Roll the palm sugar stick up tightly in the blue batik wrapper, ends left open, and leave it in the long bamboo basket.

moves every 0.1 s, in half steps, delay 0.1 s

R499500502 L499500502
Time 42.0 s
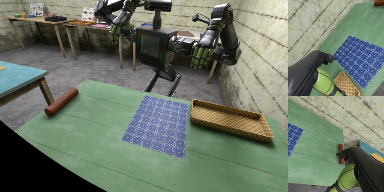C537 R472545438500600500441500419096t515488623i521606624m504606625r487607622l472604602e431520506 L565557399500600501560499580096t515512623i521394624m504394625r487393622l472396602e628561440

B502502505
B509508518
B517515536
B524522551
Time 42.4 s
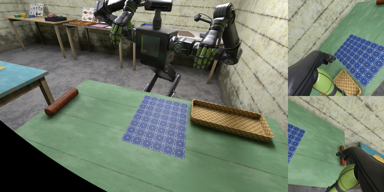C537 R477545431500600500446500416096t515488623i521606624m504606625r487607622l472604602e433519496 L572557397500600500555500583096t515512623i521394624m504394625r487393622l472396602e633561440

B528526560
B530528564
B528527562
B525523555
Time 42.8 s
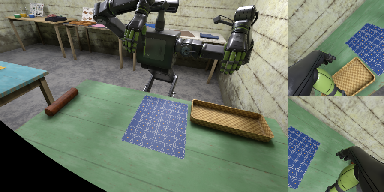C537 R497545409500600500460500408096t515488623i521606624m504606625r487607622l472604602e440520471 L595557390500600501541499591096t515512623i521394624m504394625r487393622l472396602e647561443

B519517541
B511510524
hold
hold
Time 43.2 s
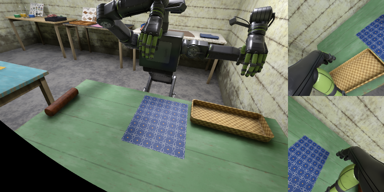C537 R511545396500600501470500405096t515488623i521606624m504606625r487607622l472604602e450520448 L611557388500600501531499595096t515512623i521394624m504394625r487393622l472396602e658561448

hold
hold
hold
R481510500500508500500t500509501i500491501m500491500r500491500l500493504e491492511 L483522496500502500500t500491501i500509501m500509500r500510500l500507504
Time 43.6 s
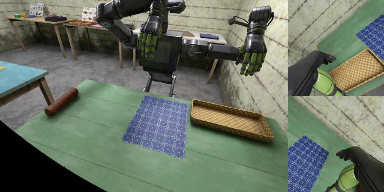C537 R511545397500600500470500405096t515488623i521606624m504606625r487607622l472604602e450520449 L611557389500600501531499595096t515512623i521394624m504394625r487393622l472396602e658561448

R461520501500516500500t500512501i500488501m500488500r500488500l500491505e480484523 L467546493500506500500t500489501i500512501m500512500r500512500l500509505
R445528500500524500500t500513501i500487501m500488500r500488500l501491504e473480530 L454568487500508500500t500487501i500513501m500512500r500512500l501509504
R435534498500532500500t500511500i500490500m500489500r500489500l501491504e471488527 L447580483498510499500t500488500i500511500m500512500r500512500l501510504
R428538497500536500500t500512501i500494501m500497500r500494500l500495502e468504517 L443588482498512499500t500496500i500502500m500501500r500506500l500505502
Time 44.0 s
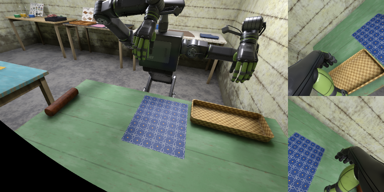C537 R502550397500600500457500410077t515501624i521592626m504594625r488594622l472594607e447517453 L604568387500600501535499594077t515499624i521408626m504406625r488406622l472406607e658564448

R426540497500536500500t500504500i500498500m500496500l500496501e468510513 L443590482499512502500t501481500i500509500m500505500r500506500l500505502
R426540497500534500500t500513500i500495500m500496500r500498500e473500520 L443586482499510502500t500496500i500504500m500505500r500504500l500504501
R427540498499534502500t501526496i500487499m500491499e475498520 L446582484498510499500m500505500l500503500
R427540498499536502500t500502500i500500499m500498500r500499500e475506513 L456568486498508499500t500498500i500502500
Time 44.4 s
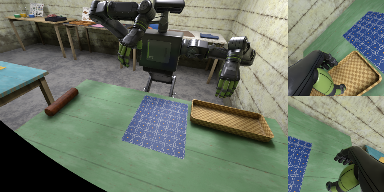C537 R485560396500600500432500427050t515519624i521582626m504586625r488588622l473589609e439517458 L590590382500600501544499590058t515489625i521416626m504414625r488415622l473413610e658565448

R426540497500536500500t500487500m500502500l500499501e474516507 L467550488497506501500t500502500i500500499m500502500
R426540497500536500500e477512509 L482526495
R427540498500534500500i500503500l500501500e486500515 Li500499500
R429540500500534500500l500501500e485502512
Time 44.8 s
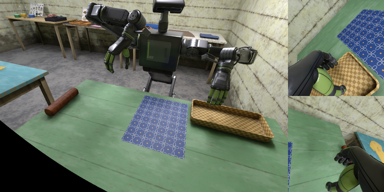C537 R469569395500600500415500448065t515507624i521587625m504587625r488588622l472589609e434519460 L586596381500600500546500589059t515490625i521416625m504416625r488415622l472413609e658563447

R427540498499536502500t500499500e482514505 L500498500
R428540497499536502500e481520500
R428540497500536500500e481522500
R427540498500536500500
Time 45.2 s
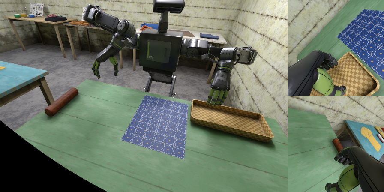C537 R453577395500600500404500473066t515506624i521587625m504588625r488588622l472590609e430523461 L586596381500600500546500589059t515490625i521416625m504416625r488415622l472413609e658563447

R427540498500534500500
R428540497500534500500
R428540497499536502500
R430536498499536502500
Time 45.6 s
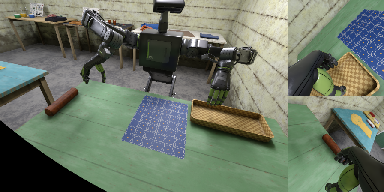C537 R439585394501600500400501496066t515506624i521587625m504588625r488588622l472590609e427527461 L586596381500600500546500589059t515490625i521416625m504416625r488415622l472413609e658563447

R430534498500534500500
R427532498500530500500
R425530499500524500500
R416528498499514502500
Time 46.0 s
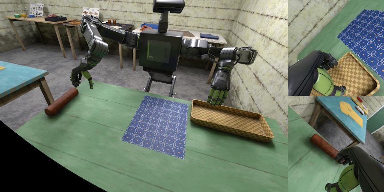C537 R421593393501600500402501522066t515506624i521587625m504588625r488588622l472590609e423534460 L586596381500600500546500589059t515490625i521416625m504416625r488415622l472413609e658563447

R405526496
R403522495
R408518495
R423514498
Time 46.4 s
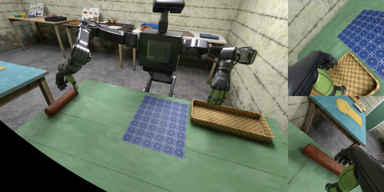C537 R403598393500600500403500524066t515506624i521587625m504588625r488588622l472590609e420538461 L586596381500600500546500589059t515490625i521416625m504416625r488415622l472413609e658563447

R444510498
R472504499500500500500
hold
hold
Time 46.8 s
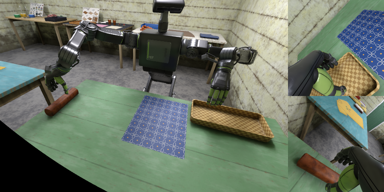C537 R393600392500600500403500524066t515506624i521587625m504588625r488588622l472590609e418541462 L586596381500600500546500589059t515490625i521416625m504416625r488415622l472413609e658563447

hold
R499500502
hold
hold
R498500503
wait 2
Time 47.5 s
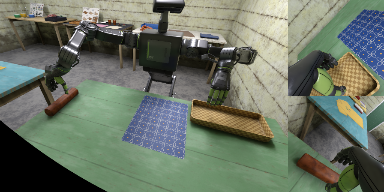C537 R393600392500600500403500524066t515506624i521587625m504588625r488588622l472590609e418541462 L586596381500600500546500589059t515490625i521416625m504416625r488415622l472413609e658563447

R502500501
hold
R499512502t500504500i500497500m500499500r500498500l500498500
R497534501t501514500i500492500m500496500
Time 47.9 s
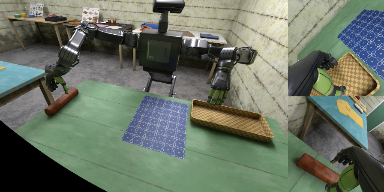C537 R393600393500600500403500524065t515507624i521587625m504587625r488588622l472589609e418542462 L586596381500600500546500589059t515490625i521416625m504416625r488415622l472413609e658563447

R496552502t500507500i500496500m500498500
R496558502t500498500i500501500
R495556504
R496552502
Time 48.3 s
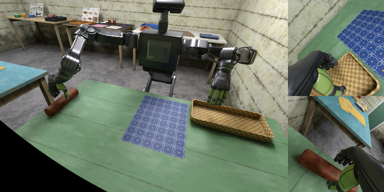C537 R392612393500600500403500524059t515511625i521584625m504585625r488586622l472588609e417547461 L586596381500600500546500589059t515490625i521416625m504416625r488415622l472413609e658563447

R496538502
hold
hold
hold
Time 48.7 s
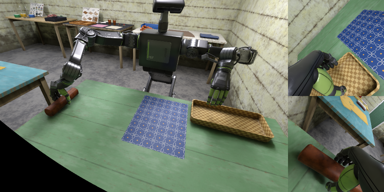C537 R391617393500600500403500524061t515509625i521585625m504585625r488586622l472588609e417549461 L586596381500600500546500589059t515490625i521416625m504416625r488415622l472413609e658563447

R500500500
Rt500504500i500494500m500495500r500495500l500494500
hold
Rt500504500m500495500r500495500l500495500
Rt500504500i500495500m500495500r500495500l500495500
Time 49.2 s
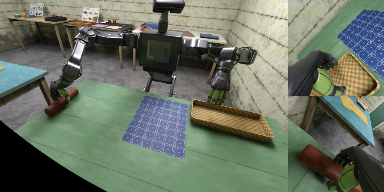C537 R391617393500600500403500524053t515512625i521579625m504581625r488581622l472582609e417549461 L586596381500600500546500589059t515490625i521416625m504416625r488415622l472413609e658563447

Rt500504500i500495500m500495500r500495500l500494500
Rt500504500i500495500m500495500r500495500l500495500
Rt500504500i500495500m500495500r500495500l500495500
Rt500499500i500501500m500495500r500495500l500495500
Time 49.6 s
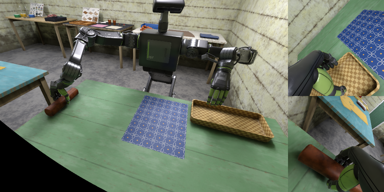C537 R391617393500600500403500524044t515516625i521575625m504575625r488575622l472575609e417549461 L586596381500600500546500589059t515490625i521416625m504416625r488415622l472413609e658563447

Rt500505500i500498500m500499500r500495500
Rt501518497i500492499m500497499r500498499
Rt502530493i500486497m500494498r500496499
Rt502532491i499485497m500492498l500498500
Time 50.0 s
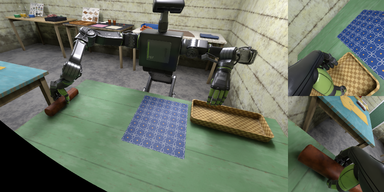C537 R391617393500600500403500524041t515517625i521574625m504574625r488574622l472572609e417549461 L586596381500600500546500589059t515490625i521416625m504416625r488415622l472413609e658563447

Rt502533490i499482495m500490497
Ri499482496
Rt502532491l501497500
hold
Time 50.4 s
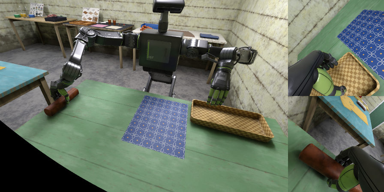C537 R391617393500600500403500524040t516518624i520574625m504574625r487574622l472571609e417549461 L586596381500600500546500589059t515490625i521416625m504416625r488415622l472413609e658563447

hold
R500474500
R502446501
R508424498t500532490i500481495r501496499
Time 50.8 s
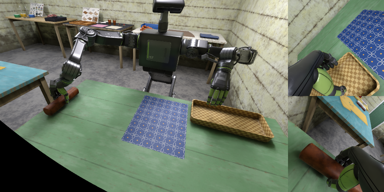C537 R391612393500600500403500524040t517518625i520574626m504573625r487573622l472570609e417547462 L586596381500600500546500589059t515490625i521416625m504416625r488415622l472413609e658563447

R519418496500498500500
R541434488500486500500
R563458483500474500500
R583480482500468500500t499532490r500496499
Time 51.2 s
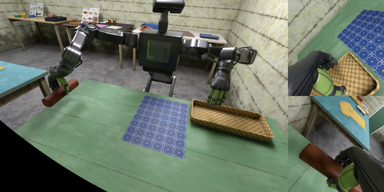C537 R400599390500600500401500514040t517518624i521574625m504573625r488573622l472570609e418541462 L586596381500600500546500589059t515490625i521416625m504416625r488415622l472413609e658563447

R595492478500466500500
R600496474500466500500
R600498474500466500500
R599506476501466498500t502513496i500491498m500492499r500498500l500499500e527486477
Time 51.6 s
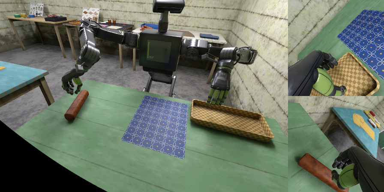C537 R421597385499600500401499489000t516547616i520557621m504565622r488569621l473569609e422538459 L586596381500600500546500589059t515490625i521416625m504416625r488415622l472413609e658563447

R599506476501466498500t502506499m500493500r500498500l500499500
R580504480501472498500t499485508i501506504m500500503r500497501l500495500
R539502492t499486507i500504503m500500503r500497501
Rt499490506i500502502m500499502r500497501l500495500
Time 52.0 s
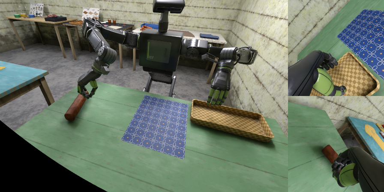C537 R437598380500600501405500470003t515542621i521559624m504561624r488567621l473566609e427536455 L586596381500600500546500589059t515490625i521416625m504416625r488415622l472413609e658563447

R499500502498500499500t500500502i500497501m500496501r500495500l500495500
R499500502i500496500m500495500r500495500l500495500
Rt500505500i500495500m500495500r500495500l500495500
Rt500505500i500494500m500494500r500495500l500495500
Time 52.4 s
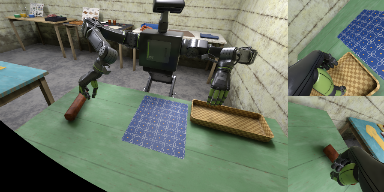C537 R437598381500600500405500470003t515538624i521557625m504556626r488561622l472559609e427536455 L586596381500600500546500589059t515490625i521416625m504416625r488415622l472413609e658563447

Rt500505500m500495500r500495500l500495500
Ri500496500m500498500r500494500l500496500
R493500503500502500500t500498500i500502500m500504500r499499501l499501501
R484502506500506500500t500483501i500516501m500518501r499515502l498515503
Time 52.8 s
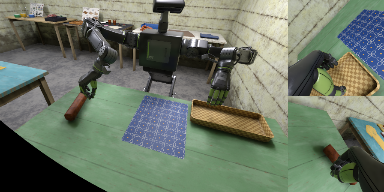C537 R437598381500600500404500470000t515541625i521553626m504553626r488555622l472554610e426536455 L586596381500600500546500589059t515490625i521416625m504416625r488415622l472413609e658563447

R474502507500510500500t500470500i501529500m500528500r500528500l500528501
R467502510500512500500t500469499i500529499m500529499r501523499l501528499
R465502511500514500500i500520499m500519499
R462502511500514500500r500509499l502509498
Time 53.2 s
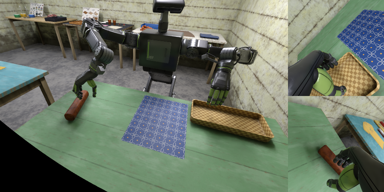C537 R431598382500600500403500477055t515512625i521582626m504582626r488580622l471583611e425537456 L586596381500600500546500589059t515490625i521416625m504416625r488415622l472413609e658563447

R465502511500514500500l501505499
R465502511500514500500
R465502511500514500500
R465502511500514500500r500501500
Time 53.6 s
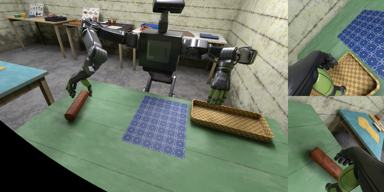C537 R423599385500600500401500489066t515506624i521588626m504587625r487587622l473589609e423538459 L586596381500600500546500589059t515490625i521416625m504416625r488415622l472413609e658563447

R465502511500514500500
R466502509500514500500
R470502509500512500500
R476502508499510502500
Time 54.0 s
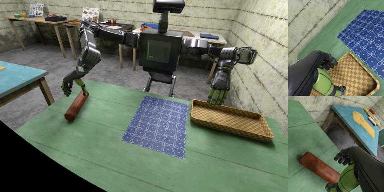C537 R416599386501600500400501498066t515506624i521588626m504587625r487588622l473588609e421539459 L586596381500600500546500589059t515490625i521416625m504416625r488415622l472413609e658563447

R485502505
R493500503500502500500
hold
R500500500
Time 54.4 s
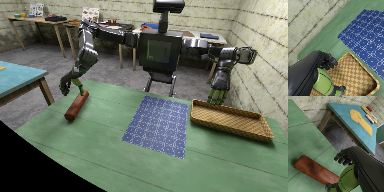C537 R413599387500600500400500502066t515506624i521588626m504587625r487588622l473588609e421539460 L586596381500600500546500589059t515490625i521416625m504416625r488415622l472413609e658563447

Rt500502501i500501500m500499500r500499500
R500514500t500505501r500498500l500499500
R500536500t501514500i499495500m500496500
R502554501t500500499i500498500m500499500
R503560499t500498500i500501500l499503499
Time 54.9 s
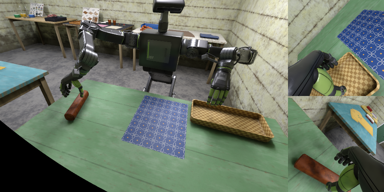C537 R413605387500600500400500502055t515515625i521586626m504585625r488586622l474584610e420542459 L586596381500600500546500589059t515490625i521416625m504416625r488415622l472413609e658563447

R501558498t500493500i500500499l500499500
R500552500500498500500t500497500l499504499
R500536500
R502516501
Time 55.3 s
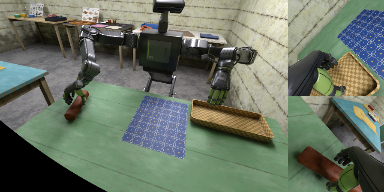C537 R414616387500600500400500501061t515509624i521585625m504585625r488586622l474583611e420547457 L586596381500600500546500589059t515490625i521416625m504416625r488415622l472413609e658563447

Rl500500499
R499500502l500500499
Rt500501500i500498500m500499500r500499500l499504499
Rt500505500i500494500m500495500r500495500l499503498
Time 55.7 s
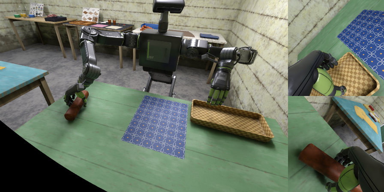C537 R414617387500600500400500501061t515509624i521585625m504585625r487586622l474583611e420548457 L586596381500600500546500589059t515490625i521416625m504416625r488415622l472413609e658563447

hold
Rt500505500i500495500m500495500r500495500l500498499
Rt500504500i500495500m500495500r500495500l500496500
Rt500504500i500495500m500495500r500495500l500495500
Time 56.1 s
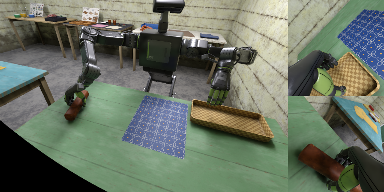C537 R414617387500600500400500501050t515514624i521579625m504580625r488580622l473585609e420548457 L586596381500600500546500589059t515490625i521416625m504416625r488415622l472413609e658563447

Rt500504500i500496500m500495500r500495500l500495500
Rt500499500i500496500m500495500r500495500l500495500
Ri500501500m500495500r500495500l500495500
Rt500502500i500501500m500499500r500495500l500493500
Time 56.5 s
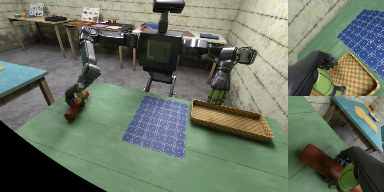C537 R414617387500600500400500501045t515514624i521574625m504573626r488574622l473577609e420548457 L586596381500600500546500589059t515490625i521416625m504416625r488415622l472413609e658563447

Rt501515498i500494499m500497499r500498499
Rt502527495i500487498m500494498r500496499
Rt502532492i500485497m500491497r500494499
Rr500495499l500499500
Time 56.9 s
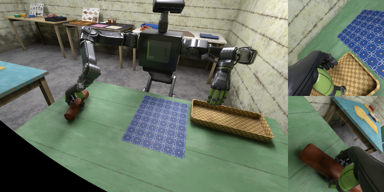C537 R414618387500600500400500501040t516518624i521573625m504573625r487573622l473572609e420548457 L586596381500600500546500589059t515490625i521416625m504416625r488415622l472413609e658563447

Rt502532491i499483496m501489497r501494499l500496500
hold
Rl500498500
Rt501532491l500498500
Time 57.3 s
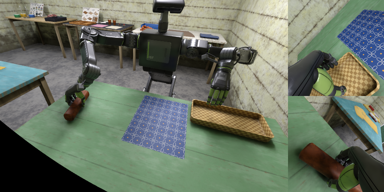C537 R414618387500600500400500501040t517518625i521573625m504572625r488572622l472571609e420548457 L586596381500600500546500589059t515490625i521416625m504416625r488415622l472413609e658563447

hold
hold
R500498500
Rt499532490m500490497l501498500
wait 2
R502472501
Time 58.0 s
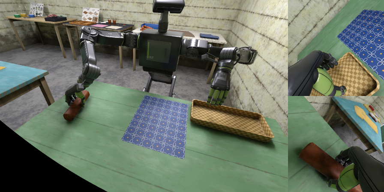C537 R414618386500600500400500501040t517518624i520573625m504572625r488572622l473570609e420548457 L586596381500600500546500589059t515490625i521416625m504416625r488415622l472413609e658563447

R503444499
R508422498
R519418496500498500500e512458503
R540434490500488500500t498532491i500483496e516464498
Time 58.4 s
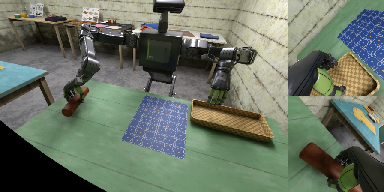C537 R415608386500600500400500501040t517518624i520573625m504572625r488572622l473570609e421543458 L586596381500600500546500589059t515490625i521416625m504416625r488415622l472413609e658563447

R559460486500476500500e516474494
R581482481500468500500e520484487
R594492475500464500500e526490478
R600498474500464500500e531492475
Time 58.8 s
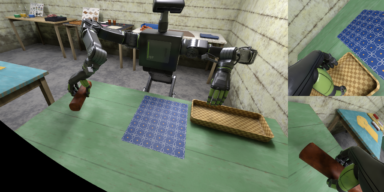C537 R430598382500600500402500482040t516518624i521573625m504572625r488572622l473570609e426537455 L586596381500600500546500589059t515490625i521416625m504416625r488415622l472413609e658563447

R599498476500464500500e532494473
R601498477500464500500t497532490l501499500e534494472
R599498476498464499500e537494472
R600498474499464497500
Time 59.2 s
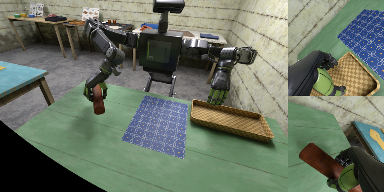C537 R452599376499600500410499456040t516518624i521573625m504572625r488572622l473570610e434536449 L586596381500600500546500589059t515490625i521416625m504416625r488415622l472413609e658563447

R599496476501464498500
R599496476500464500500
R599498476498464499500
R599498476498464499500
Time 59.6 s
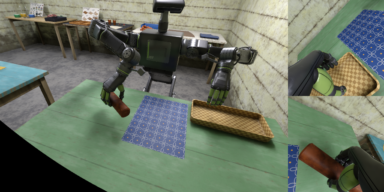C537 R474599370500600500425500433040t515517624i521572625m504572625r488572622l473571610e443536442 L586596381500600500546500589059t515490625i521416625m504416625r488415622l472413609e658563447

R599498476500464500500
R599496476500464500500
R599496476499464497500
R596498476499464497500
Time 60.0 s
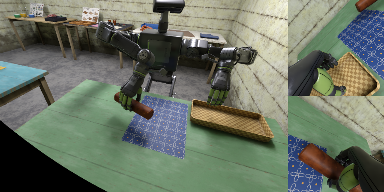C537 R495599364500600500446500416040t515517624i521572625m504572625r488572622l473571610e455538437 L586596381500600500546500589059t515490625i521416625m504416625r488415622l472413609e658563447

R593500477498466499500
R581504481498466499500e543528480
R566514486500468500500e525548483
R548532488498480499500e519564481
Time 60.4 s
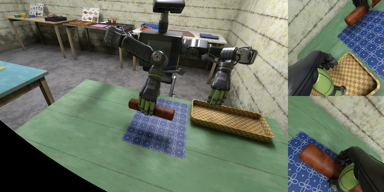C537 R515600359500600500470500405040t515517624i521572625m504572625r488572622l473571610e465545432 L586596381500600500546500589059t515490625i521416625m504416625r488415622l472413609e658563447

R533548493e517568485
R518556497e512568489
R504554500e502566494
R499546502e498556496
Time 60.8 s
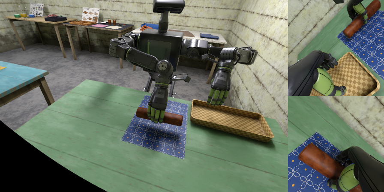C537 R521611357500600500475500403040t515517624i521572625m504572625r488572622l473571610e467560430 L586596381500600500546500589059t515490625i521416625m504416625r488415622l472413609e658563447

R499530502e500536500
R499514502e500514500
hold
hold
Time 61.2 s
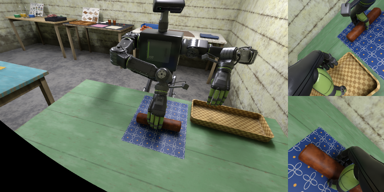C537 R521618357500600500475500403040t515517624i521572625m504572625r488572622l473571610e467565430 L586597381500600500546500589059t515490625i521416625m504416625r488415622l472413609e658564446

hold
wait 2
R498498503
hold
hold
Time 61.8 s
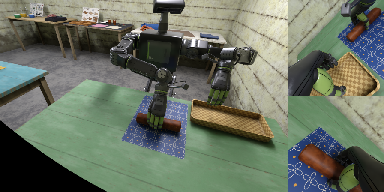C537 R521617357500600500475500403040t515517624i521572625m504572625r488572622l473571610e467565430 L586596381500600500546500589059t515490625i521416625m504416625r488415622l472413609e658563446

hold
R499502502t499517497i500492499m500495499r500497499l500499500
R499504502t499500500i500499500m500499500r500499500l500500501
Rt500498500i500502500m500502500r500502500l500502500
R498498503t500496500i500504500m500504500r500505500l500505500
R498478503t500492500i500511500m500511500r500512500l500514499
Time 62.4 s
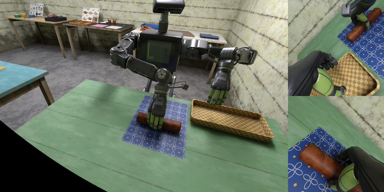C537 R521618357500600500475500403043t515515625i521573625m504573625r488572622l473571610e467565430 L586596381500600500546500589059t515490625i521416625m504416625r488415622l472413609e658563446

R496454502t500491500i500510500m500510500r500511500l500511500
R497438508t500496500
R494434520l500504500
R485458550500496500500t500502500
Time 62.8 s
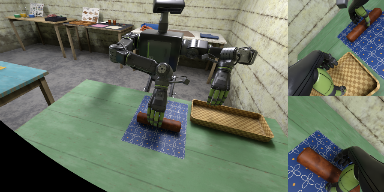C537 R521607358500600499475500403062t515507625i521584625m504584625r488585622l473584610e465558430 L586596381500600500546500589059t515490625i521416625m504416625r488415622l472413609e658563446

R478486579500492500500t500502500 L493500503
R474502593500492500500 L474506512
R472506596502492501500 L450514522
R473508594502492501500e437506524 L431520529
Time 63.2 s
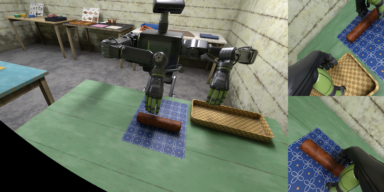C537 R517604372500600499480499402060t515509624i521584625m504584625r488585622l472587610e454556433 L584597382500600500546500589059t515490625i521416625m504416625r488415622l472413609e657562446

R476510594503492499500 L420524532
R475516591503494499500 L416526534
R476522585502494501500 L420528536499502502500
R481532574 L434538529
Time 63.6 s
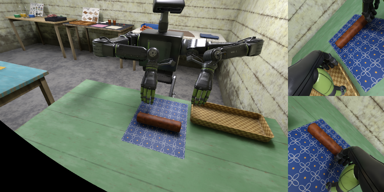C537 R512606392500600499485499401060t515509624i521584625m504584625r488585622l472587610e442557438 L568602388501600500546500589059t515490625i521416625m504416625r488415622l472413609e651545437

R484540561 L455550519
R489540547 L473556509e468502458
R491534537501500498500 L485550505e482516469
R494520520 L493530503
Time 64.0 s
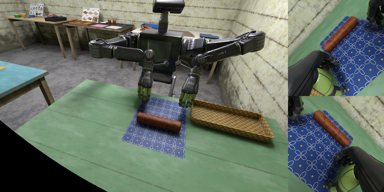C537 R509613406500600499487499401060t515509624i521584625m504584625r488585622l472587610e436561441 L557612393500600500547500588059t515490625i521416625m504416625r488415622l472413609e641538426

hold
hold
hold
hold
hold
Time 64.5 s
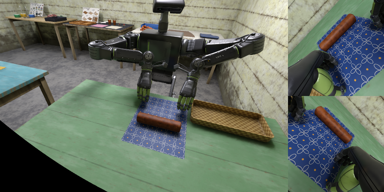C537 R508616408500600500486500401060t515509624i521584625m504584625r488585622l472587610e435563442 L557616393500600499547501589059t515490625i521416625m504416625r488415622l472413609e639540424

R500504500 L501504503
R501512498 L500510504
R500518496 L500516504
R499520494 L500516504
R499518497 L498516506
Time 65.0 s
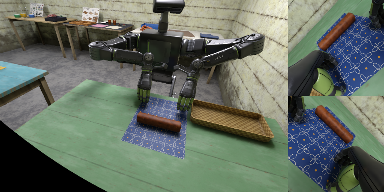C537 R508619407500600500487500401060t515509624i521584625m504584625r488585622l472587610e435564442 L557618394500600499546501589059t515490625i521416625m504416625r488415622l472413609e639541423

R500514500 L498516506
R499514502 L500516504
Rm501501500 L501512503
L501514503503498499500
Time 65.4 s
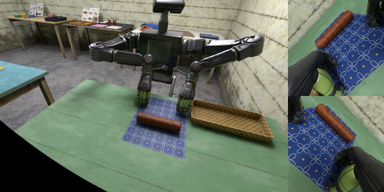C537 R508620407500600499486499401060t515508624i521584625m504583625r488585622l472587610e435565442 L557620394500600499546501589059t515491624i521416625m504416625r488415622l472413609e638542422

R499512502
Rt501502500m500502501 L502512501500500500500t501501500
L502510501
hold
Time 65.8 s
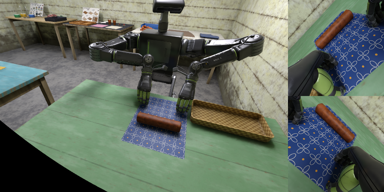C537 R508620407500600499486500401060t515508624i521584625m504584625r488585622l472587610e435565442 L556621395500600500546500589059t514490624i521416625m504416625r488415622l472413609e638541421

Lt502501500i500499500
Lm500499500
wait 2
R498512499t500506500i500495500m500496500r500495500l500497499 L501510498t501495501i500505500m500505501r500505500l500506500
R498512496502500501500 L500510496m500505500
R497510493i500495500m500495500r500495500l500497499 L500510493i500505500m500505500r500505500l500506500
R497512493i500495500m500496500r500495500l500495500 L499510490t501495500i500505500m500505500r500505500l500506500
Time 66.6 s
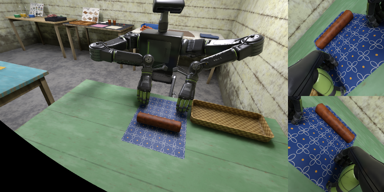C537 R508620406500600500487500401054t515511624i521580625m504580625r488580622l473583609e436565442 L556621394500600500546500589057t514492625i521420625m504419625r488420622l472419609e638541421

R495512492t500505500i500495500m500496500r500495500l500494500 L499510490t501495500i500505500m500505500r500505500l500506500
R494512494i500495500m500496500r500495500l500494500 L499510490i500505500m500505500r500505500l500506500
R494512494i500496500m500496500r500495500l500494500 L499510490i500505500m500505500r500505500l500506500
R494512491t501506500i500496500m500496500r500495500l500494500 L499512490i500505500m500505500r500505500l500506500
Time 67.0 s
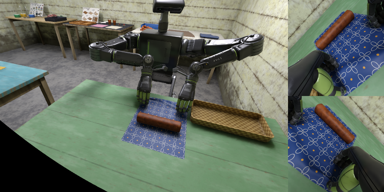C537 R508620404500600500487500401048t514512624i521575625m504575625r488574622l472576609e435565442 L556621392500600500546500589051t515492625i521427625m504426625r488426622l472427609e637540421

R494512491i500496500m500496500r500494500l500494500 L499510490t500494500i500505500m500505500r500505500l500505500
R494512491t501501500i500496500m500496500r500494500l500495500 L501510491t500494500i500505500m500505500r500505500l500505500
R494512491i500497501m500497501r500494500l500495500 L501512491t500493500i500505500m500505500r500505500l500505500
R493512493i500497501m500497501r500494500l500495500 L499512490t500493500i500505500m500505500r500505500l500505500
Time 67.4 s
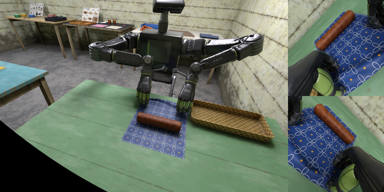C537 R507620403500600500487500401043t515511624i521569625m504570625r488567622l472569609e435565442 L555621391500600500546500589044t515491624i521433625m504432625r488433622l472434609e636540420

R493512493i500497501m500496501r500494500l500495500 L499512490t500492500i500505500m500505500r500505500l501505500
R493514493i500496500m500496500r500494500l500495500 L501510491t501492500i500504500m500505500r500505500l501505500
R493514493i500496500m500496500r500494500l500495500 L501510491t501491500i499504500m500505500r500505500l500505500
R493514493i500496500m500496500r500494500l500495500 L499512490t501491500i499504500m500505500r500505500l500505500
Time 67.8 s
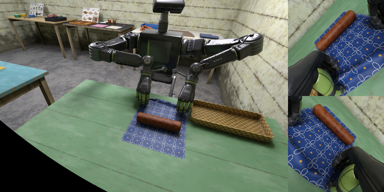C537 R507620401500600500487500401038t515510624i522562625m504564625r488559622l472563609e435565442 L555621389500600501546500589035t514489624i521438625m504438625r488439622l473440609e635540419

R492512490m500496501r500494500l500495500 L499512490501500498500t501490500i500504500m500505500r500505500l500505500
R492512490i499497501m500496501r500494500l500495500 L499512490i500504500m500505500r500505500l500505500
R493514493i499497501m500496501r500494500l500495500 L500510488t501490499i500504500m500505500r500505500l500505500
R493514493i500497501m500496501r500494499l501495500 L500510488t500489499i500503500m500504500r500506500l500505500
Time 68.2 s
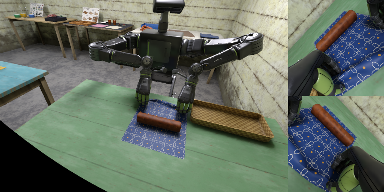C537 R506620400500600500487500401032t515510624i521557625m504558625r488553622l472557609e435565442 L554621388500600501547498589026t515485625i521444625m504444625r488444622l472445609e634539419

Ri500496500m500496500r500495499l501495500 Lt500490500i500504501m500504501r500506500l500505500
R494514498i500496500m500496500l500495500 L500512496t500491500m500504500r500506500
Ri500496500m500496500l500496500 Lt500491500i500504500m500504500
Ri500496500m500496501 Lt500490500i500505499m500505500
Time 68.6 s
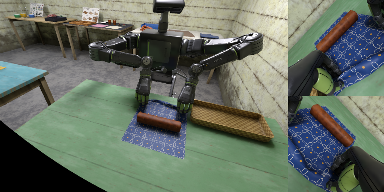C537 R506620398500600499487499401025t515511624i521551625m504552625r488547621l472550609e435565442 L554621387500600501546499589013t514477625i521449626m504450625r488452622l472451609e633538418

R494514501i500496499m500496500 Lt501489500
Rm500496500 Lt501488499
Rt500520498i499496498m500499499 Lt501486499
Rt501531495i499492496m500497498 L502514497t501485499
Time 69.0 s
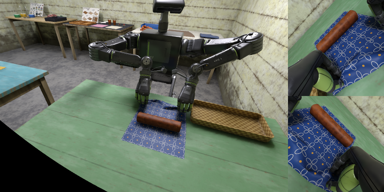C537 R506620398500600500487500401019t516513624i521546624m504548625r488547621l472549609e435565442 L554620387501600502546498589005t514475626i521455624m504454625r488453622l472451609e633538418

Rt502538491i498488495m500495497 Lt501485499
Rt502528492i499489495m500494497 Lt501485498
Rt502522493m501493498 Lt501485498
R498508499t502523492m501495499 L502512497t501485498
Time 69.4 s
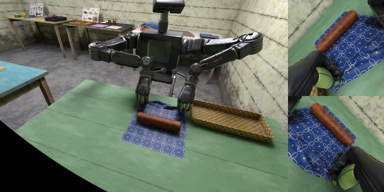C537 R506620399500600500487500401000t515532622i521544624m504544622r488547621l472549609e435565442 L554620387501600502546498589000t514467626i521454624m504454625r488453622l472451609e633538418

R498504499t503523492i499487494 L502508497t501487497i500501499m500501499e500498500
R497500498 L502504497t502477492i499508497m500504498e497490501
R497498501 L501502498t503468486i498514494m500507496e497488501
R497498501t503523491 L501500498t504464483i498515492m501508495e497490501
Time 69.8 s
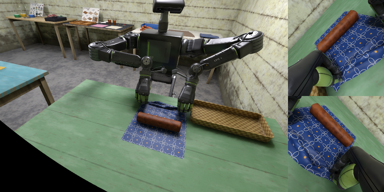C537 R505620399500600500486500401000t515533623i520545624m506544624r488547621l472549609e435564442 L554620386500600501546498589000t514463626i521453625m504454625r488453622l472451609e632536418

R500496500 L502498501m501507496e499494502
R500490500 L500492500e502494504
R498482499 L498482499e498490506
R497476498 L498474496
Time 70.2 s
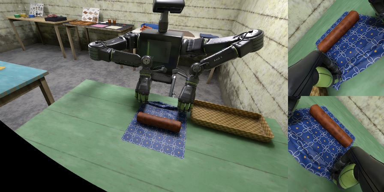C537 R505618398500600500487500401000t515533623i520545624m506544624r488547621l472549609e435563442 L554619386500600501546499589000t514461625i520451625m504453625r488453622l472451609e632534419

R497472493 L496470495
R498472492 L497470493
R497476493 L497474493
R498482496 L498482496
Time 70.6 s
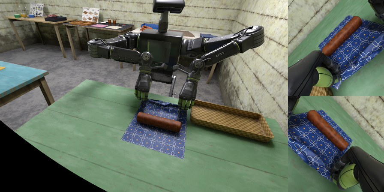C537 R505613397500600500486500401000t515533623i520545624m506544624r488547621l472549609e434560442 L554613385500600501546499589000t514461625i520450625m503453625r488453622l472451609e632531421

hold
hold
hold
hold
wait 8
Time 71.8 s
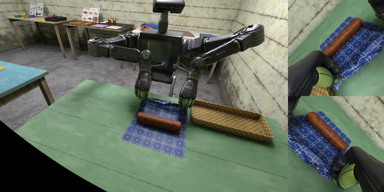C537 R505611396500600500487500401000t515533623i520545624m506544624r488547621l472549609e434559443 L553611384500600501546499589000t514461625i520450625m503453625r488453622l472451609e632530422

hold
hold
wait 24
Lt505467485
hold
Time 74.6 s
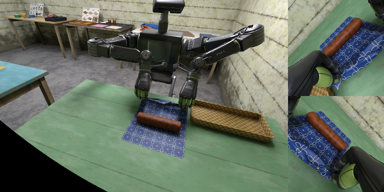C537 R505611396500600500487500401000t515533623i520545624m506544624r488547621l472549609e434559443 L553611384500600501546499589000t514461625i520450625m503453625r488453622l472451609e632530422

hold
hold
hold
hold
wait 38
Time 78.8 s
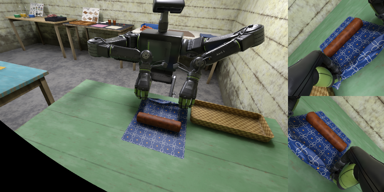C537 R505611396500600500487500401000t515533623i520545624m506544624r488547621l472549609e434559443 L553611384500600501546499589000t514461625i520450625m503453625r488453622l472451609e632530422

hold
hold
hold
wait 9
R498496499 L498496499
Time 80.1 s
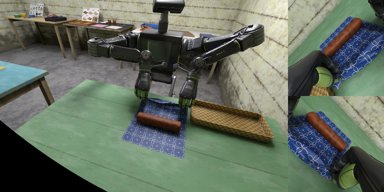C537 R505611396500600500487500401000t515533623i520545624m506544624r488547621l472549609e434559443 L553611384500600501546499589000t514461625i520451625m503453625r488453622l472451609e632530422

R494478487 L495480485499500502500
R490458472 L489460469497500501500
R487446458 L485444457
R483440449500498500500 L482438450
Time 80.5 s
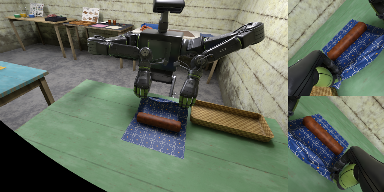C537 R503605392500600500487500401000t515533623i520545624m506544624r488547621l472549609e434557443 L552606379500600500546500589000t514461625i520451625m503453625r488453622l472451609e631528422

R480446439502498501500 L480446442
R478456431503500499500 L479458432503498499500
R476474423506500499500 L475474424507500497500
R474490419507500500500 L473488421507500497500
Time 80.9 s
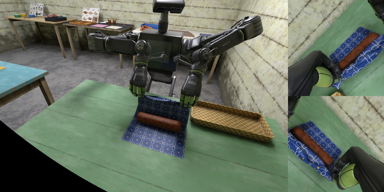C537 R498593376500600503487503401000t515533623i520545624m506544624r488547621l472549609e437551442 L547595364501600503546497589000t514461625i520451625m503453625r488453622l472451609e621521419

R475510420508500498500 L474508422507500497500
R478526424508500498500 L478524427508500495500
R480540435507500500500 L482538436508500495500
R483550449507500500500 L483546449506500494500
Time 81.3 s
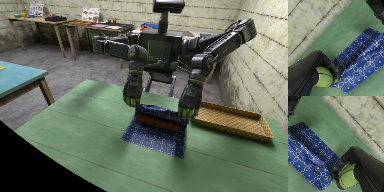C537 R493598359501599510488511401000t515533623i520545624m506544624r488547621l472549609e445554437 L542599348504599510546490588000t514461625i520451625m503453625r488453622l472451609e609526409

R488552466507500500500 L488550466505500496500
R493550481506502499500 L493548481505500496500e480538475
R499546494506502499500 L500546493504498498500e491538480
R499546502 L500544500504498498500e494530487
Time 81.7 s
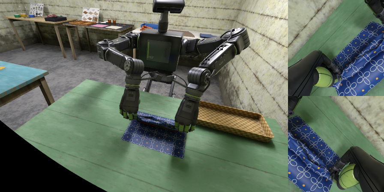C537 R491608354502599515487516402000t515533623i520545624m506544624r488547621l472549609e450559434 L540609342507599514546484588000t514461625i520450625m503453625r488453622l472451609e604532405

R502542504 L501540503e497524491
R500534504500500500500 L499532502
R500518504 L499518502
L499506502
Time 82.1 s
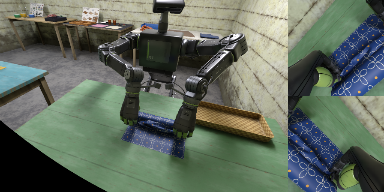C537 R491616355502599517487517402000t515533623i520545624m506544624r488547621l472549609e450564434 L540617342508599515545483588000t514461625i520450625m503453625r488453622l472451609e603538402

hold
hold
hold
hold
L501498503
hold
L501498503
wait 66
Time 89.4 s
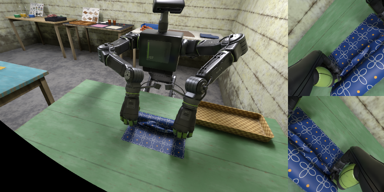C537 R491616355502599517487517402000t515533623i520545624m506544624r488547621l472549609e450564434 L540617343508599515545483588000t514461625i520450625m503453625r488453622l472451609e603538402

hold
hold
hold
hold
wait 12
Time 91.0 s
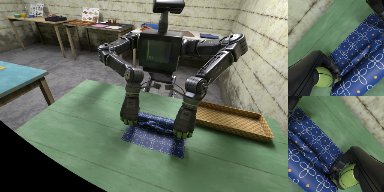C537 R491616355502599517487517402000t515533623i520545624m506544624r488547621l472549609e450564434 L540617343508599515545483588000t514461625i520450625m503453625r488453622l472451609e603538402

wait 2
R499500494t503521493i499489495m499496498r500502501l500501500 L498500496496500502500t505471487i499515493m501506496r500499500l500499500
R496500488t502512497i501500499m499505500r499508501l499506501 L497498491492502505500t503486494i500504498m501497499r499493500l499494501
R493500488t500501501i500513502m499516502r500513501l499513501 L499500490492500505500t502503498i500491500m500487500r500489500l499488501
R490496494t500496502i501517502m499514501r501511500l500515500 L503496492493500503500t501509499i500484501m501487500r500487500l501488500
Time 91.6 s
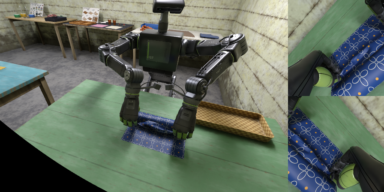C537 R491616353502599517487517402000t515534623i522546624m505547624r487552622l472553610e452564433 L540617341506599512546487588000t514460625i521449625m503450625r487449622l471448610e603538402

R488480500t500494502i499519501m499514501r501509499 L506480494t502511500i500486500m501487500r500489500l501489500
R486460503500500500500i500510500r500506499 L509460497i500493500m500494500l501494499
R487444506t500499500i499503499m500504500 L509444501t500503500m500498500r500497500l500496499
R486436515 L505438508497498501500i500501500
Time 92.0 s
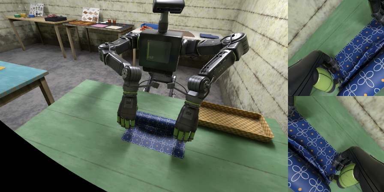C537 R488611353502599517487517402019t515530625i521565626m504563625r488563621l472566609e450560434 L541611339505599510546489588019t515470624i521435625m504436625r487436622l472435609e605535404

R471446541497502501500i500499500 L494450520488496504500l500499500
R453462565494506501500 L488470533477494509500i500501500
R441474576493508500500 L484488544474492512500
R439478580494508501500 L482498550471492512500e525486516
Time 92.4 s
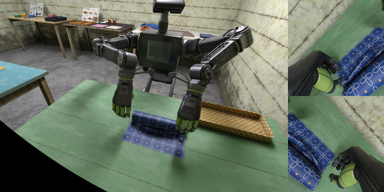C537 R481600362502599514485514402018t515531624i521564625m504563625r488564621l472566609e435555442 L540602344500600498543502590019t515470624i521436625m504437625r487436622l472434609e609527409

R441480581494508501500 L478502553471492512500e527508506
R441480581494508501500 L478502550470492514500e522518500
R441482581494506501500 L479500548470492514500
R440480583494506501500 L480500546470492514500
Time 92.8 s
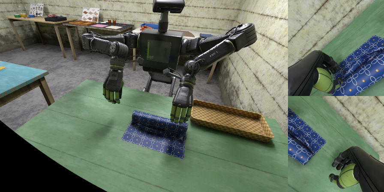C537 R468596379502600508479509403018t515531625i521564626m504563625r488564621l472566609e419553457 L535603354492597476536525590018t515470624i521437625m504437625r487436622l472434609e615530410

R441480581494508501500 L484500544471492512500
R441480581494508501500 L486502544474492512500
R443482578494506501500 L495506544483494508500
R446482572494506501500 L501510543
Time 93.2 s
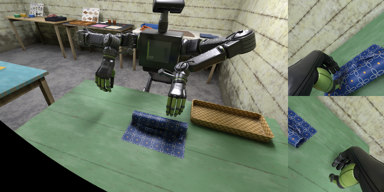C537 R457592394501600504474504404018t515531625i521564626m504563625r488564621l472566609e410553471 L532602361487590458528545585018t515470624i521437625m504437625r487436622l472434609e614535407

R458484558496506502500 L504508527
R471490541
R484496521500502500500
L500500500
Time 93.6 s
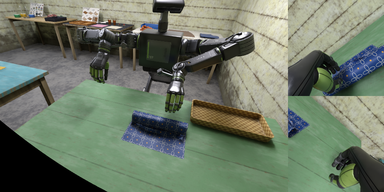C537 R447589408500600500470500405018t515531625i521564626m504563625r488564621l472566609e403554487 L532603367486588455527547584018t515470624i521437625m504437625r487436622l472434609e614536406

hold
hold
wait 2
R502500501 L502502501
hold
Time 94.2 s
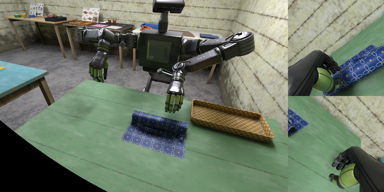C537 R447589408500600500470500405018t515531625i521564626m504563625r488564621l472566609e403554487 L532604367486588455527547584018t515470624i521437625m504437625r487436622l472434609e614536406

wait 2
L503500499
L508500498 B500499498
L514500500 B500497497
L519500500500498500500 B500495495
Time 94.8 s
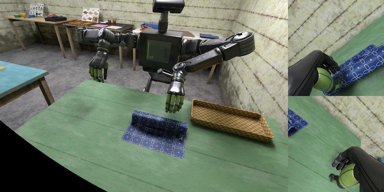C537 R447589408500600500469500405018t515531625i521564626m504563625r488564621l472566609e403554488 L533604367486588455527547584018t515470624i521437625m504437625r487436622l472434609e614537407

R500500500 L523500498 B500493493
L531500496500496500500 B500492491
L537500495500496500500 B500490491
L541500495500496500500 B501489489
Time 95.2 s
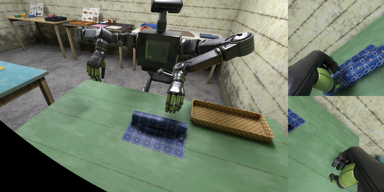C537 R442589411500600500467500405018t515531625i521564626m504563625r488564621l472566609e399554492 L533604367486588455527547584018t515470624i521437625m504437625r487436622l472434609e615538409

L545500496500494500500 B501488488
L551502495500494500500 B500487486
L556500493500494500500 B500486486
L558498495500494500500 B500486485
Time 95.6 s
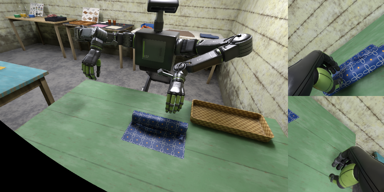C537 R433589416500600500464500407018t515531625i521564626m504563625r488564621l472566609e393554499 L533604367485588455527547584018t515470624i521437625m504437625r487436622l472434609e616540412

L559500493500494500500 B500485484
L562502492500492500500 B500484483
L564500493498492499500 B500484483
L564500493499494497500 B500484483
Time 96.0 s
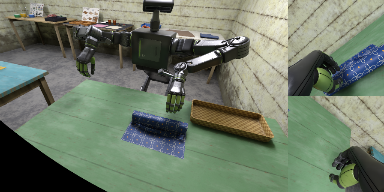C537 R423589423500600500459500409018t515531625i521564625m504563625r488564621l472566609e387554508 L533604367485588455527547584018t515470624i521437625m504437625r487436622l472434609e618545419

L565502492501494498500 B501483483
L564502493500492500500 B501483483
L561500494500492500500 B500484483
L561500494500492500500 B500485484
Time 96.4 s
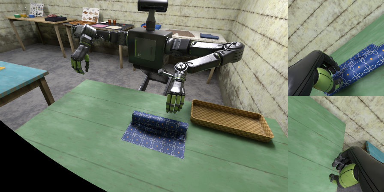C537 R413589430500600500455500411018t515531625i521564626m504563625r488564621l472566609e382554515 L533604367486588455527547584018t515470624i521437625m504437625r487436622l472434609e619552425

L559500493500494500500 B500486485
L555502492500494500500 B500486486
L549502494500494500500 B500487486
L545502496500494500500 B500488487
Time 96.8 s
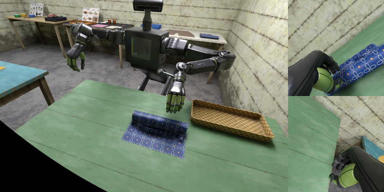C537 R403589439500600500450500413018t515531625i521564626m504563625r488564621l472566609e376554526 L533604367485588455527547584018t515470624i521437625m504437625r487436622l472434609e618572438

L541500495500496500500 B501489489
L537500495500496500500 B501490491
L531502496500496500500 B500492492
L525502497 B500494493
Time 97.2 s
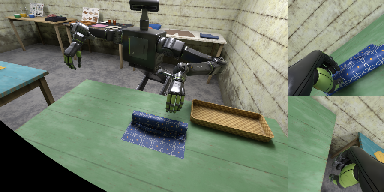C537 R397589444500600500448500415018t515531625i521564625m504563625r488564621l472566609e373554531 L532603367485588455527547584018t515470624i521437625m504437625r487436622l472434609e615579443

L521500497500498500500 B500495494
L511500498
L506500499 B500498498
L503500499
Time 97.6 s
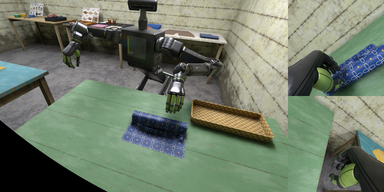C537 R394589447500600500446500416018t515531625i521564625m504563625r488564621l472566609e371554535 L532604367485588455527547584018t515470624i521437625m504437625r487436622l472434609e613583446

hold
hold
hold
Lt506497501i500494501m500499501
Lt529484496i501478502m500485504r500493502l500499500
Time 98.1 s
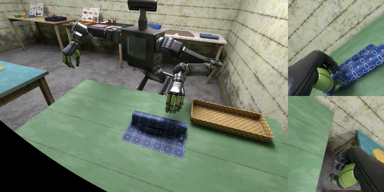C537 R394589447500600500446500416018t515531625i521564626m504563625r488564621l472566609e371554535 L532604367485588455527547584019t516470624i521436626m504436625r487436622l472434609e613583446

Lt546467484i504444491m499450502r498469503l496487500
Lt544451467i505433476m500433491r496441492l492471495
Lt518445458i504448472m501432475r496433476l489457486
Lt494455463i502474480r498456478l491461481
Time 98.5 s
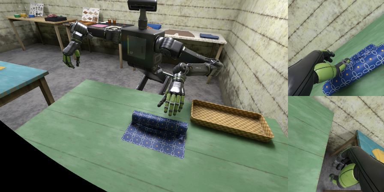C537 R394589447500600500446500416018t515531625i521564626m504563625r488564621l472566609e371554535 L532604367485588455527547584040t568431602i525373613m503378625r484390621l466413607e613583446

Lt488476481i501491491m501484488r499478483l496477485
Lt490491494i501497496m500494493r499492492l500491492
Lt495498500m500496495l500494494
L498518499t497499500i500501500l500495495
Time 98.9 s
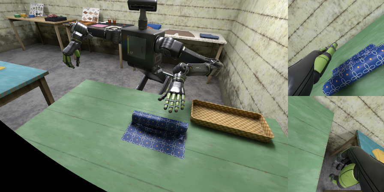C537 R394589447500600500446500416018t515531625i521564626m504563625r488564621l472566609e371554535 L532604367485588455527547584028t557397574i527359601m505348604r482356599l461381589e613583446

L498542496i500497496r500499499
L497564493500498500500
L497572491
L497572491e494504491
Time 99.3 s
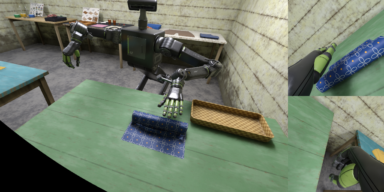C537 R394589447500600500446500416018t515531625i521564626m504563625r488564621l472566609e371554535 L532616366486588455527547584028t556396574i526359601m505347602r482355597l460377585e612585446

L497562493
L499550497i500501500
L500536500i500497496
L500522500501498498500
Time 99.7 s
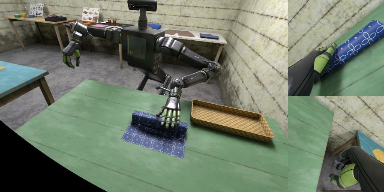C537 R394589447500600500446500416018t515531625i521564626m504563625r488564621l472566609e371554535 L531626365485588455526547584027t556396574i526361602m505347602r482355597l460377585e611586445

hold
Lt500500501
Lt500501502i500501500
Lt501501502i501497496
hold
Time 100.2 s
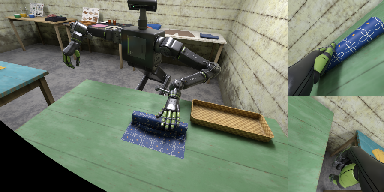C537 R394589447500600500446500416018t515531625i521564625m504563625r488564621l472566609e371554535 L531627365486588455526547584026t555395573i526360602m505347602r482355597l460377585e611588445

Li501496494
L498504492t502502502
L492504476i500501500
L488506459501500498500t501502503
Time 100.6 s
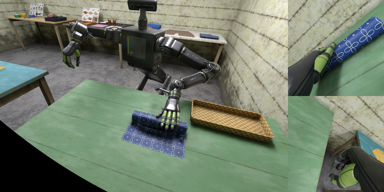C537 R394589447500600500446500416018t515531625i521564625m504563625r488564621l472566609e371554535 L531627364486588455526548584027t555395573i527359600m505347602r482355597l460377585e611588444

L486506448i500497496
L485510443t501503504
L486510441t502503503
L486508441t502503503
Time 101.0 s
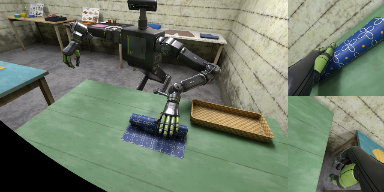C537 R393589447500600500446500416018t515531625i521564626m504563625r488564621l472566609e371554535 L527627352485588455526548584027t555396574i526360601m505347602r482355597l460377585e604590435

L483506441
L483510441t501501502
L483512441i500501500
L484512447t501500500i500497496
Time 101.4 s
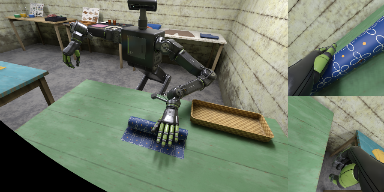C537 R394589447500600500446500416018t515531625i521564626m504563625r488564621l472566609e371554535 L524626341485588455526547584029t556398576i526359601m505347602r482355597l460377585e598594430

L488506456t499500500
L493498474t501500499i501495494
L499480497
L508472529t501499499i500501500
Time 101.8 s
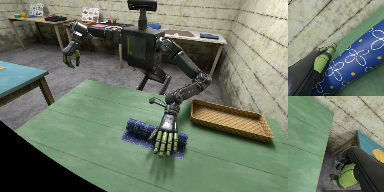C537 R394589447500600500446500416018t515531625i521564625m504563625r488564621l472566609e371554535 L521625332486588456526547584029t556397576i526359601m505347602r482355597l460377585e591597425

L519482562t499499499i500501500
L525498576i500497496
L521502568t500500499
L513500546t500500499
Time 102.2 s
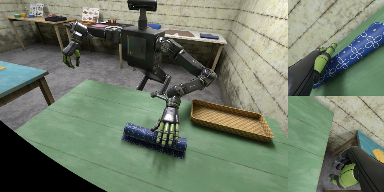C537 R394589447500600500446500416018t515531625i521564626m504563625r488564621l472566609e371554535 L525622344486588455526547584027t556396575i526361602m505347602r482355597l460377585e602589431

L506500520t500500499
L501500506t499499500
hold
hold
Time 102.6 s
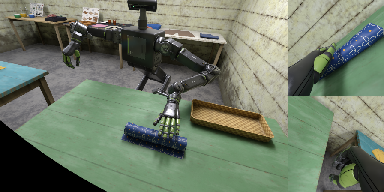C537 R394589447500600500446500416018t515531625i521564626m504563625r488564621l472566609e371554535 L526622348486588455526547584028t556396574i526359601m505347602r482355597l460377585e604587433

hold
Lt501500500
Li500501500
Lt499500500i501497496
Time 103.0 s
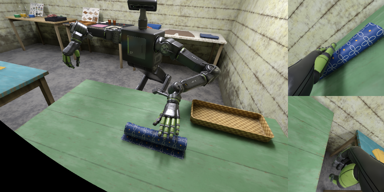C537 R394589447500600500446500416018t515531625i521564625m504563625r488564621l472566609e371554535 L526622348486588455526547584028t556396574i526359601m505347602r482355597l460377585e604587433

hold
hold
Lt501500500
Lt501500500i500497496
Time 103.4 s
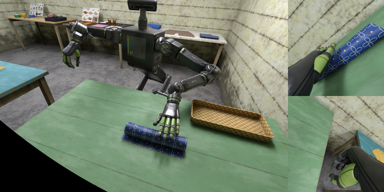C537 R394589447500600500446500416018t515531625i521564626m504563625r488564621l472566609e371554535 L526622348486588455526547584028t555396574i527359601m505347602r482355597l460377585e604587433

Li500501500
Li500497496
Lt501501500
hold
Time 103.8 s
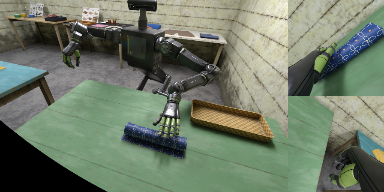C537 R394589447500600500446500416018t515531625i521564625m504563625r488564621l472566609e371554535 L526622348486588455526547584027t556396574i526361602m505347602r482355597l460377585e604587433

Lt499500500
Li500501500
L493508486i500497496
L483520470500502500500
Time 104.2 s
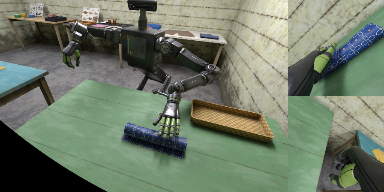C537 R394589447500600500446500416018t515531625i521564626m504563625r488564621l472566609e371554535 L526622348486588455526547584028t556396574i526360601m505347602r482355597l460377585e604587433

L484528473
L493530486
L498522496
L500514500i500501500
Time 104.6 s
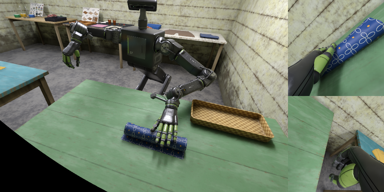C537 R394589447500600500446500416018t515531625i521564626m504563625r488564621l472566609e371554535 L524627343486588455527547584027t555396573i526359600m505347602r482355597l460377585e599594431

L498510489t501501502i501497496
L492508471i500501500
L488508456t501502503i501496494
L484510447i500496495
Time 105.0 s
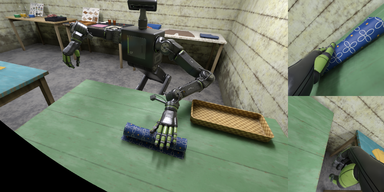C537 R394589447500600500446500416018t515531625i521564625m504563625r488564621l472566609e371554535 L522627339485588454527548583026t555395572i526361602m505347602r482355597l460377585e595597428

L482512446
L484512447t501503504
L486508455t502503504i500501500
L489508465i501497497
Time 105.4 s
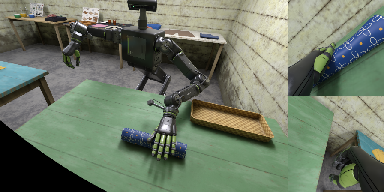C537 R393589447500600500446500416018t515531625i521564626m504563625r488564621l472566609e371554535 L518626327485588455527548584028t555396574i526359600m505347602r482355597l460377585e586600422

L494490480
L499472494
L499454502504498498500i500500499
L496448509509500497500t499499498i500500499
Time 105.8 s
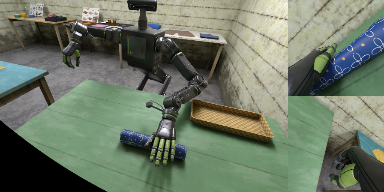C537 R393589447500600500446500416018t515531625i521564625m504563625r488564621l472566609e371554535 L517623324485588455527547584030t556398577i527358599m505347602r482355597l460377585e585599420

L491452511518500495500t499498498i500500499
L489460510527500491500i500497496
L485464512533500490500
L486464515533500490500
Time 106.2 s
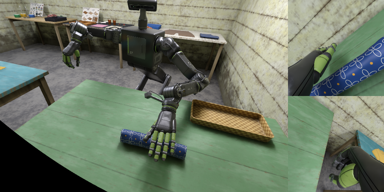C537 R393589447500600500446500416018t515531625i521564626m504563625r488564621l472566609e371554535 L515613326490595470529531590028t556396575i526360601m505347602r482355597l460377585e580592413

L486466515533500490500
L487468513531500492500
L488472511526500493500
L491480511519500493500
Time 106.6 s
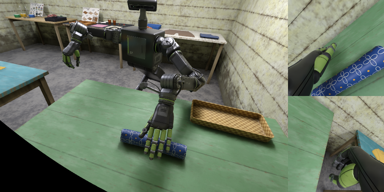C537 R393589447500600500446500416018t515531625i521564626m504563625r488564621l472566609e371554535 L513606330497600491531509595028t556396575i526360601m505347602r482355597l460377585e572588408

L496488507510500495500
hold
hold
hold
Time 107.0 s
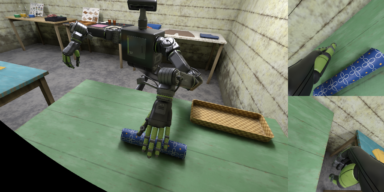C537 R393589447500600500446500416018t515531625i521564626m504563625r488564621l472566609e371554535 L512604331500600501531499595028t556396575i526360601m505347602r482355597l460377585e567585405

Lt507505502i501500500m500501501r500501500
Lt520523514i499510510m500510510r501517514l500504504
Lt519552532i498520516m501526518r504565521l504531518
Lt493578544i497529519m502535520r507597491l513570508
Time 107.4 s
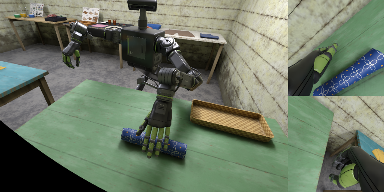C537 R393589447500600500446500416018t515531625i521564625m504563625r488564621l472566609e371554535 L512604331500600500531500595031t564402578i526363604m505349605r482359601l461378586e568585405

Lt449589536i498523513m502532513r506581456l517576475
Lt442566518m501522506r505538450l510550459
Lt462538502l508514469
Lt487516496r500501492
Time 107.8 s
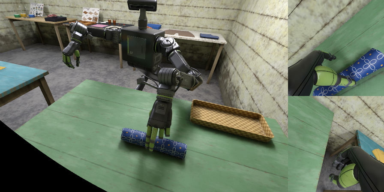C537 R393589447500600500446500416018t515531625i521564626m504563625r488564621l472566609e371554535 L512604331500600500531500595095t526503626i523393624m507391625r490460571l477462568e568585405

Lt493499499i500504501m500505500r500500497l501499495
L501514503t494487501i500512502m500513500
L502532501t496486501i500514501
L502546501i500510500m500511500
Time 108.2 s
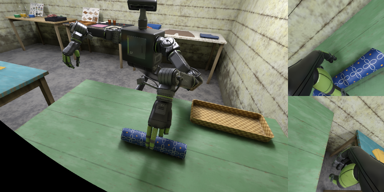C537 R393589447500600500446500416018t515531625i521564626m504563625r488564621l472566609e371554535 L512606331500600500531500595085t515503624i523403626m506402626r490460566l478461560e568586406

L503548499t500501501i500499500m500499500r500500499l501500499
L503546502t500507500i500501500m500502500r500500499
L503540502t500503500m500503500r499500500
L502524501r500500501
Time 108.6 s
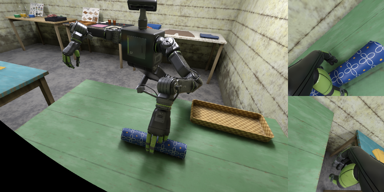C537 R393589447500600500446500416018t515531625i521564626m504563625r488564621l472566609e371554535 L512615331500600500531500595079t515500625i523406626m506405626r490460566l479461559e569590407

Lt500498499
Lt500498500
Lt500497500
Lt500495501i500502500m500503500r500500499
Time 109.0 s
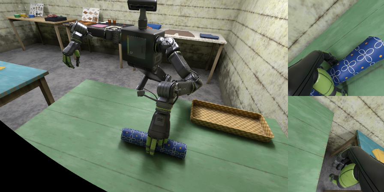C537 R393589447500600500446500416018t515531625i521564626m504563625r488564621l472566609e371554535 L512618331500600500531500595074t515499625i523410626m506410626r490460566l479461559e570591408

Lt500484500i500507500m500509499r500500497l500500498
Lt500498500i500503500m500505500r500500499l500500501
Lt500501499i501503500m500505500r500500501l500500501
Lt500501499i501503500m500505500
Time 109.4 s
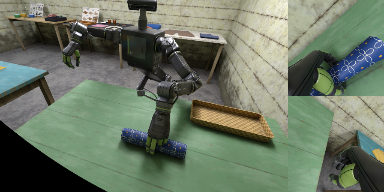C537 R393589447500600500446500416018t515531625i521564625m504563625r488564621l472566609e371554535 L512618331500600500531500595062t515493625i523414626m506416625r490460565l479461559e570591408

Lt500499500
Lt500496500i500504500m500505500
Lt500496500i500505500m500505500
Lm500505500
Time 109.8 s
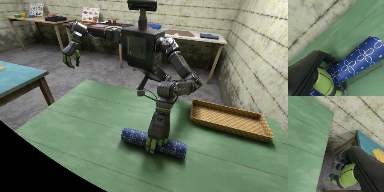C537 R393589447500600500446500416018t515531625i521564626m504563625r488564621l472566609e371554535 L512618331500600500531500595054t515490625i524419626m506423625r490460566l479461560e570591408

Lt500496500i500505500m500505500
Lt500496500i500506500m500505500
Lt500495500i500506500m500506500
Lt500496500i500506500m500506500
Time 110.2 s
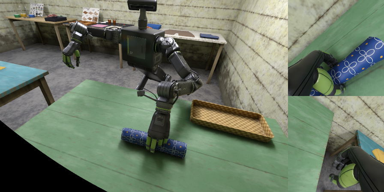C537 R393589447500600500446500416018t515531625i521564626m504563625r488564621l472566609e371554535 L512618331500600500531500595045t515486625i524425626m506426626r490460566l479461560e570591408

Lt500495500i500507500
Li499507500m500502499
Lt500496499i499504499m500504498
Lt501483497i499510497m500510496r500500498l500500498
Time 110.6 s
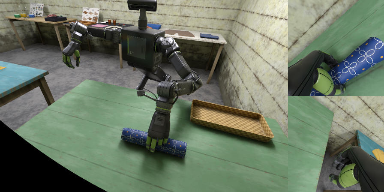C537 R393589447500600500446500416018t515531625i521564626m504563625r488564621l472566609e371554535 L512618331500600500531500595045t515487625i524427626m507427626r490460566l479461560e570591408

Lt502471494i498516496m499515495r500500497
Lt503465491i498519495m499518494r500500497l501500497
Lr500500497
Lr500500497l501499497
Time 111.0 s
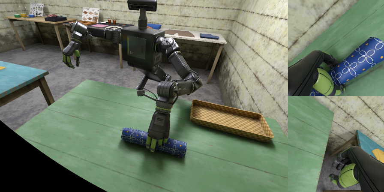C537 R393589447500600500446500416018t515531625i521564625m504563625r488564621l472566609e371554535 L512618331500600500531500595044t515487624i524428626m506428625r490460563l479461557e570591408

Lr500500497
Lt503464491r500500497l500500498
L502494501i498520495m499518494r500500497l500500498
L502470501l500500498
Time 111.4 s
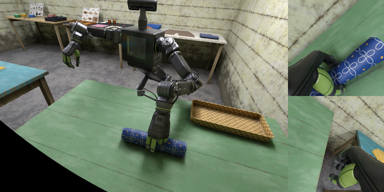C537 R393589447500600500446500416018t515531625i521564625m504563625r488564621l472566609e371554535 L512617331500600500531500595044t515487624i524428626m506428625r490460560l479460554e570591408

L502442501m499519494r500499498l500499498
L502416501t503463491l500499498
L515410507499500502500t503462490i497520494
L537422517r499499499l500499499
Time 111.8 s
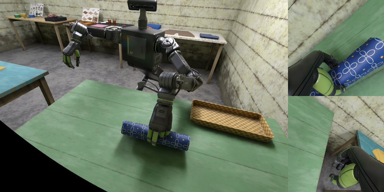C537 R393589447500600500446500416018t515531625i521564626m504563625r488564621l472566609e371554535 L514603332500600500531500595044t515487625i524428626m506428626r491459557l478459552e569585406

L563444524m499519493
L584472532r499499499
L595490537r500498499
L598498537
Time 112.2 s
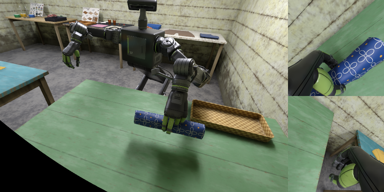C537 R393589447500600500446500416018t515531625i521564626m504563625r488564621l472566609e371554535 L528596337500600500531500595043t515487625i523429626m506429626r490458556l478458551e578582409

L598498537e594458561
L598500537
L598498537500502500500
L593496536e576366589
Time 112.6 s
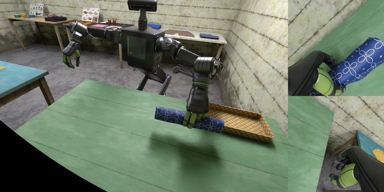C537 R394589447500600500446500416018t515531625i521564626m504563625r488564621l472566609e371554535 L552597345500600500532500595043t515487625i523429626m506429626r490457556l478458551e604568427

L593494536e551354590
L598494537e531384584
L600496536
L600496536
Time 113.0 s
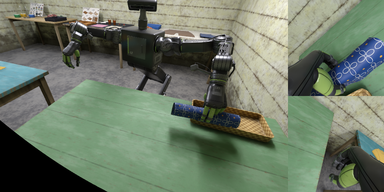C537 R394589447500600500446500416018t515531625i521564625m504563625r488564621l472566609e371554535 L570597352500600500532500595043t515487625i523429626m506429626r490457556l478458551e611546441

L599498535500500500500
L598498537
L595500537
L592500535501502498500
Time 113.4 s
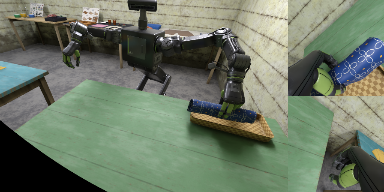C537 R394589447500600500446500416018t515531625i521564625m504563625r488564621l472566609e371554535 L591598360499600500531501595043t515487625i523429626m506429626r490457556l478458551e615540454

L581500533
L560498525
L540498516
L516498508
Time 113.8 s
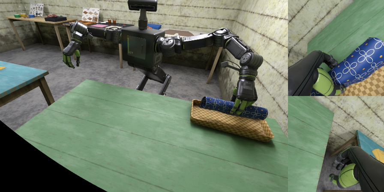C537 R394589447500600500446500416018t515531625i521564625m504563625r488564621l472566609e371554535 L608598366499600500533500595043t515487625i523429626m506429626r490457556l478458551e618542462

hold
hold
hold
hold
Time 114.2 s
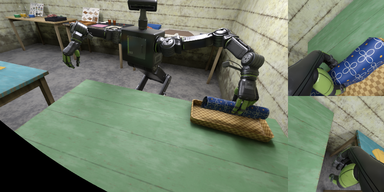C537 R394589447500600500446500416018t515531625i521564625m504563625r488564621l472566609e371554535 L609598366499600500532500595043t515487625i523429626m506429626r490457556l478458551e618542463

hold
L497494501
hold
hold
L497496501
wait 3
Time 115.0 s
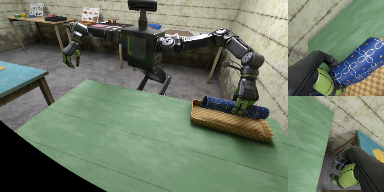C537 R394589447500600500446500416018t515531625i521564626m504563625r488564621l472566609e371554535 L608598366500600500532500595043t515487625i523429626m506429626r490457556l478458551e617541462

L494518501
L489540502498502499500
L490550505
L494548510
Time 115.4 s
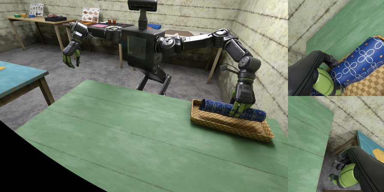C537 R394589447500600500446500416018t515531625i521564626m504563625r488564621l472566609e371554535 L607605366500600499533501594043t515487625i523429626m506429626r490457556l478458551e618543462

L500544514
L501538517
L502530516
L502522511
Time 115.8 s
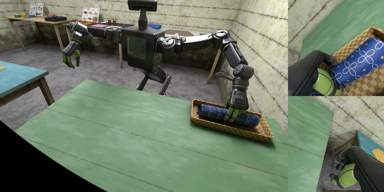C537 R394589447500600500446500416018t515531625i521564626m504563625r488564621l472566609e371554535 L607615369500600499533501594043t515487625i523429626m506429626r490457556l478458551e619544463

L503510507
hold
hold
L499498502
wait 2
L499502502t502466492i499517496m500516495r500500501
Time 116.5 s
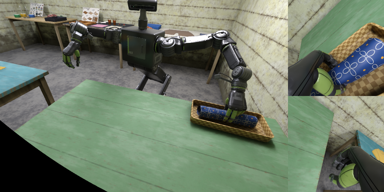C537 R394589447500600500446500416018t515531625i521564626m504563625r488564621l472566609e371554535 L608616370500600499533501594043t515487625i524429626m506429626r490457556l478458551e619545464

Lt501482497i500504499m500503498r500501502l501502502
Lt500501500i500488500m500488500r500501505l500501504
Lt499508500i500483500m500484500r500502505l500502505
Lt499511500i500484499m500484499r500501504
Lt500508500i500492499m500492499l500500502
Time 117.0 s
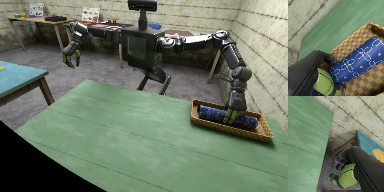C537 R394589447500600500446500416018t515531625i521564626m504563625r488564621l472566609e371554535 L608616370500600499533501594060t515490625i524416626m506416626r490459561l478460556e619545464

Lt500502500m500498500r500500502l501500502
Li500501500r500500502
Lr500500502l501500502
Lr500500502l500500502
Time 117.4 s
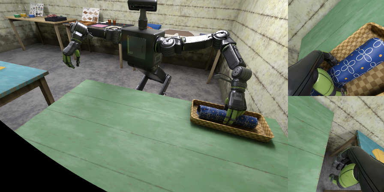C537 R394589447500600500446500416018t515531625i521564626m504563625r488564621l472566609e371554535 L608616370500600499533501594068t515495625i524412625m506411625r490459564l479461558e619545464

L498486499
L498464499r500501501
L500442500r500501501
L499426502
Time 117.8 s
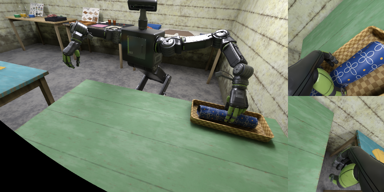C537 R394589447500600500446500416018t515531625i521564626m504563625r488564621l472566609e371554535 L608609370500600499533501594068t515495625i524412625m506411626r490460566l478461560e618543465

L500420507e495472516
L505418515
L508418524
L511418535
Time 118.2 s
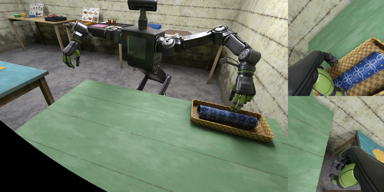C537 R394589447500600500446500416018t515531625i521564626m504563625r488564621l472566609e371554535 L609592373500600499533501594068t515495625i524412625m506411626r490460566l478461560e617538470

L510428537
L509446530
L505466518
L502484508
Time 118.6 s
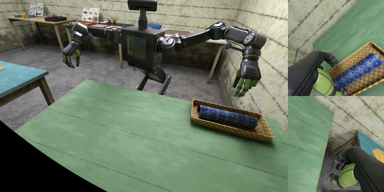C537 R394589447500600500446500416018t515531625i521564626m504563625r488564621l472566609e371554535 L611579379500600499533501594068t515495625i524412625m506411626r490460566l478461560e617535476

hold
hold
L498502499
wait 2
L498502499
hold
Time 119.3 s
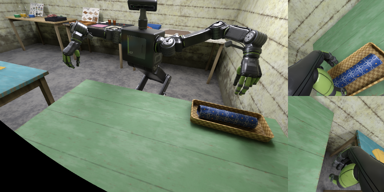C537 R394589447500600500446500416018t515531625i521564626m504563625r488564621l472566609e371554535 L611579380500600499533501594068t515495625i524412625m506411626r490460566l478461560e617535476

L500502500
hold
hold
L498500499
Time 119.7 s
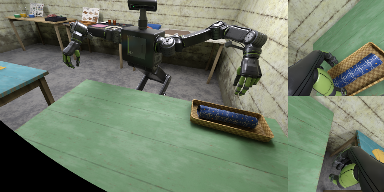C537 R394589447500600500446500416018t515531625i521564626m504563625r488564621l472566609e371554535 L611579380500600499533501594068t515495625i524412625m506411626r490460566l478461560e617535476

hold
hold
hold
hold
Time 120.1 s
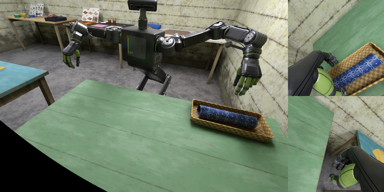C537 R394589447500600500446500416018t515531625i521564625m504563625r488564621l472566609e371554535 L611579380500600499533501594068t515495625i524412625m506411626r490460566l478461560e617535476

done
